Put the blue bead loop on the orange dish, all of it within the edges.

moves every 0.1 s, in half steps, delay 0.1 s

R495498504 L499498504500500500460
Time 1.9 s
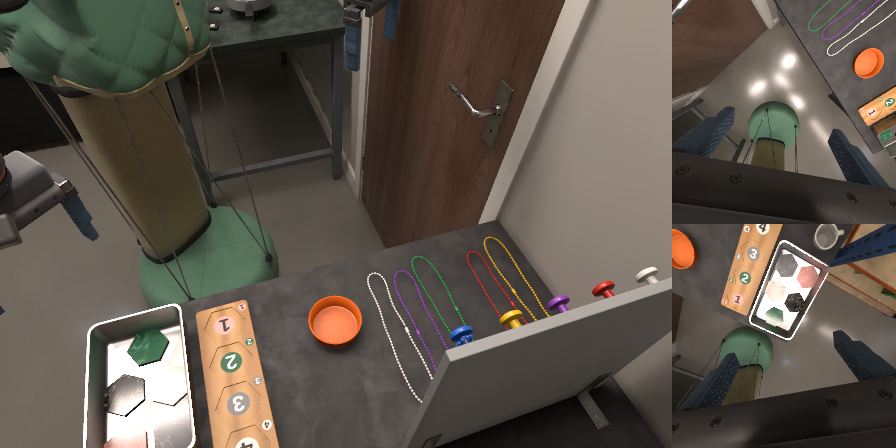C551 R419606320500600500446499416110e295577319 L516596422500600500446500416110e531488538

L501500496498502499460
L502502482495504497460
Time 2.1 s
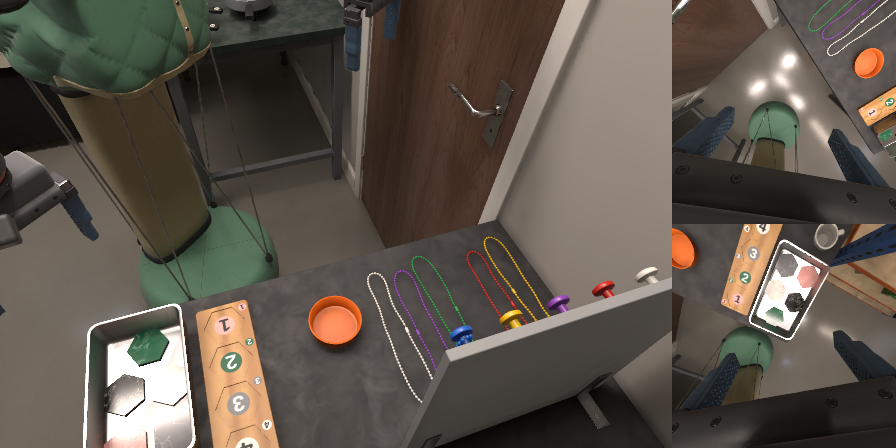C551 R419606320499600500446499416110e295577319 L516596422500600500446500416101e531488538

L506506460490508493474
L510510439487512491500
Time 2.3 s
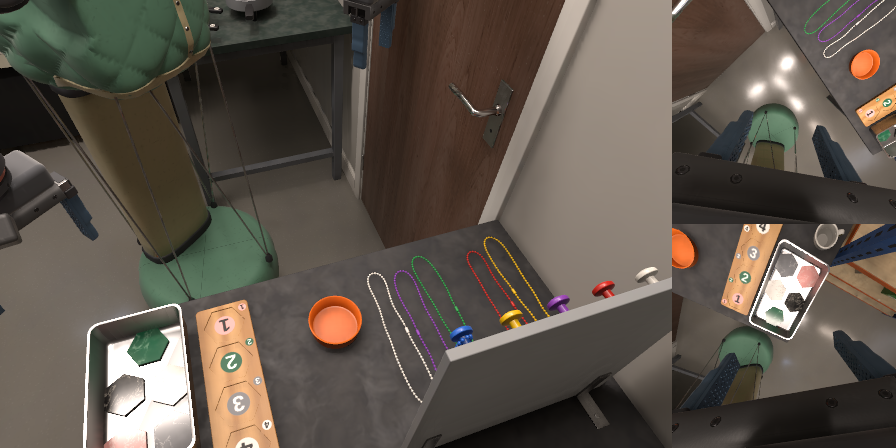C551 R419606320499600500446499416110e295577319 L516596419502600498444499417070e531488536

L515514418485514487500e501512428
L516516406481516485500e497512420
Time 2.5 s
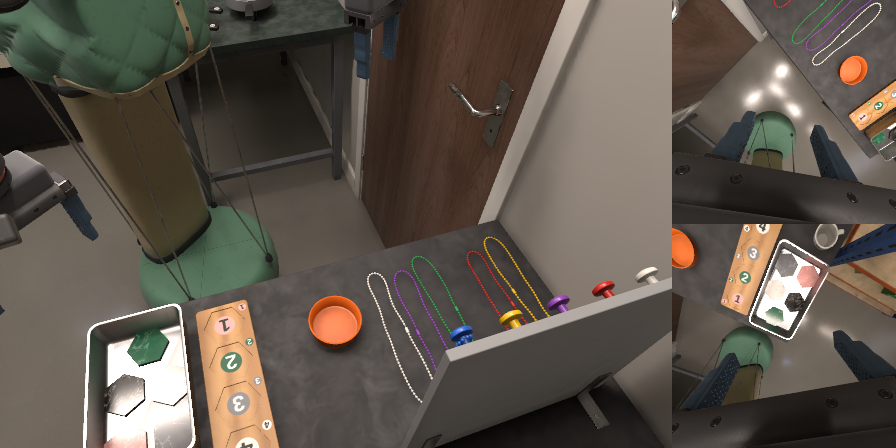C551 R419606320499600500446499416110e295577319 L518598412505600493440497420065e532490532

L516516399478518483500e499518420
L516518399477520484500e501524421
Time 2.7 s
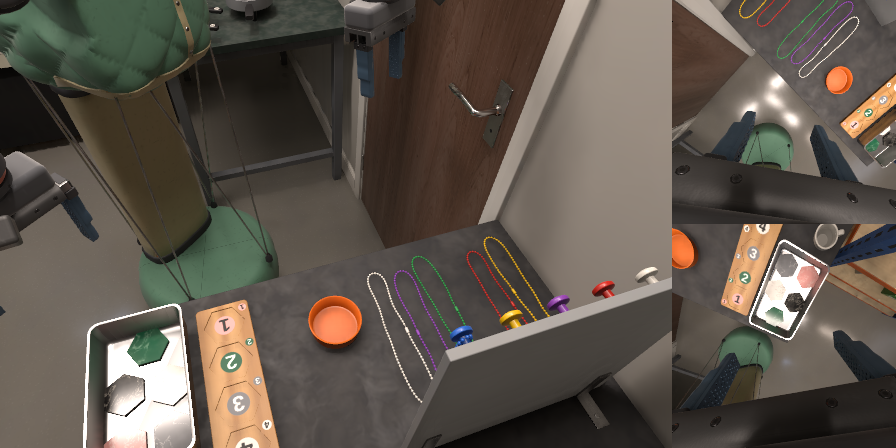C551 R419606320499600500446500416110e295577319 L520600398511598484434495425065e531491521

L517518398477520484500
R497496505 L517516400477518484500
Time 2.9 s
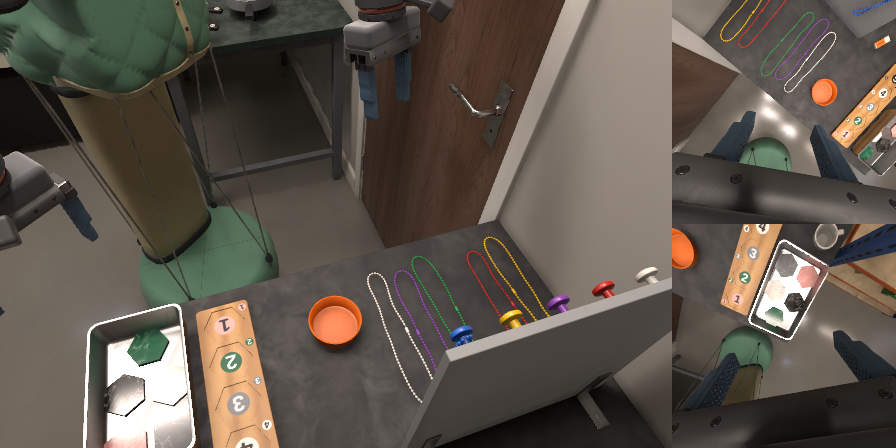C551 R418606320499600500446499416110e295577319 L521602390514596477430494429065e531491517

L517516400476518481500
L516514399476518481500e494532421
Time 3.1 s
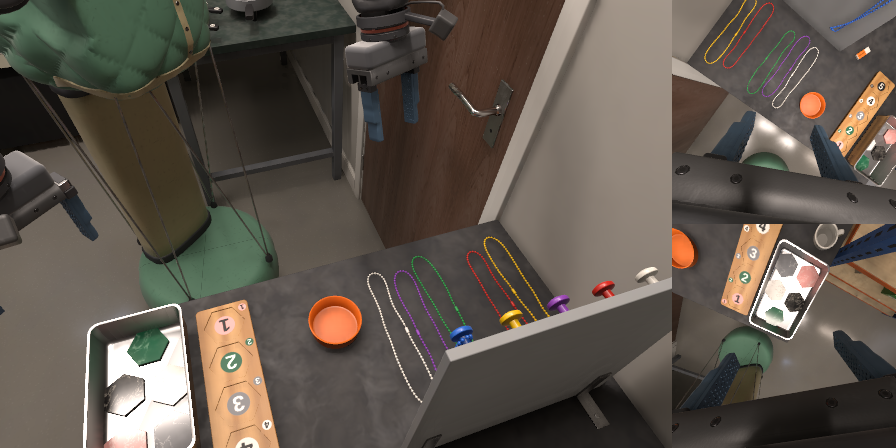C551 R419606320499600500446499416110e295577319 L524604379518593469425493435065e531494510

L514514398477520484500e492534419
L513514400477520484500
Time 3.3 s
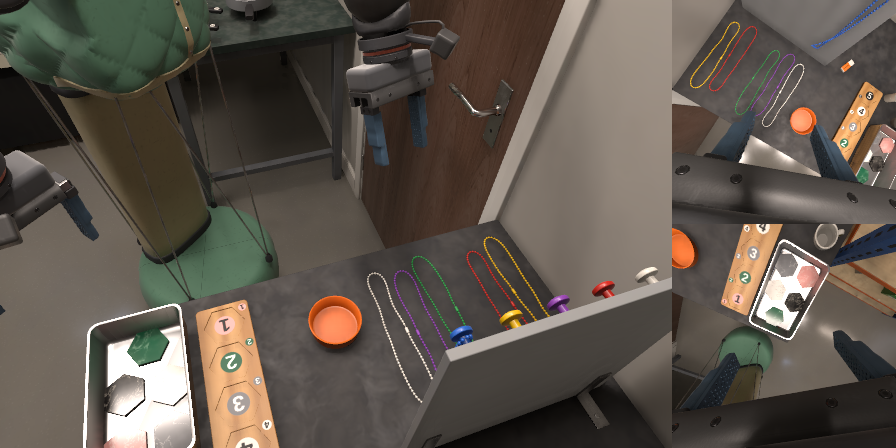C551 R419606320499600500446499416110e295577319 L525606367521589460420493440065e530496503

L515514401478518483500
L516514399478518483500
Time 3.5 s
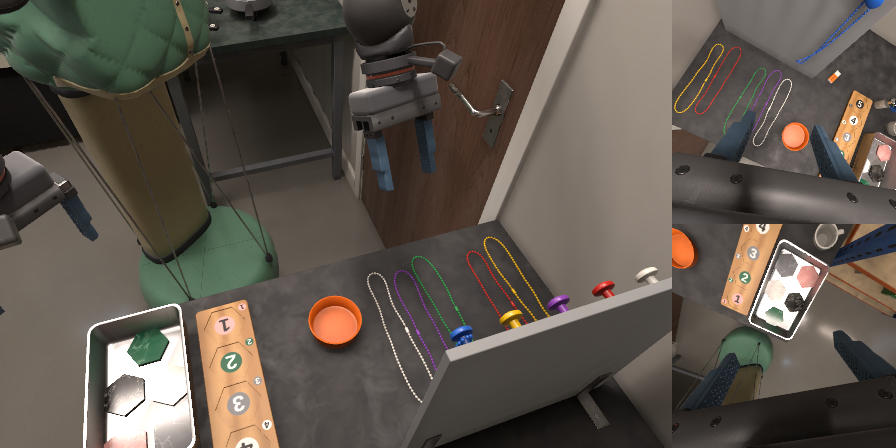C551 R418606320499600500446499416110e295577319 L527608356523585452415493447065e529499496

L516514399477520484500
L514514398475520483500e494562423
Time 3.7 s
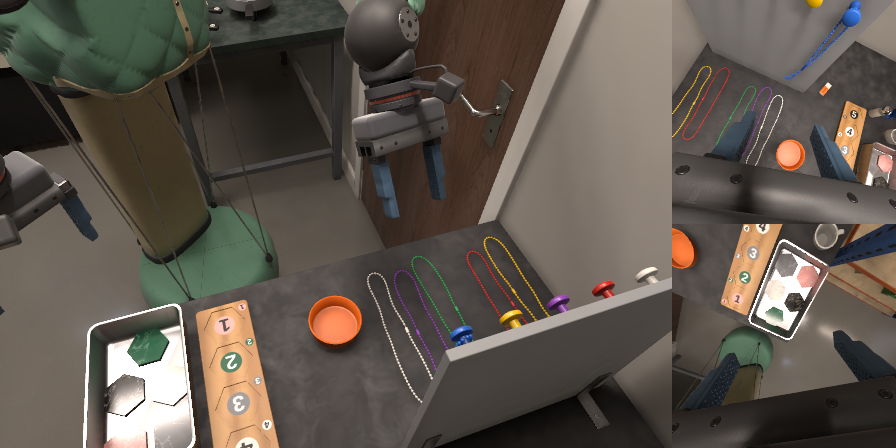C551 R418606320499600500446499416110e295577319 L529610345525580445412495453065e528503489

L513512407477518484500
L510510415480516486500
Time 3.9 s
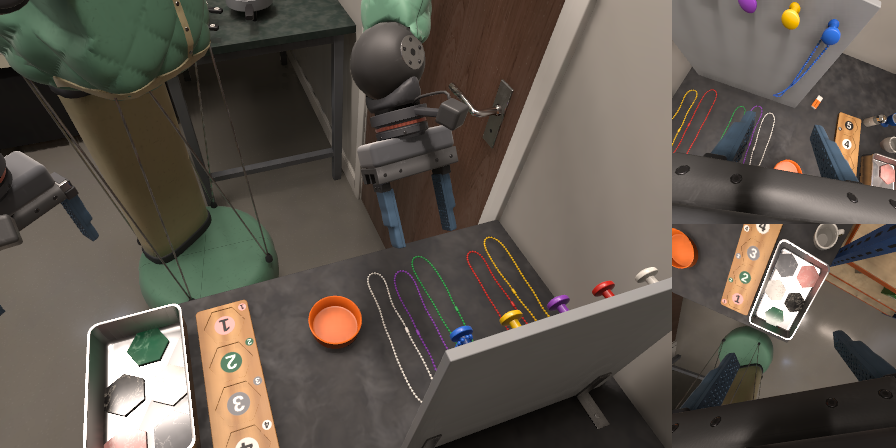C551 R419606320499600500446499416110e296577319 L530612334525573437408496460065e528508482

L508506435484512489500
L506502456488508492500
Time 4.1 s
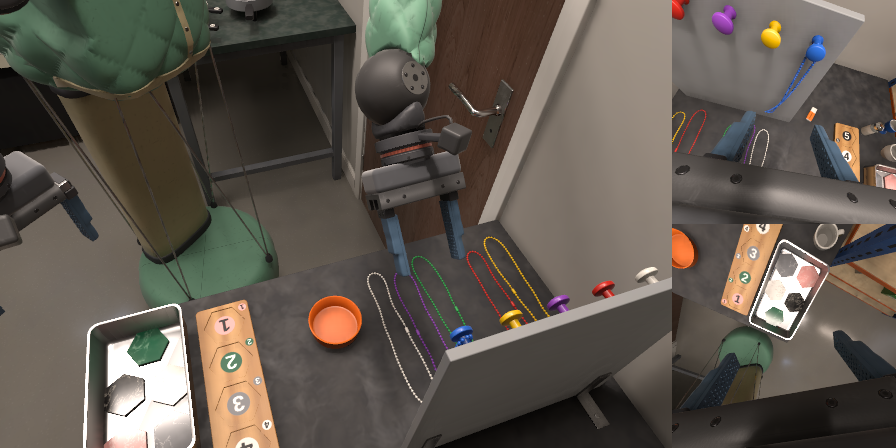C551 R419606320499600500446499416110e296577319 L531613325524568431406498465065e528514477

L504500476492506494500
hold
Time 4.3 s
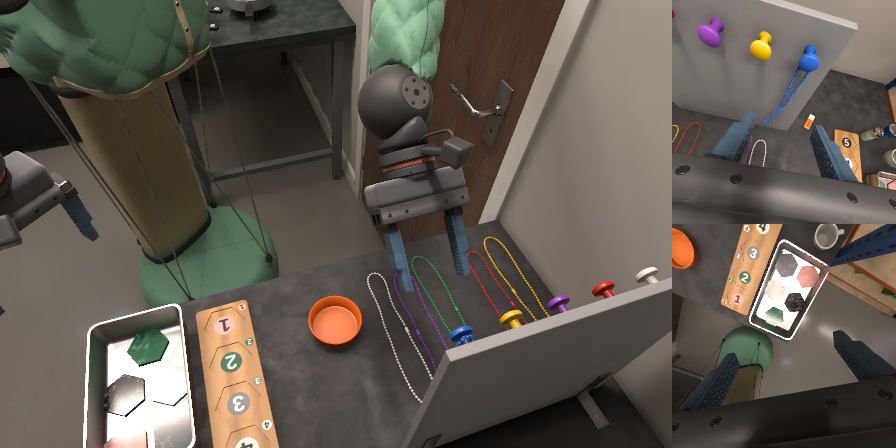C551 R419606320499600500446499416110e295577319 L532614321524565428405499468065e528518474

L499498504
hold
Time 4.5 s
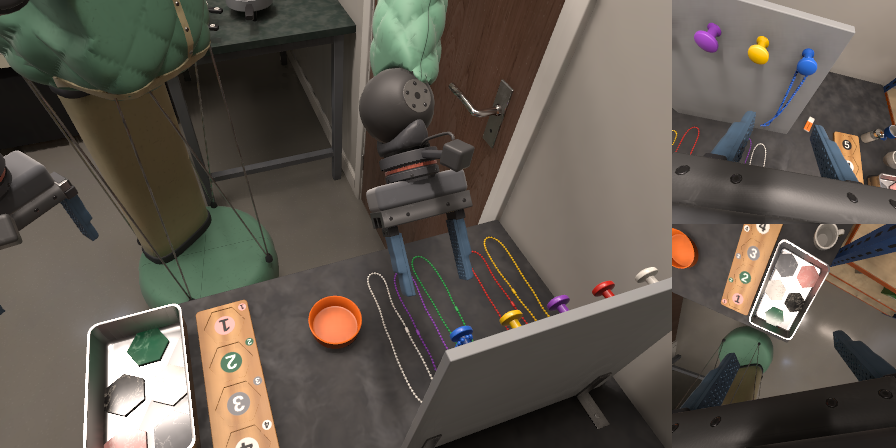C551 R419606320499600500446499416110e295577319 L532614320524564427405500469065e529519474

L498498503
hold
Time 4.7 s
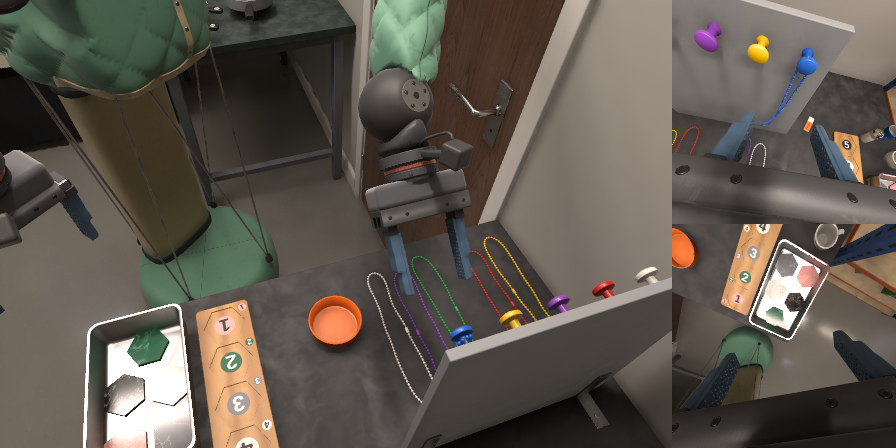C551 R418606320499600500446499416110e295577319 L532614320524564427405500469065e529520474

hold
L498494506
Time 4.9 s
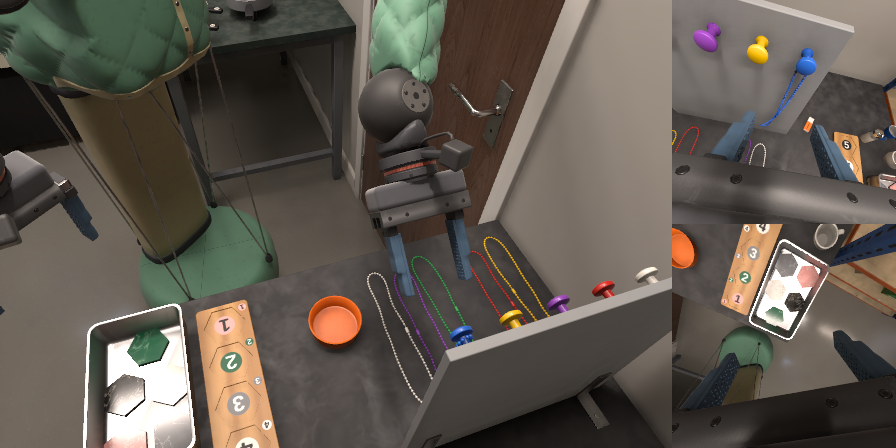C551 R419606320499600500446500416110e295577319 L532614320524564427405500469065e529520474

hold
hold
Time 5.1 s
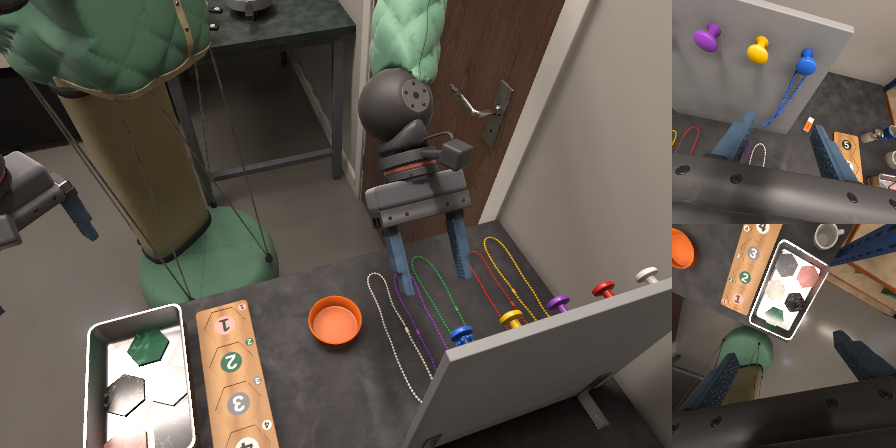C551 R419606320499600500446500416110e295577319 L532613320524564427405500468065e529520474

hold
hold
L504502491500500500460
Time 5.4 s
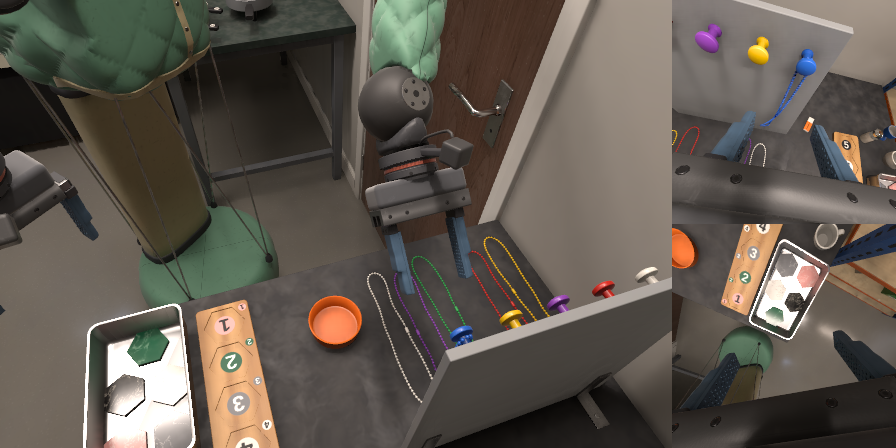C551 R419606320499600500446499416110e295577319 L532613321524564427405500468065e529519474

L508506474500500500460
L514512454500500500463e487552448
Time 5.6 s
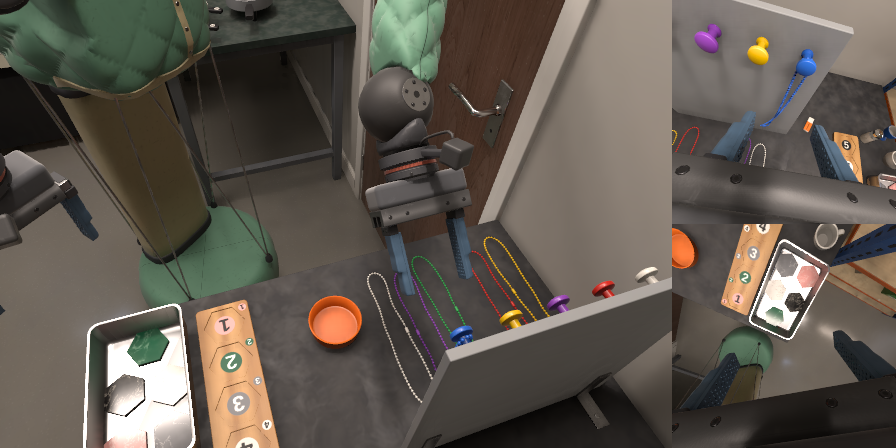C551 R419606320499600500446499416110e295577319 L532614320524564427405500469059e529520473

L520514443e488568443
L520514446
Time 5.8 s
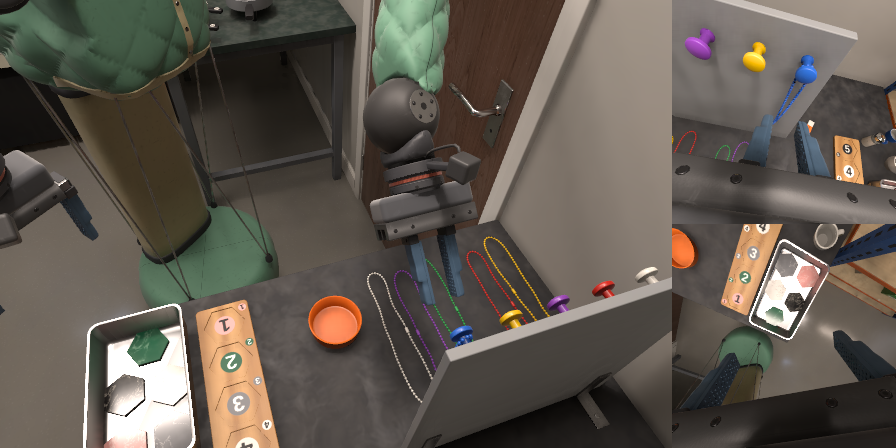C551 R418606320499600500446499416110e296577319 L534616313524565427405500469022e527526467

L516508455
L510504468
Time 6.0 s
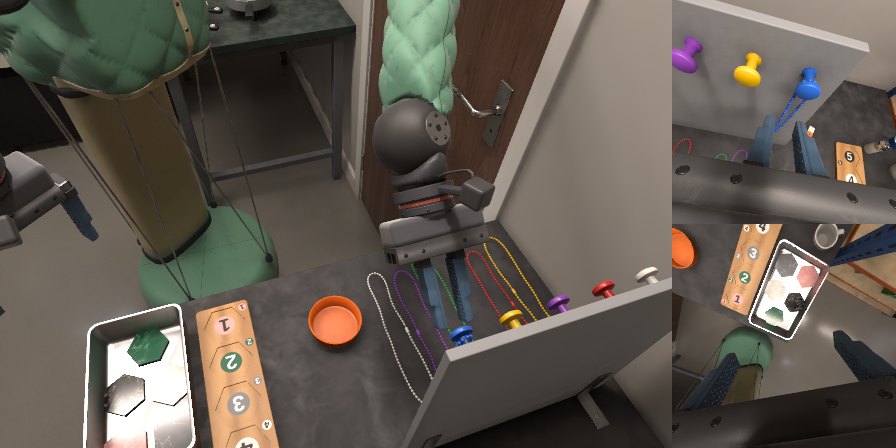C551 R419606320499600500446499416110e296578319 L536617308524565428405500469022e526528465

L508500478
L505498482
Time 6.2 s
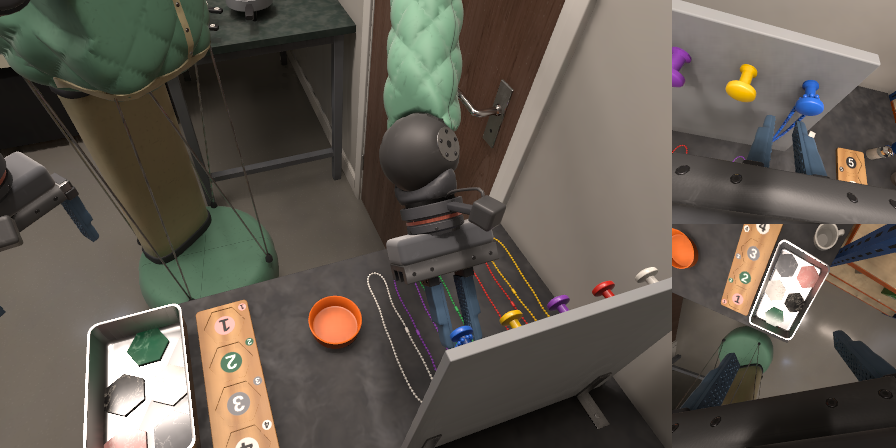C551 R419606320499600500446500416110e296577319 L538618304524565427405500469022e525530462

L506500485
L504500491
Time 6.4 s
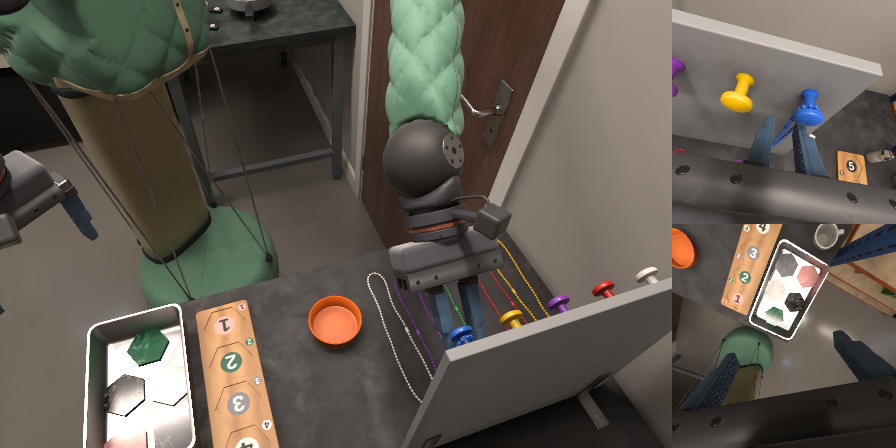C551 R418606320499600500446499416110e295577319 L539618302524564427405500469022e524532460

hold
L498496503
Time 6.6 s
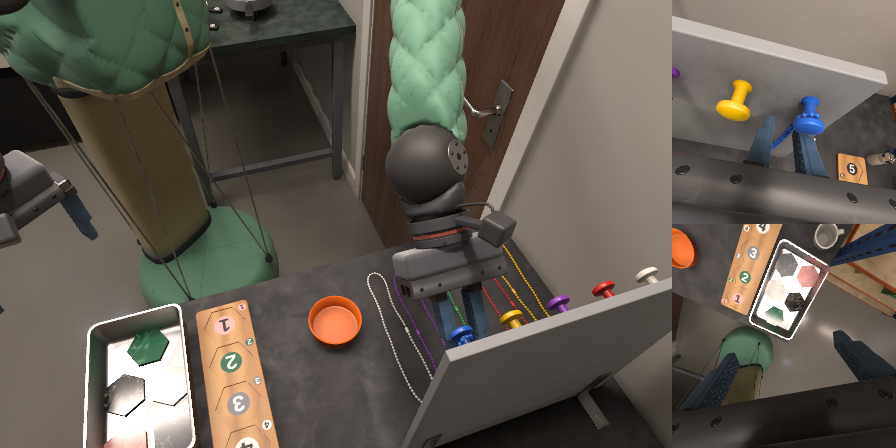C551 R418606320499600500446499416110e296577319 L539619300524565427405500469022e523533458

hold
hold
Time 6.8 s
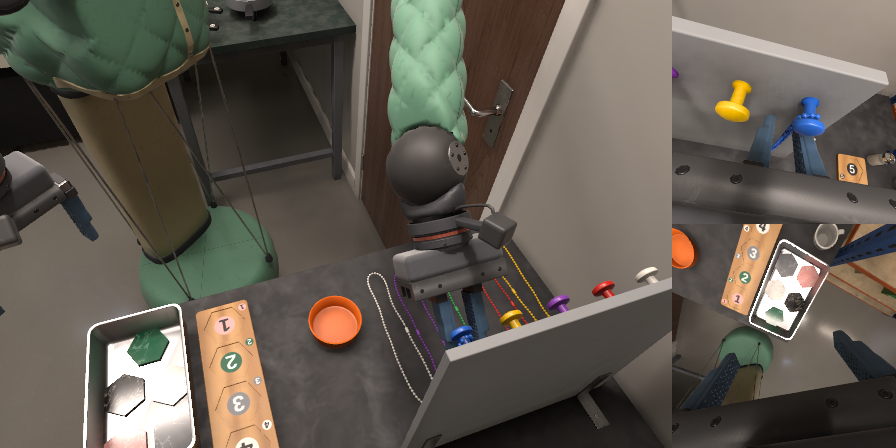C551 R419606320499600500446500416110e296577319 L539619300524564427405500469022e523533458

L498496503500500500478
hold
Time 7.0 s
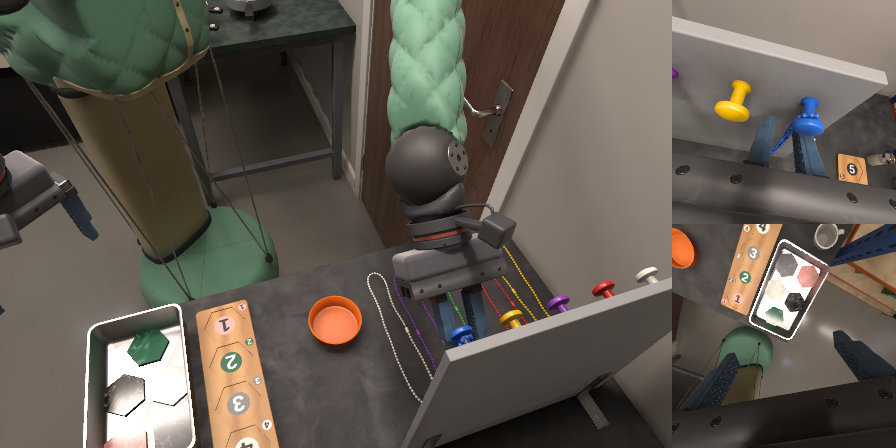C551 R419606320499600500446499416110e296577319 L539619300524564427405500469022e523533458

hold
hold
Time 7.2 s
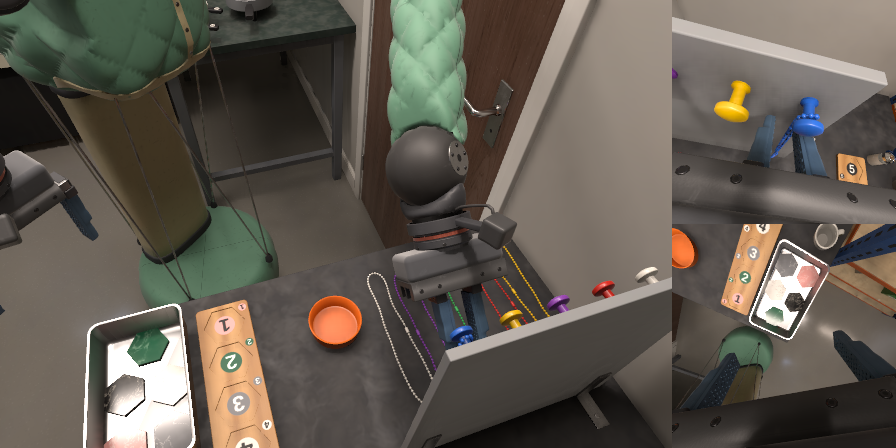C551 R419606320499600500446499416110e296577319 L539619300524565427405500469021e523533458

hold
hold
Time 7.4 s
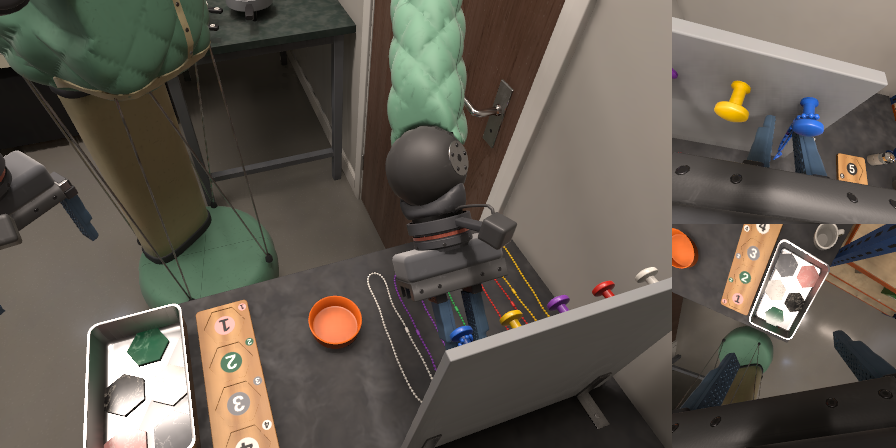C551 R419606320499600500446499416110e296577319 L539619300524565427405500469022e523533458

hold
hold
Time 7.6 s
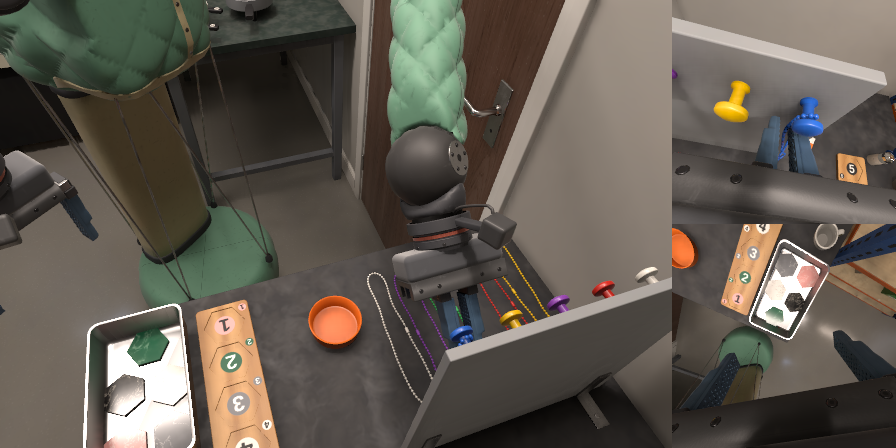C551 R419606320499600500446499416110e296577319 L539619300524565427405500469003e523533458

hold
hold
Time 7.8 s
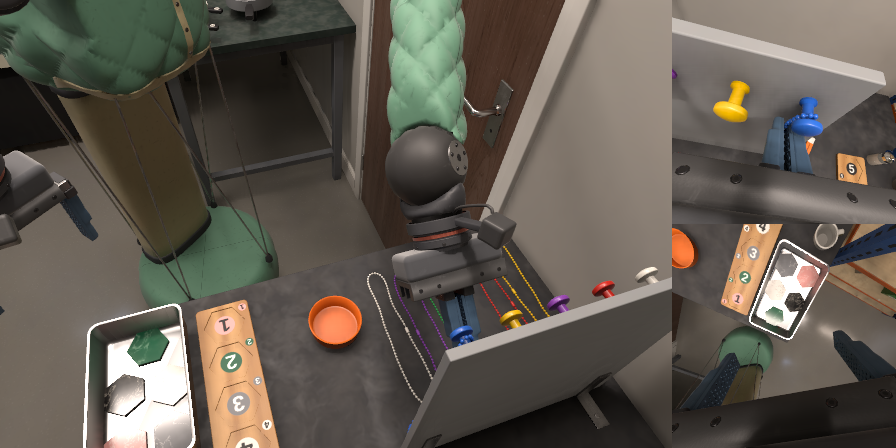C551 R418606320499600500446499416110e296577319 L539619300524565427405500469003e523533458

L497492515
L493484524
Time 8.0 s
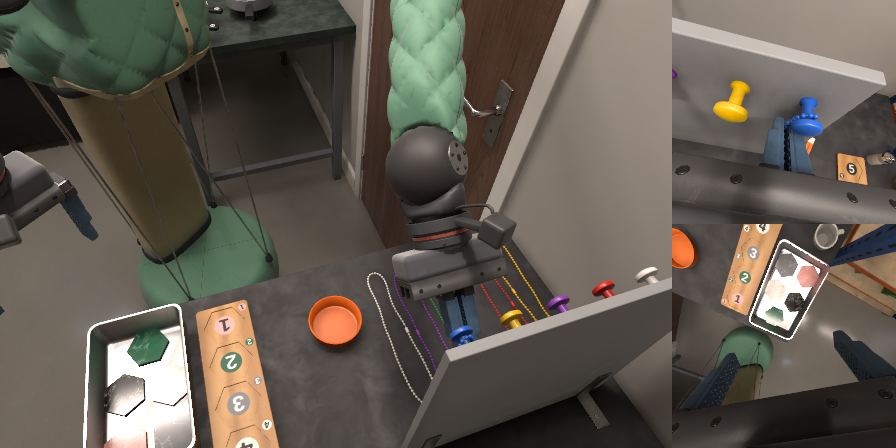C551 R418606320499600500446499416110e296577319 L539619300524565427405500469003e523533458

L488476535
L483468542
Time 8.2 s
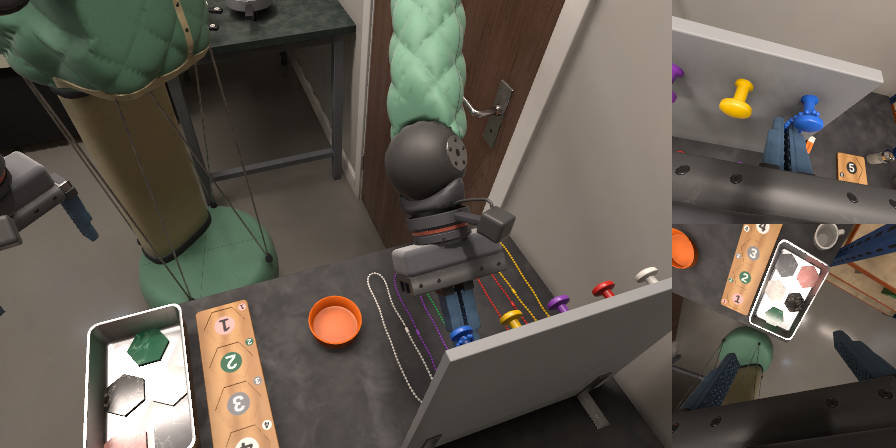C551 R419606320499600500446500416110e296577319 L538617302524564427405500469003e524530461

L487454533
L488442518
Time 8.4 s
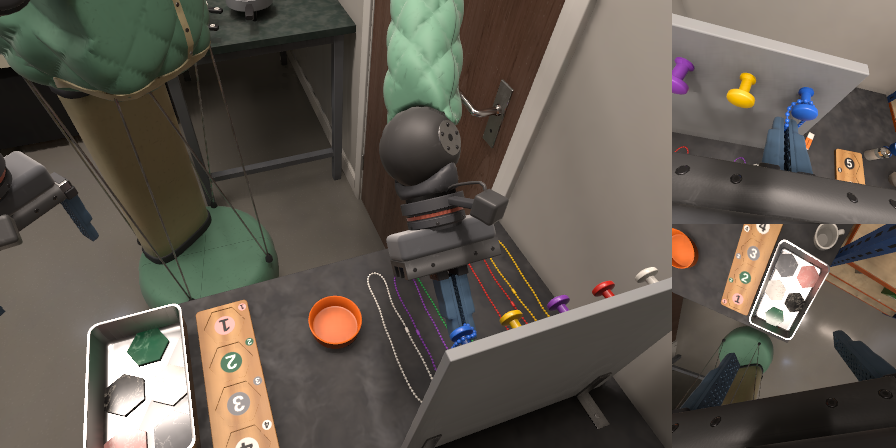C551 R419606320499600500446500416110e295577319 L537615305524564427405500469003e525527464

L488434506e486478493
L483436500
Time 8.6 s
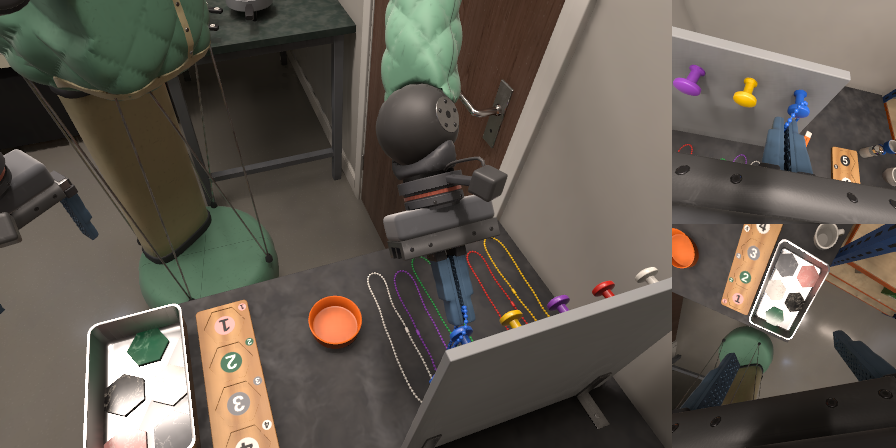C551 R419606320499600500446499416110e295577319 L536609307524564427405500469003e525524466

L466454496
L449478497
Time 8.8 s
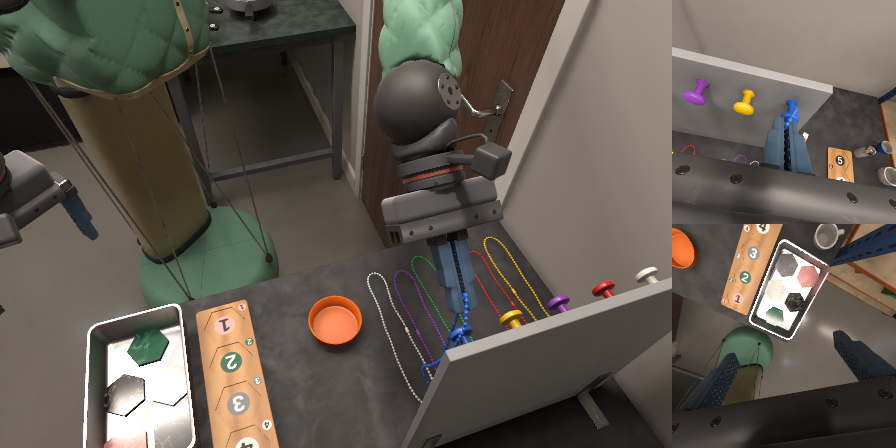C551 R419606320499600500446499416110e295577319 L535602307524564427405500469003e523519466

L442498506504500501500
L444510522512500503500
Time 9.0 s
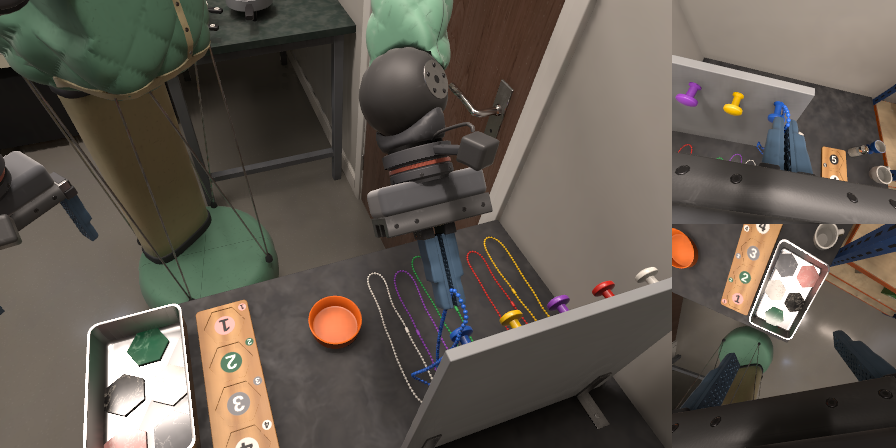C551 R418606320499600500446500416110e296577319 L530600306524565427405500469003e522517465

L454520542520500506500
L463528557528500509500
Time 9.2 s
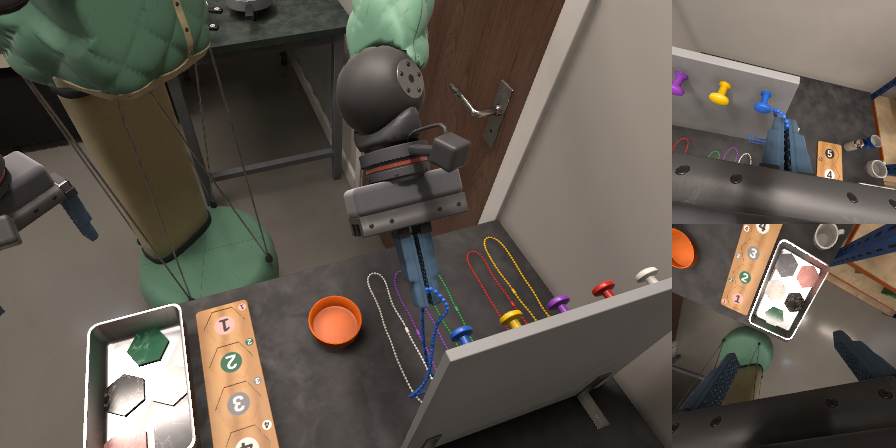C551 R418606320499600500446500416110e296577319 L524601308523568430405500469003e520515465

R498496503 L467530565529500510500
L466530564531500512500
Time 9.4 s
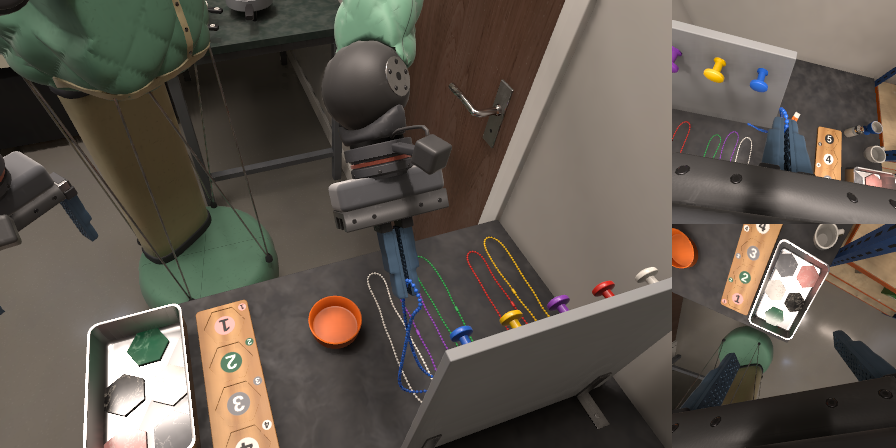C551 R418606320499600500446500416110e296577319 L520604313521575437405500468003e521514466

L466530564532500510500e506522492
L466530564532500510500e504520491
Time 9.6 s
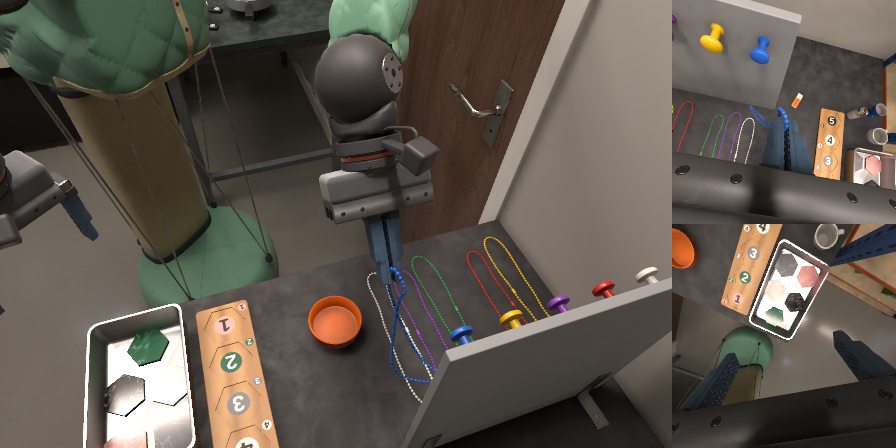C551 R419606320499600500446499416110e296578319 L516608321517583448405500468003e522515468

L466528564530500509500
L465528566529500510500
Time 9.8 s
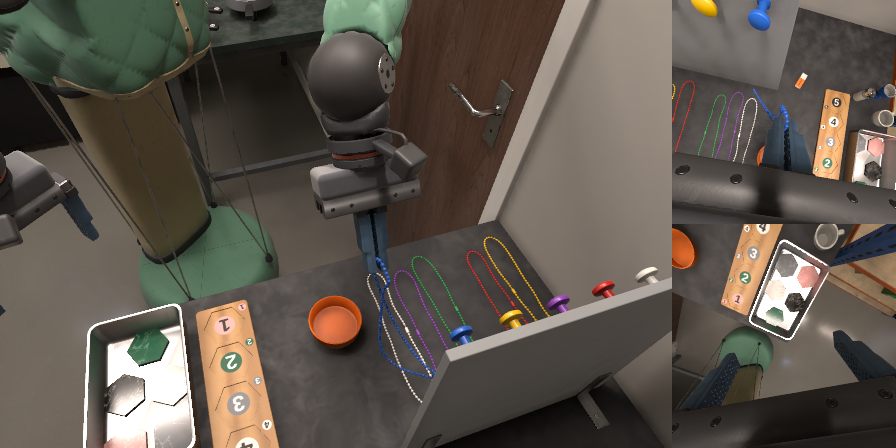C551 R419606320499600500446500416110e296577319 L512612327514589457405500468003e523515469

L465528566531500512500
L467528565532500510500
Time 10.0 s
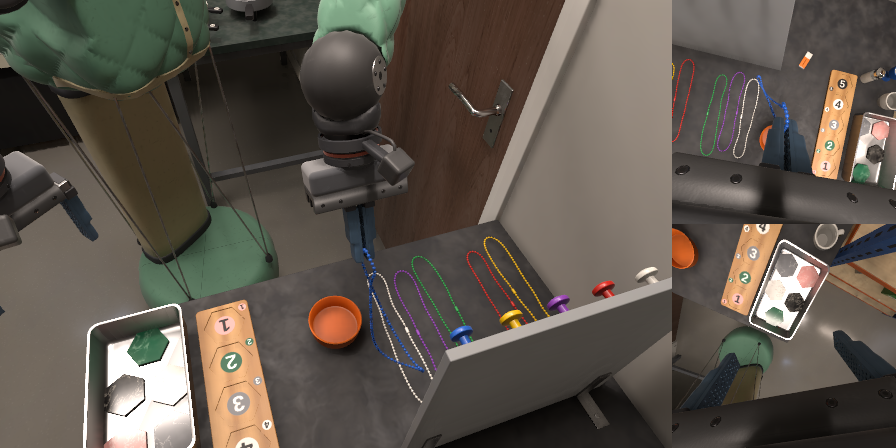C551 R418606320499600500446500416110e296577319 L509614332512593464405500469003e524515469

L470526562530500509500
L470522557528500509500e498524482
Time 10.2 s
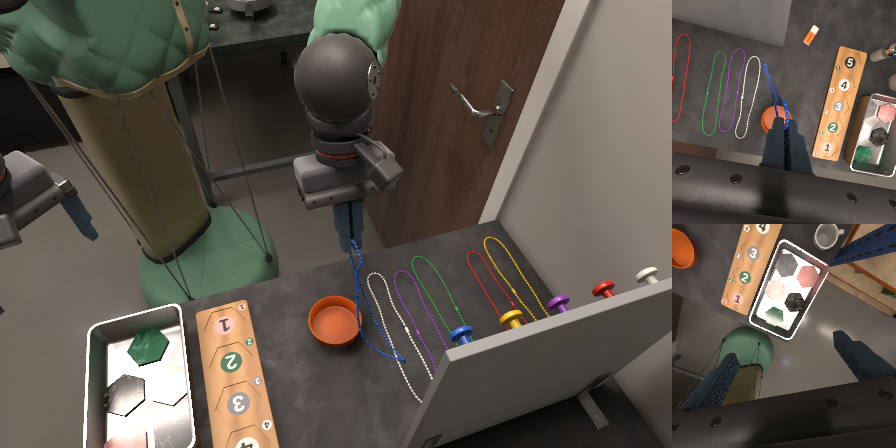C551 R419606320499600500446499416110e296578319 L506618339508597475405500468003e525517469

L476516546522500508500
L483510532514500505500
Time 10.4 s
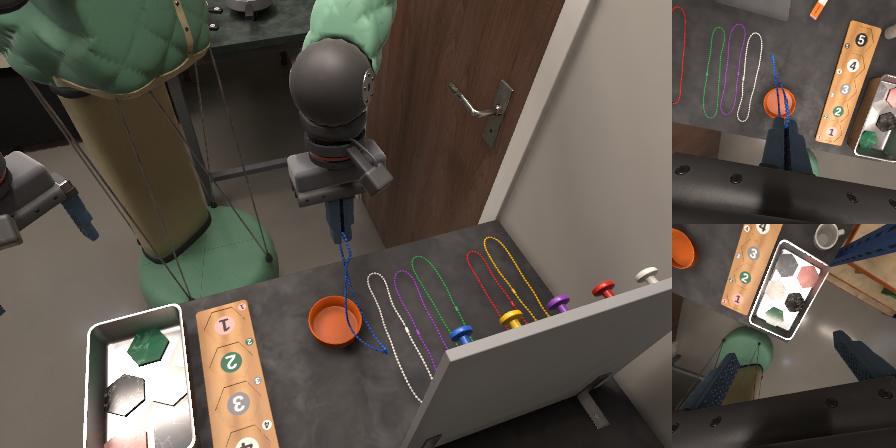C551 R419606320499600500446499416110e296578319 L503620345505599485405500468003e525518469

L493504517506500502500
hold
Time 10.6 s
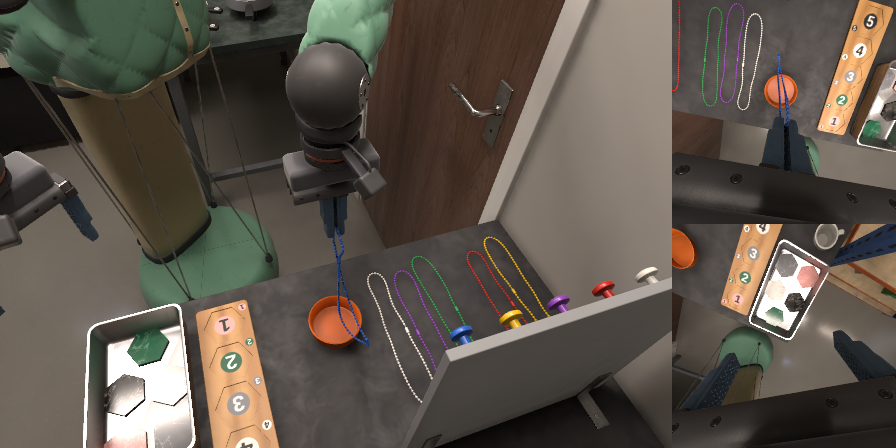C551 R419606320499600500446500416110e296578319 L501622348503599490405500469003e525518469

L499498504
hold
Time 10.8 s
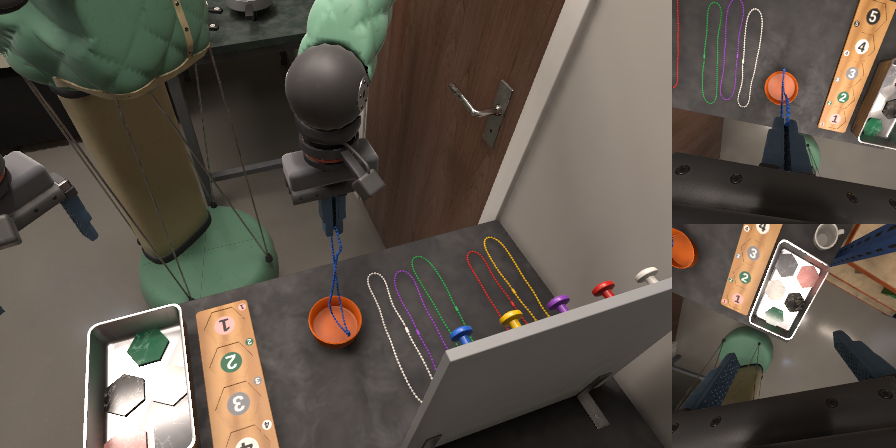C551 R419606320499600500446499416110e296578319 L500622349503600491405500469003e525518469

hold
hold
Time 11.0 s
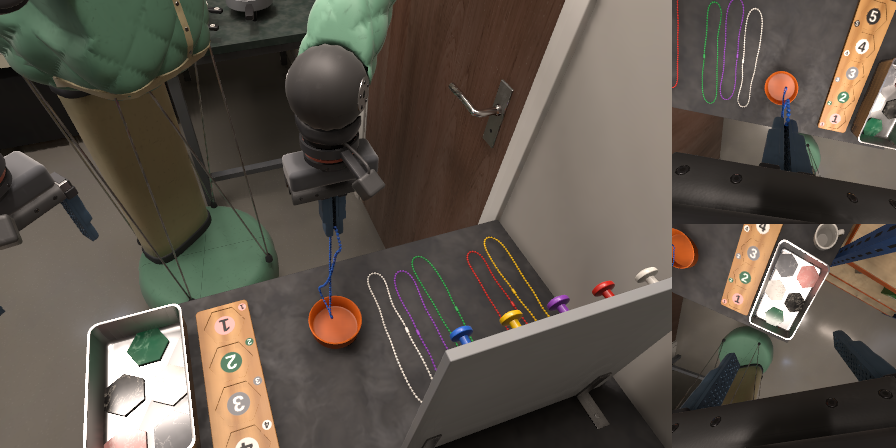C551 R419606320499600500446499416110e296578319 L500622349503600491405500469003e525518469

hold
hold
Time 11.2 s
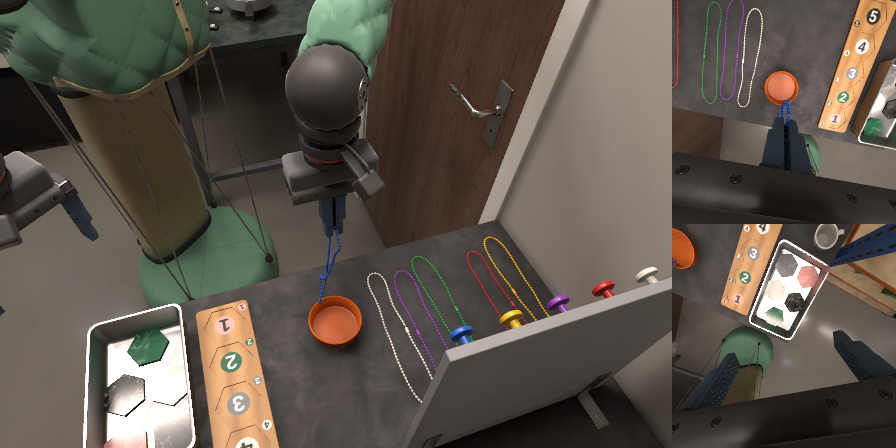C551 R419606320499600500446500416110e296578319 L500622349503600491405500469003e525518469

hold
hold
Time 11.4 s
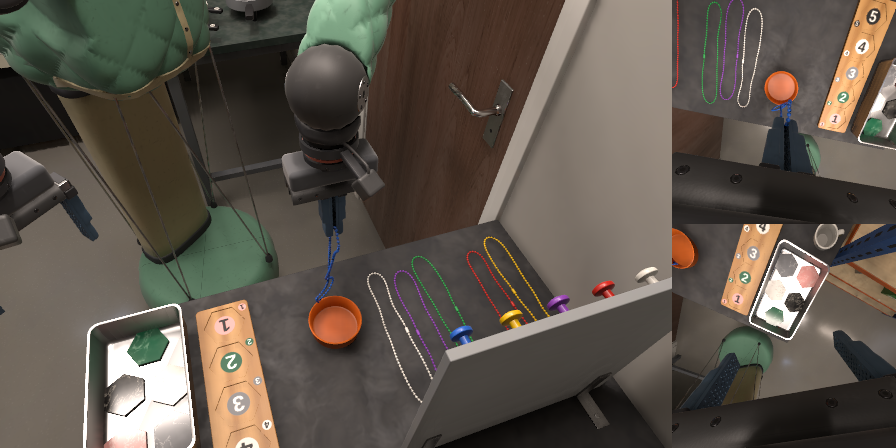C551 R419606320499600500446499416110e296578319 L500622349503600491405500469003e525518469

hold
hold
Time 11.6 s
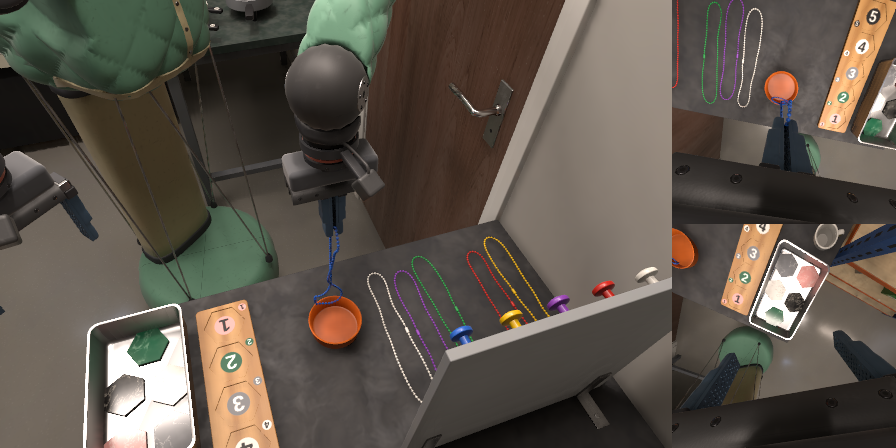C551 R419606320499600500446499416110e296578319 L500622349503600491405500469003e525518469

hold
hold
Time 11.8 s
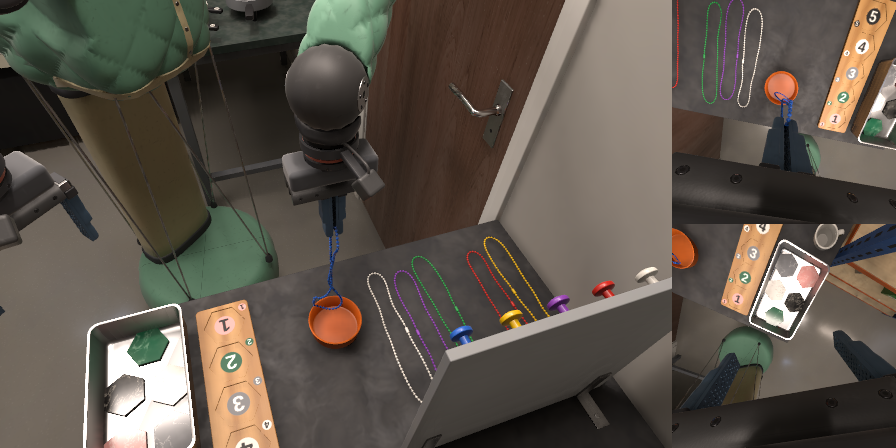C551 R419606320499600500446499416110e296578319 L500622349503600491405500469003e525518469

hold
hold
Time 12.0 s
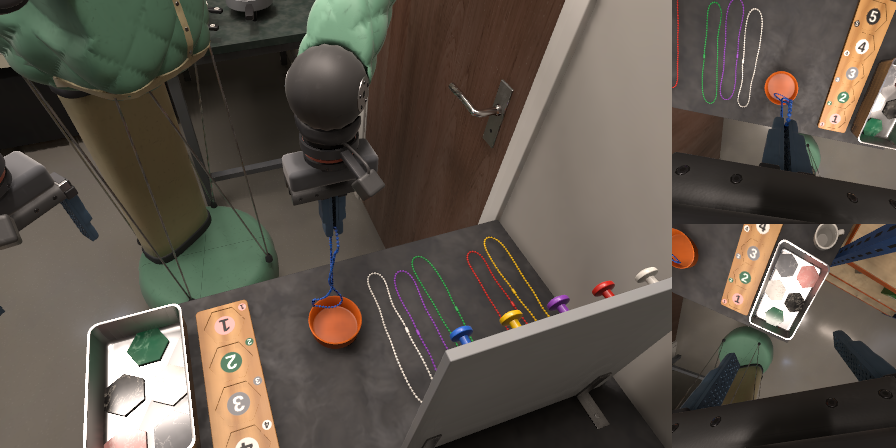C551 R419606320499600500446500416110e296578319 L500622349503600491405500469003e525518469

hold
hold
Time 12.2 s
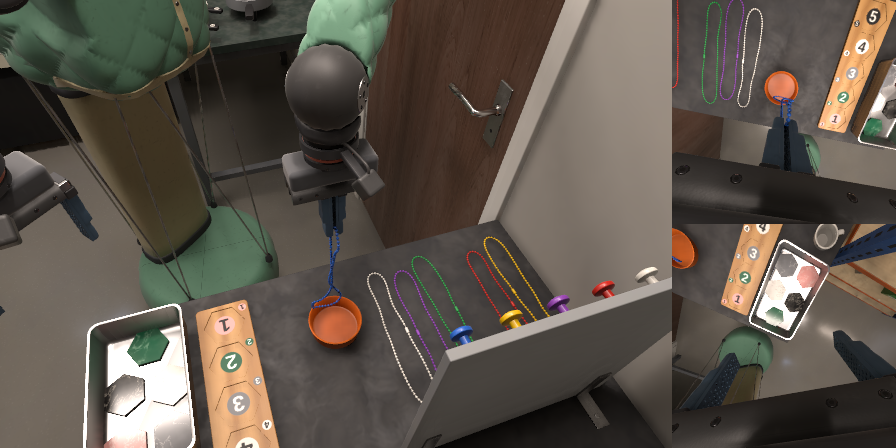C551 R419606320499600500446499416110e296578319 L500622349503600491405500469003e525518469

hold
hold
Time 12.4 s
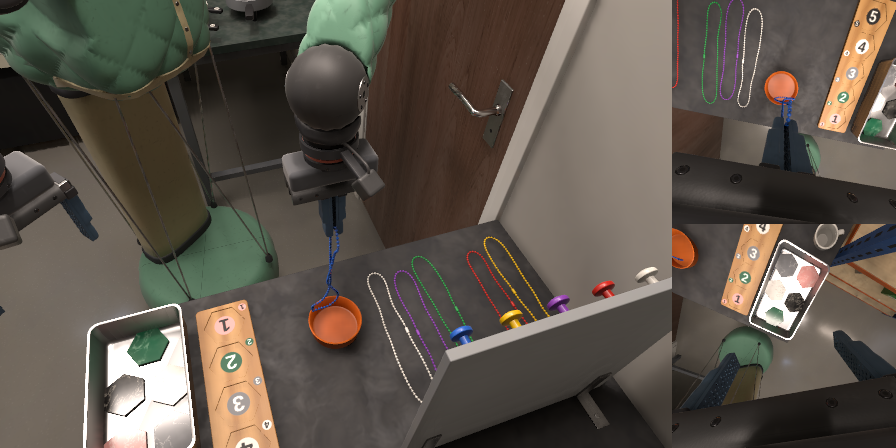C551 R419606320499600500446499416110e296578319 L500622349503600491405500469003e525518469

hold
hold
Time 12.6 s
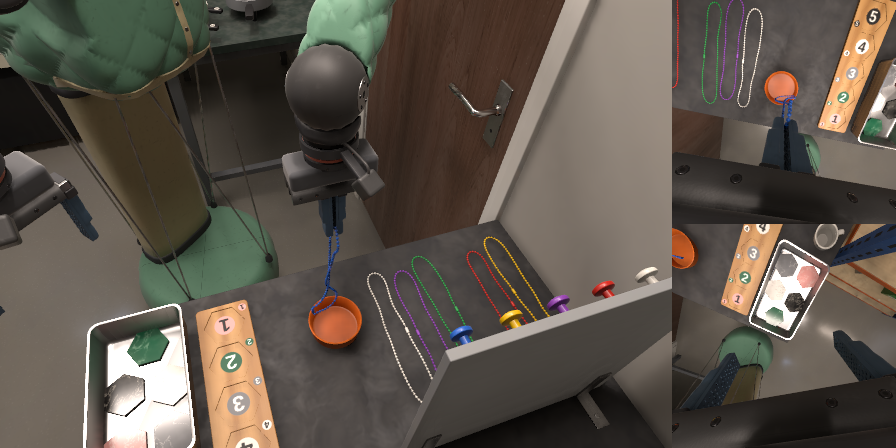C551 R419606320499600500446499416110e296578319 L500622349503600491405500469003e525518469

hold
hold
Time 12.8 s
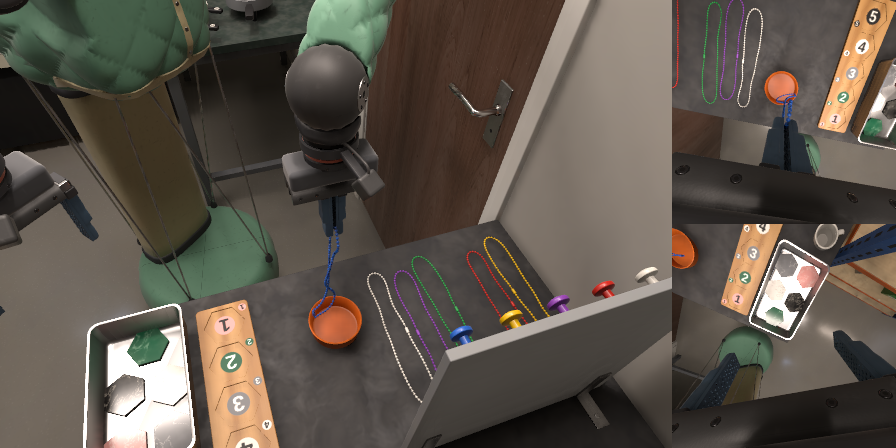C551 R419606320499600500446499416110e296578319 L500622349503600491405500469003e525518469

hold
hold
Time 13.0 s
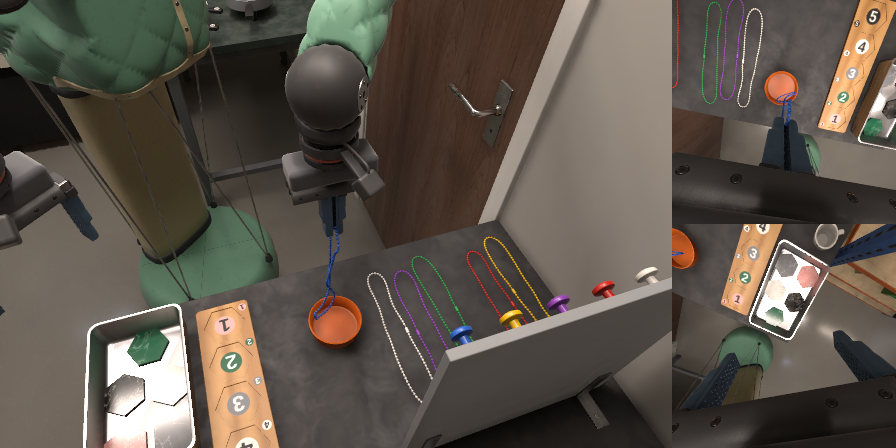C551 R419606320499600500446499416110e296578319 L500622349503600491405500469003e525518469

hold
L502512504
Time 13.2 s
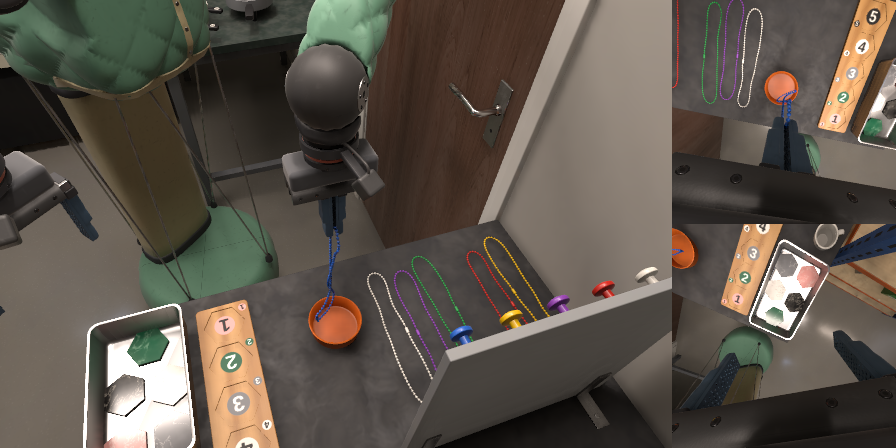C551 R419606320499600500446499416110e296578319 L500622349503600491405500469003e525518469

L505530506
L508548506
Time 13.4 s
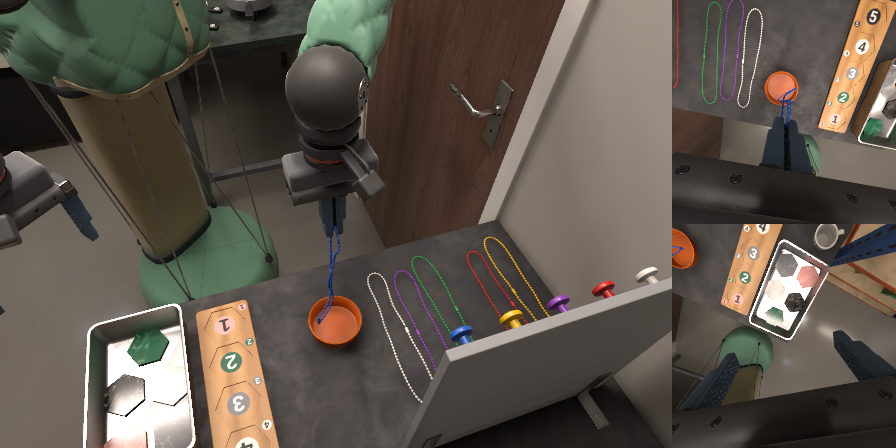C551 R418606320499600500446499416110e296578319 L501624349503600491405500469003e526520468

L511556505500500500500e501544474
L507556505
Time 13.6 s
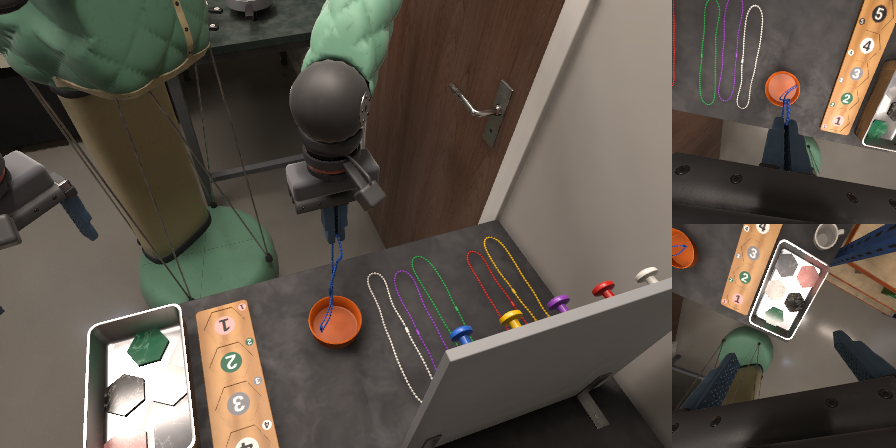C551 R419606320499600500446499416110e296578319 L502630349503600491405500469003e526523467

L501546503
L496542502
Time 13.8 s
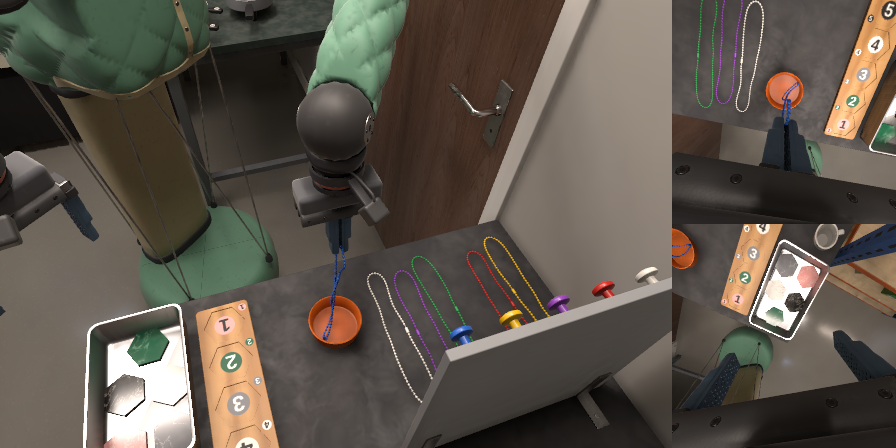C551 R419606320499600500446499416110e296578319 L503635349502600492405500468003e526525466

L497538501
L496538499
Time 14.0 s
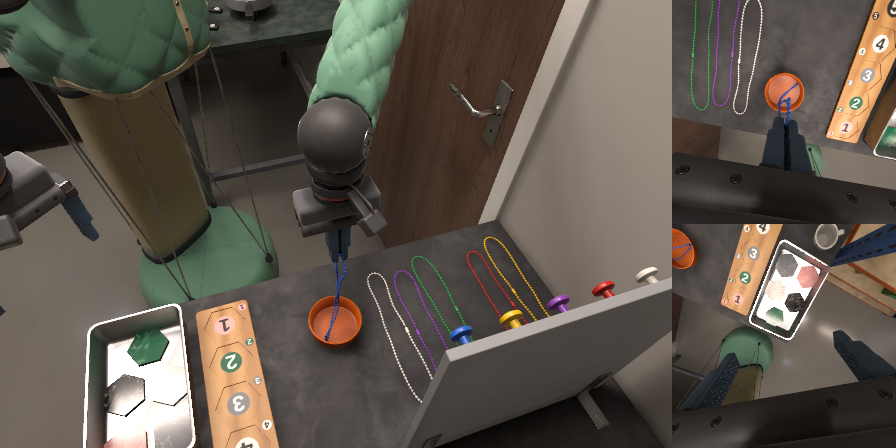C551 R419606320499600500446500416110e296577319 L502640349503600492405500468003e527528465

L496536499
L496536499e492538473
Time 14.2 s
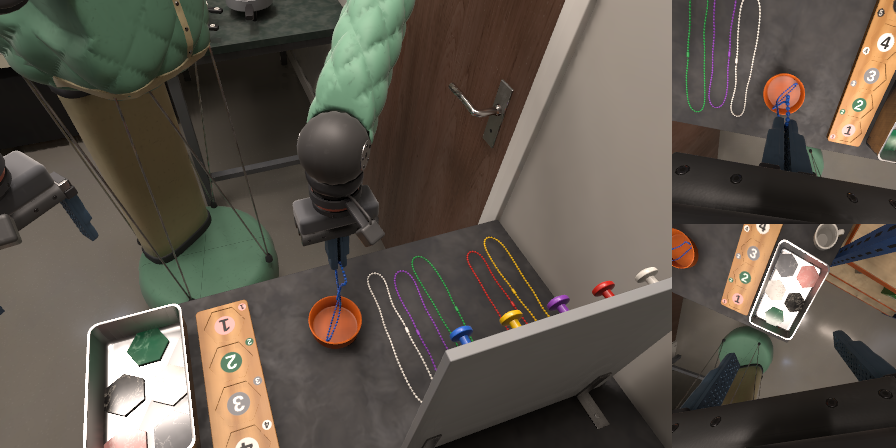C551 R419606320499600500446499416110e296577319 L502644348503600492405500469003e527530464

L497536501e490536472
L496536502
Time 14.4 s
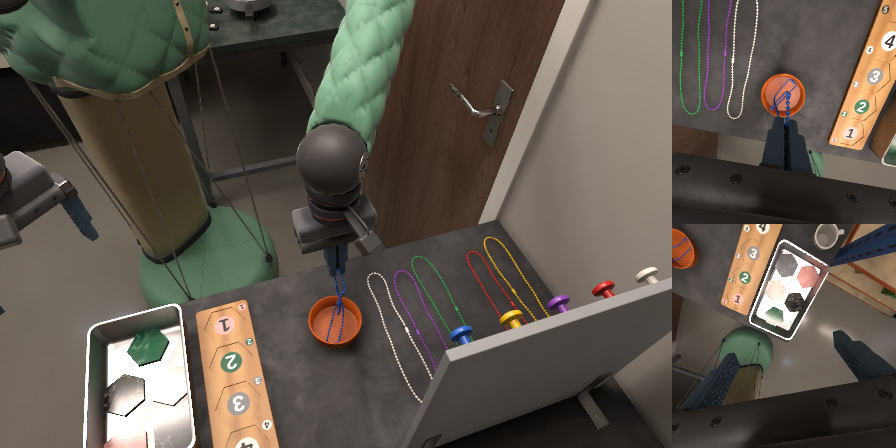C551 R419606320499600500446499416110e296578319 L501650348502600492405500469003e526534462

L496536502
L499536502
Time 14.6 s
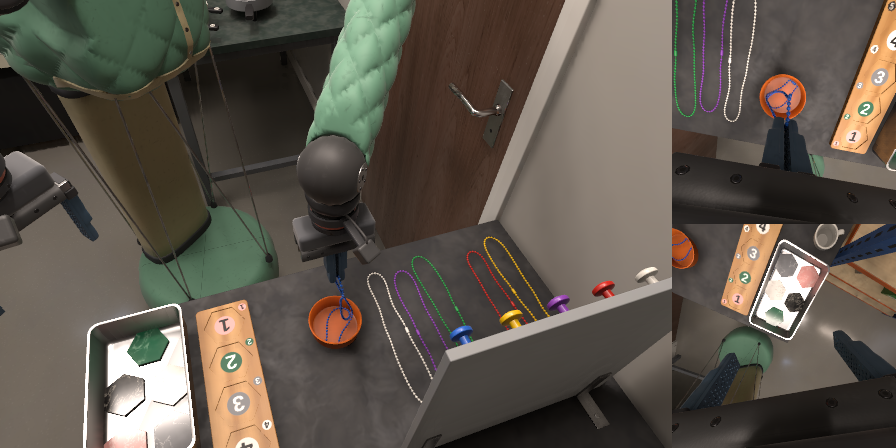C551 R419606320499600500446499416110e296578319 L501653348503600492405500469003e526535461

L501536503
L499538504
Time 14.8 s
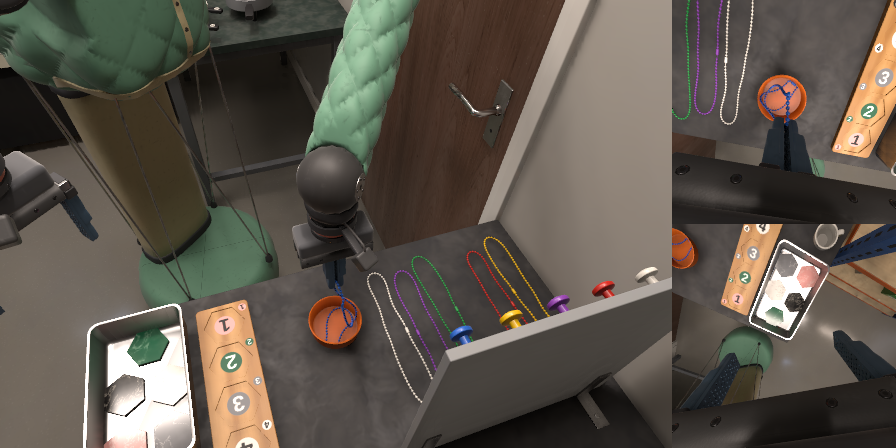C551 R419606320499600500446499416110e296578319 L501658348502600492405500468003e526539459

L499538504
L499538504
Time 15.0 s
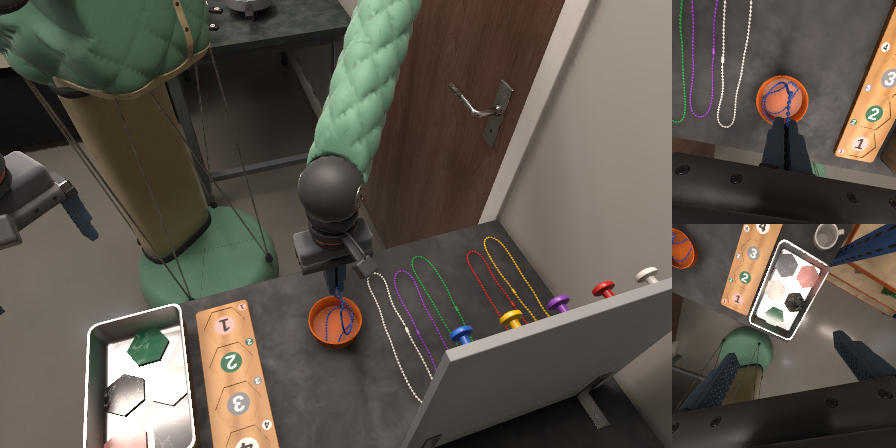C551 R419606320499600500446499416110e296578319 L501662348503600492405500469003e526542459

L499536502e490538476
L498536503
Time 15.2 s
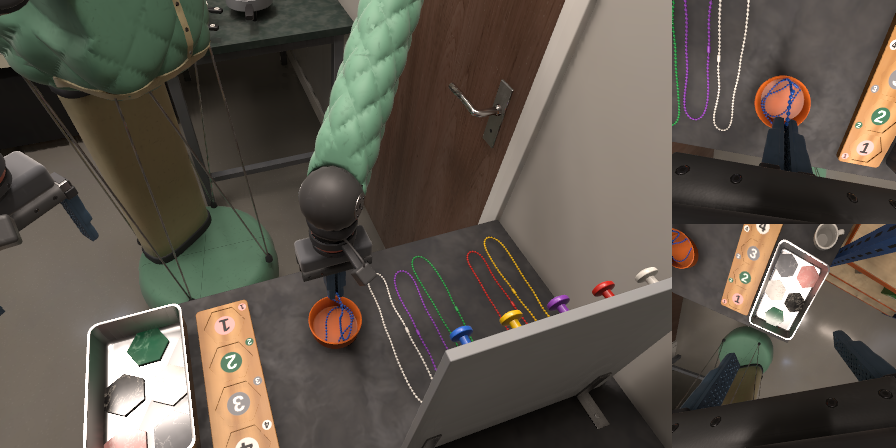C551 R419606320499600500446499416110e296578319 L501666348503600492405500469003e526543458

L498536503
L498536506
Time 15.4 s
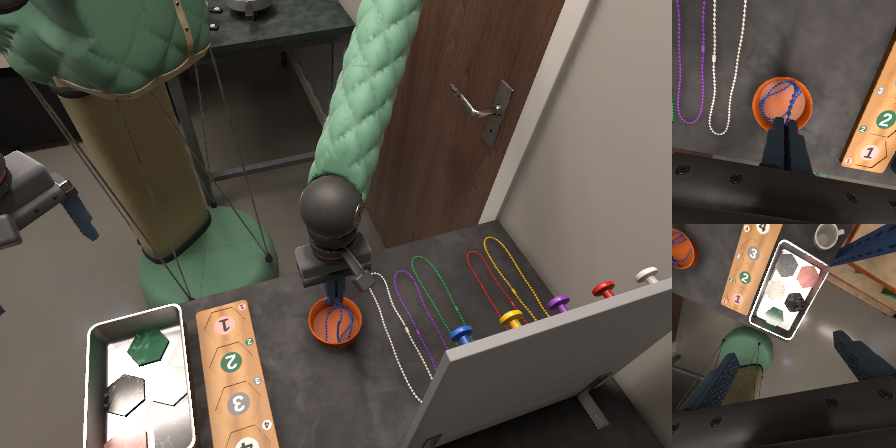C551 R419606320499600500446500416110e296578319 L501671348503600492405500468003e525547456

L498536506
L498536506
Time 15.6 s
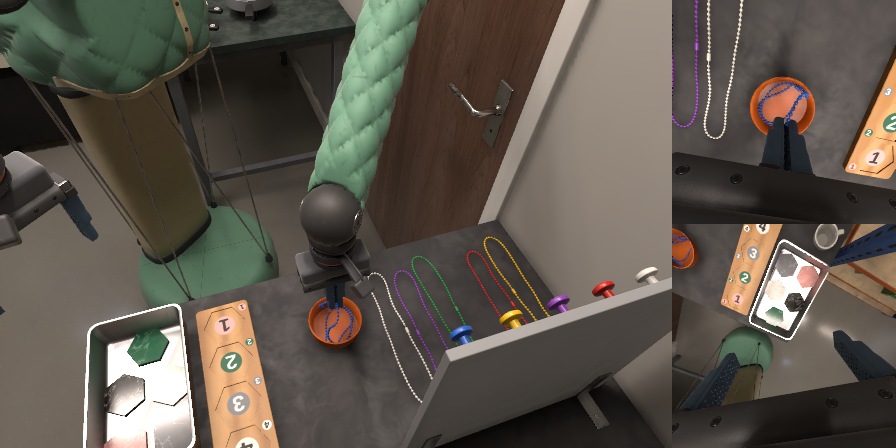C551 R419606320499600500446499416110e296578319 L501674348503600492405500469003e525548456

L498538506e501558491
L500536507e508570498
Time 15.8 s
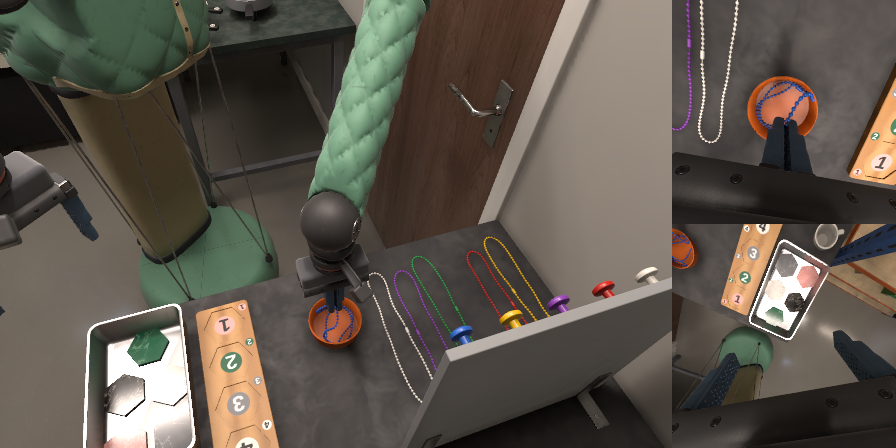C551 R419606320499600500446499416110e296578319 L501678348502600492405500469003e525551455

L499536509e505566496
L498532506e497550491
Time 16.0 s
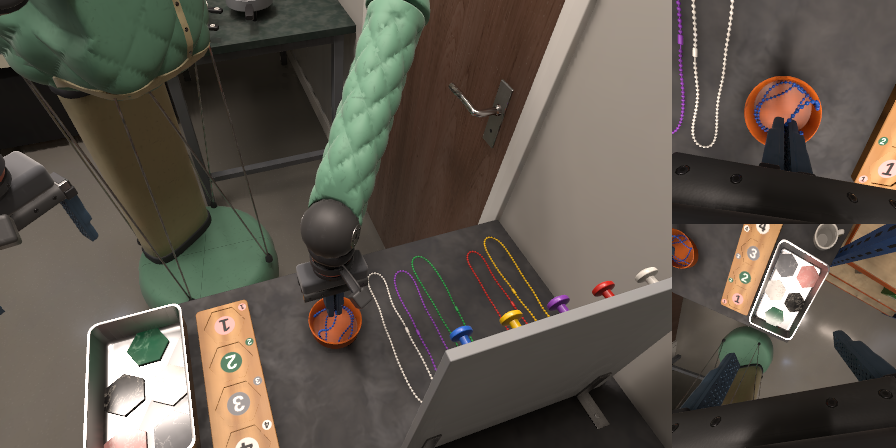C551 R419606320499600500446499416110e296578319 L501684349503600492405500468003e527559456

L497528505e492538487
L497514505
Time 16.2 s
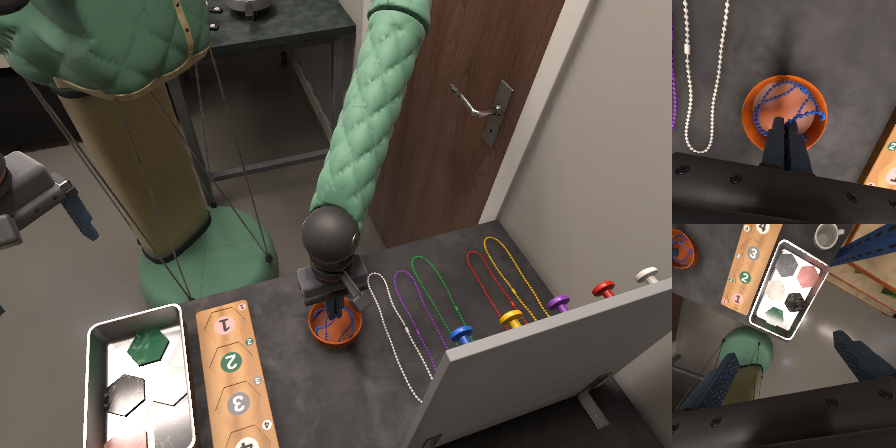C551 R419606320499600500446499416110e296578319 L501687349503600492405500468003e527561456

hold
hold
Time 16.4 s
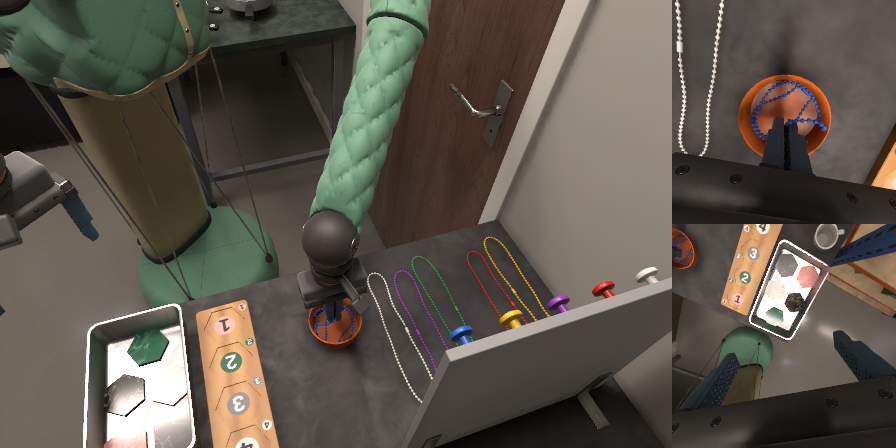C551 R419606320499600500446500416110e296578319 L501689349503600492405500469003e527561456

L501498503
L501498503500500500527
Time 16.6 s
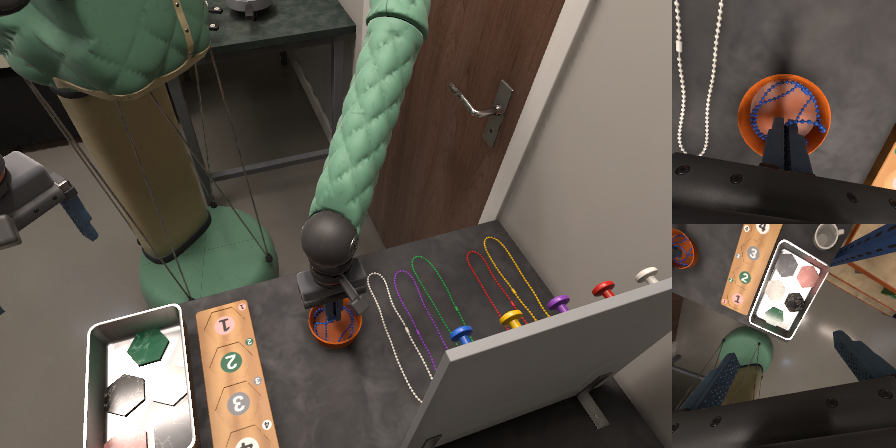C551 R419606320499600500446499416110e296579319 L501689350503600492405500469003e527561456

hold
hold
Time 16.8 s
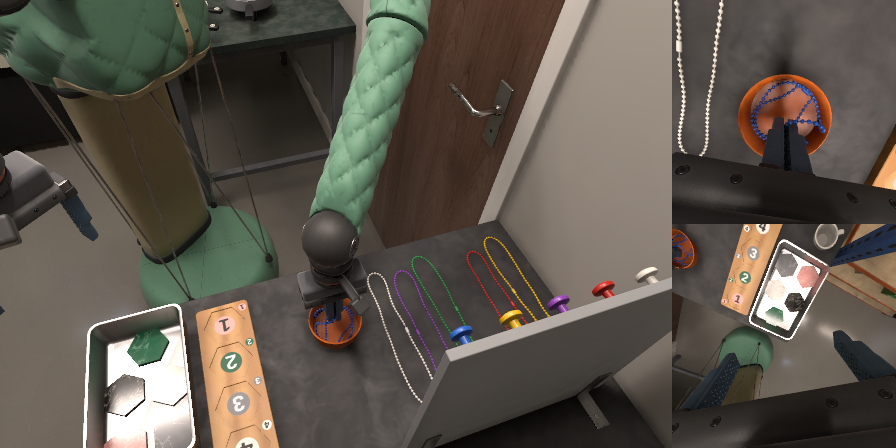C551 R419606320499600500446499416110e296579319 L501689350503600492405500469003e527562456

hold
hold
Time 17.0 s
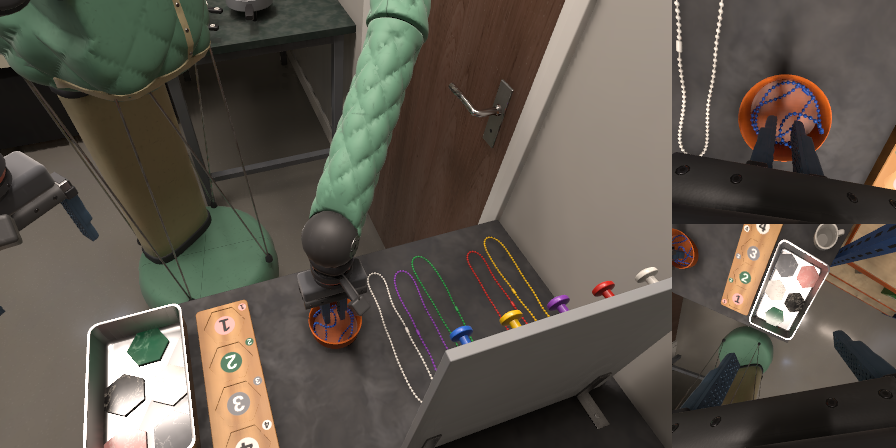C551 R419606320499600500446499416110e296579319 L501689350503600492405500469028e527562456

L498488503
L499478502
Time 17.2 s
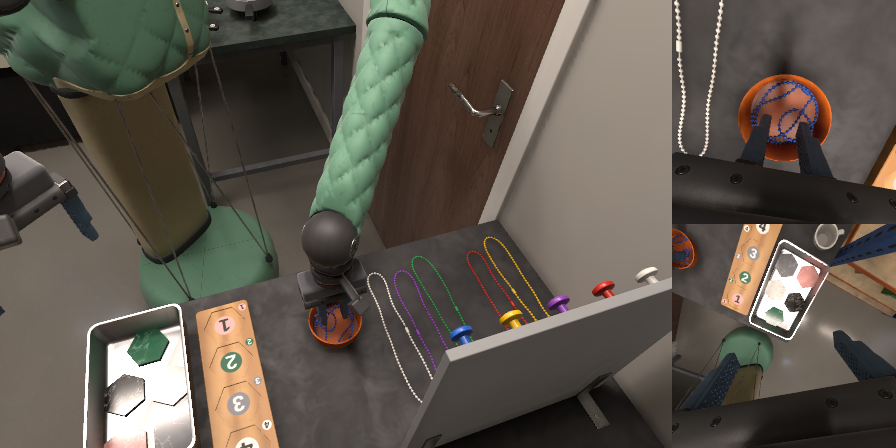C551 R419606320499600500446500416110e296579319 L501689350503600492405500469030e527561456

L501468503
L499464504
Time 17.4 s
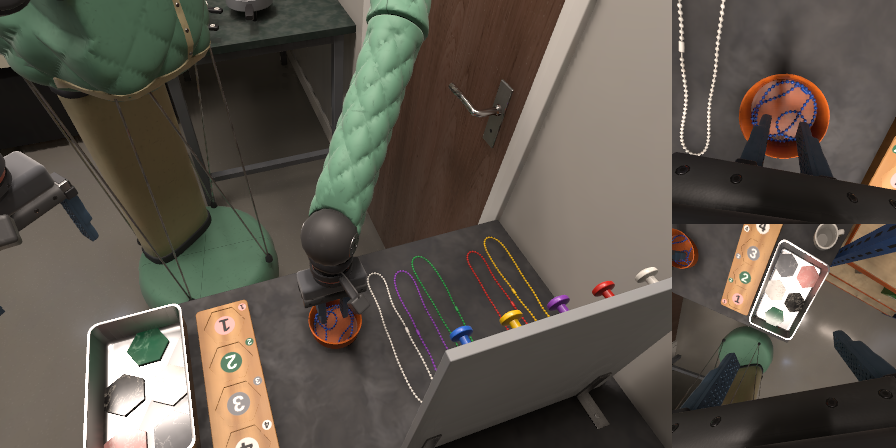C551 R419606320499600500446499416110e296579319 L501687349503600492405500469030e527560456

L499452504
L499438504
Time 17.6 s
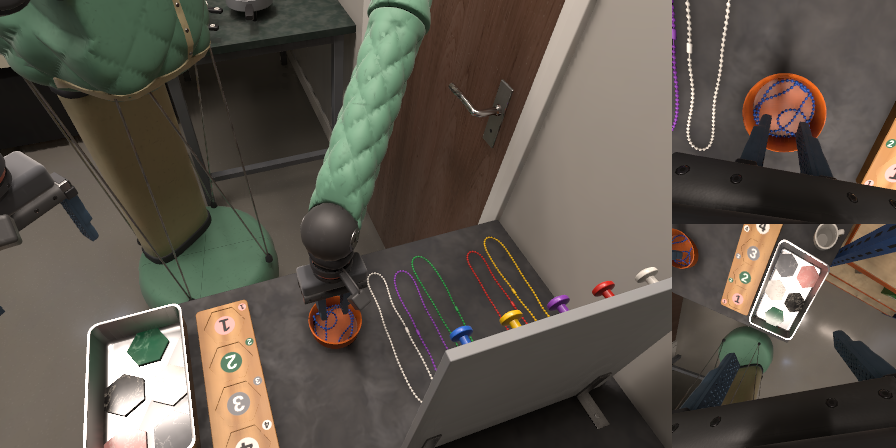C551 R419606320499600500446499416110e296579319 L501684350503600492405500469030e528558457

L498422506e499464504
L499408509e500454510
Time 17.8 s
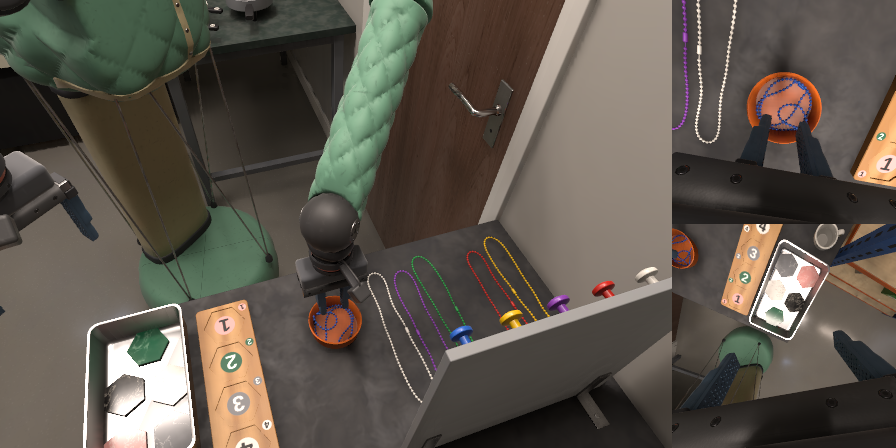C551 R419606320499600500446500416110e296578319 L501678350503600492405500469030e528554458

L497402508e501454513
L496408509e499460512
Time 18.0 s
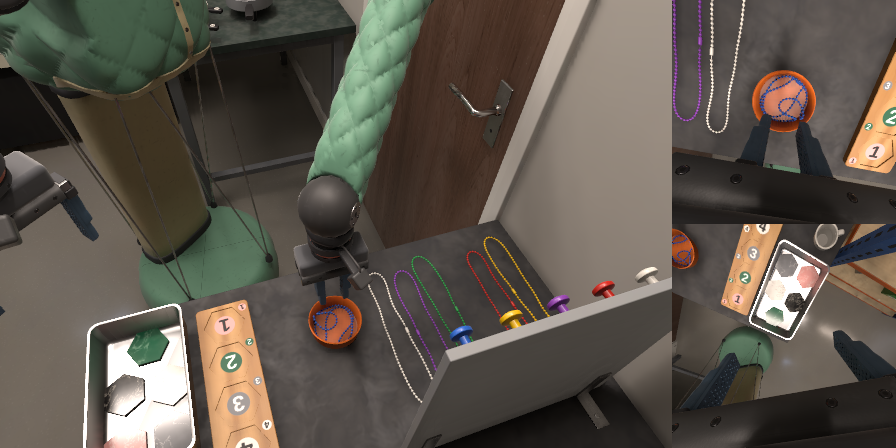C551 R419606320499600500446500416110e296578319 L500666351503600491405500468030e529544462

L498422506
L501444506
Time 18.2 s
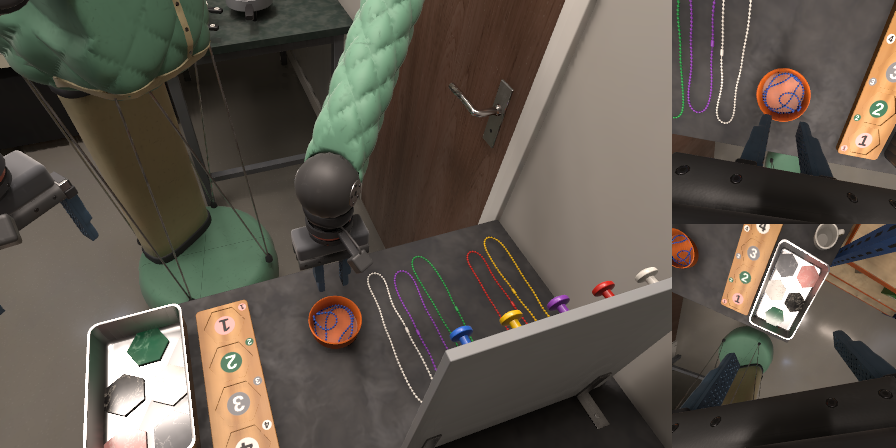C551 R419606320499600500446499416110e296578319 L500659351503600491405500469030e529541463

L499470504
L498484503
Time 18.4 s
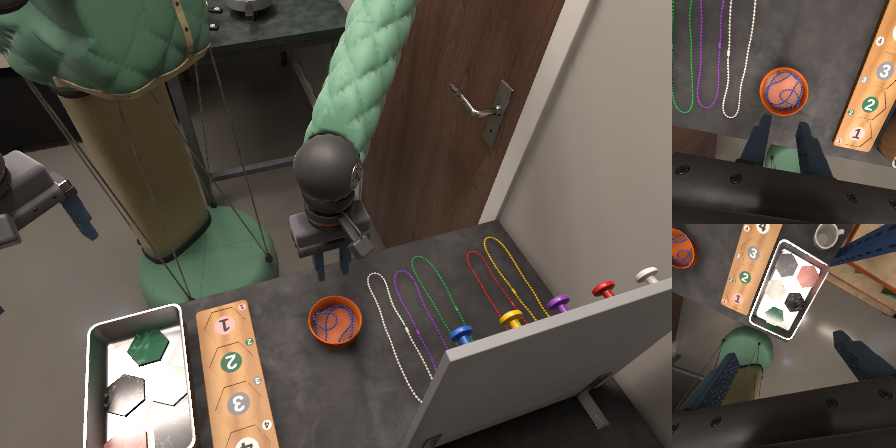C551 R418606320499600500446499416110e296578319 L500653351503600491405500469030e529538464

hold
hold
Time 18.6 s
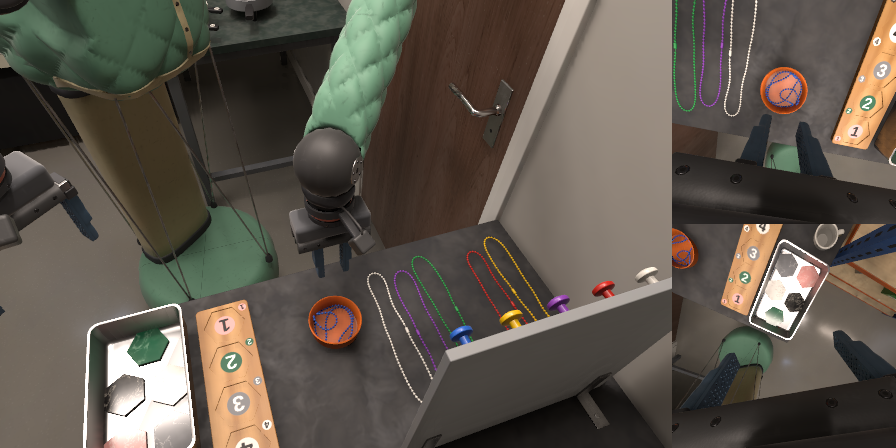C551 R419606320499600500446499416110e296578319 L500651351503600492405500469030e529537465

hold
hold
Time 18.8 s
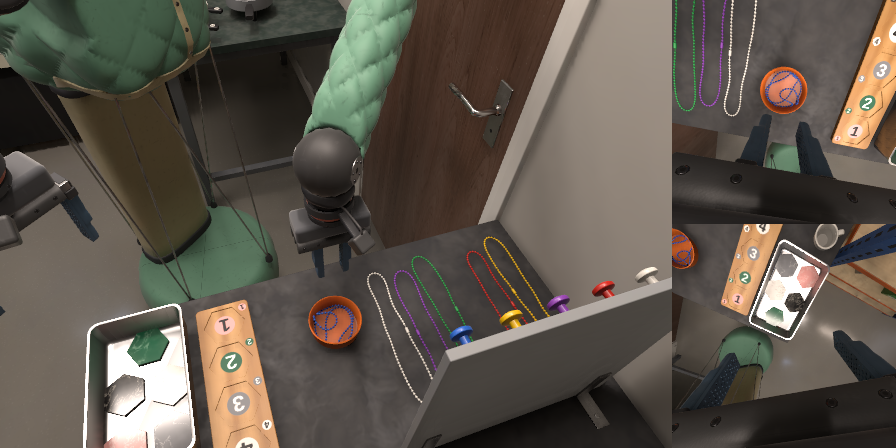C551 R419606320499600500446500416110e296578319 L500651351503600492405500469030e529537465

hold
hold
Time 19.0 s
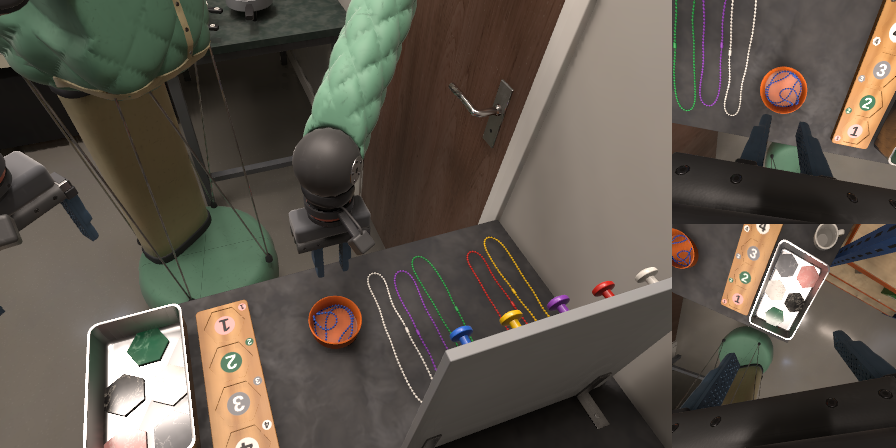C551 R419606320499600500446499416110e296578319 L500651351503600492405500469030e529537465

hold
hold
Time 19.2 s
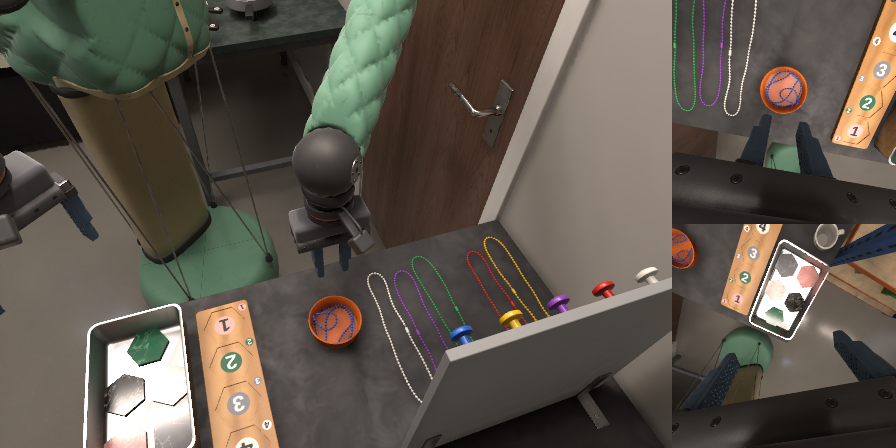C551 R419606320499600500446499416110e296578319 L500651351503600492405500469030e529537465

hold
hold
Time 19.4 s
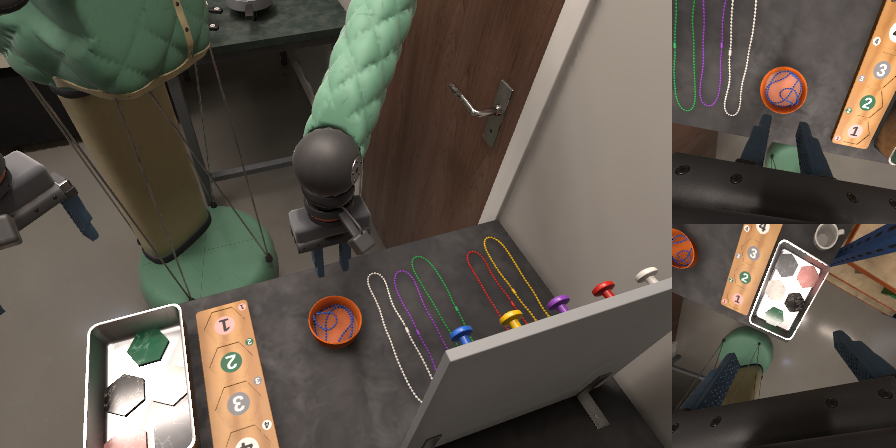C551 R419606320499600500446499416110e296578319 L500651351503600492405500469030e529537465

done
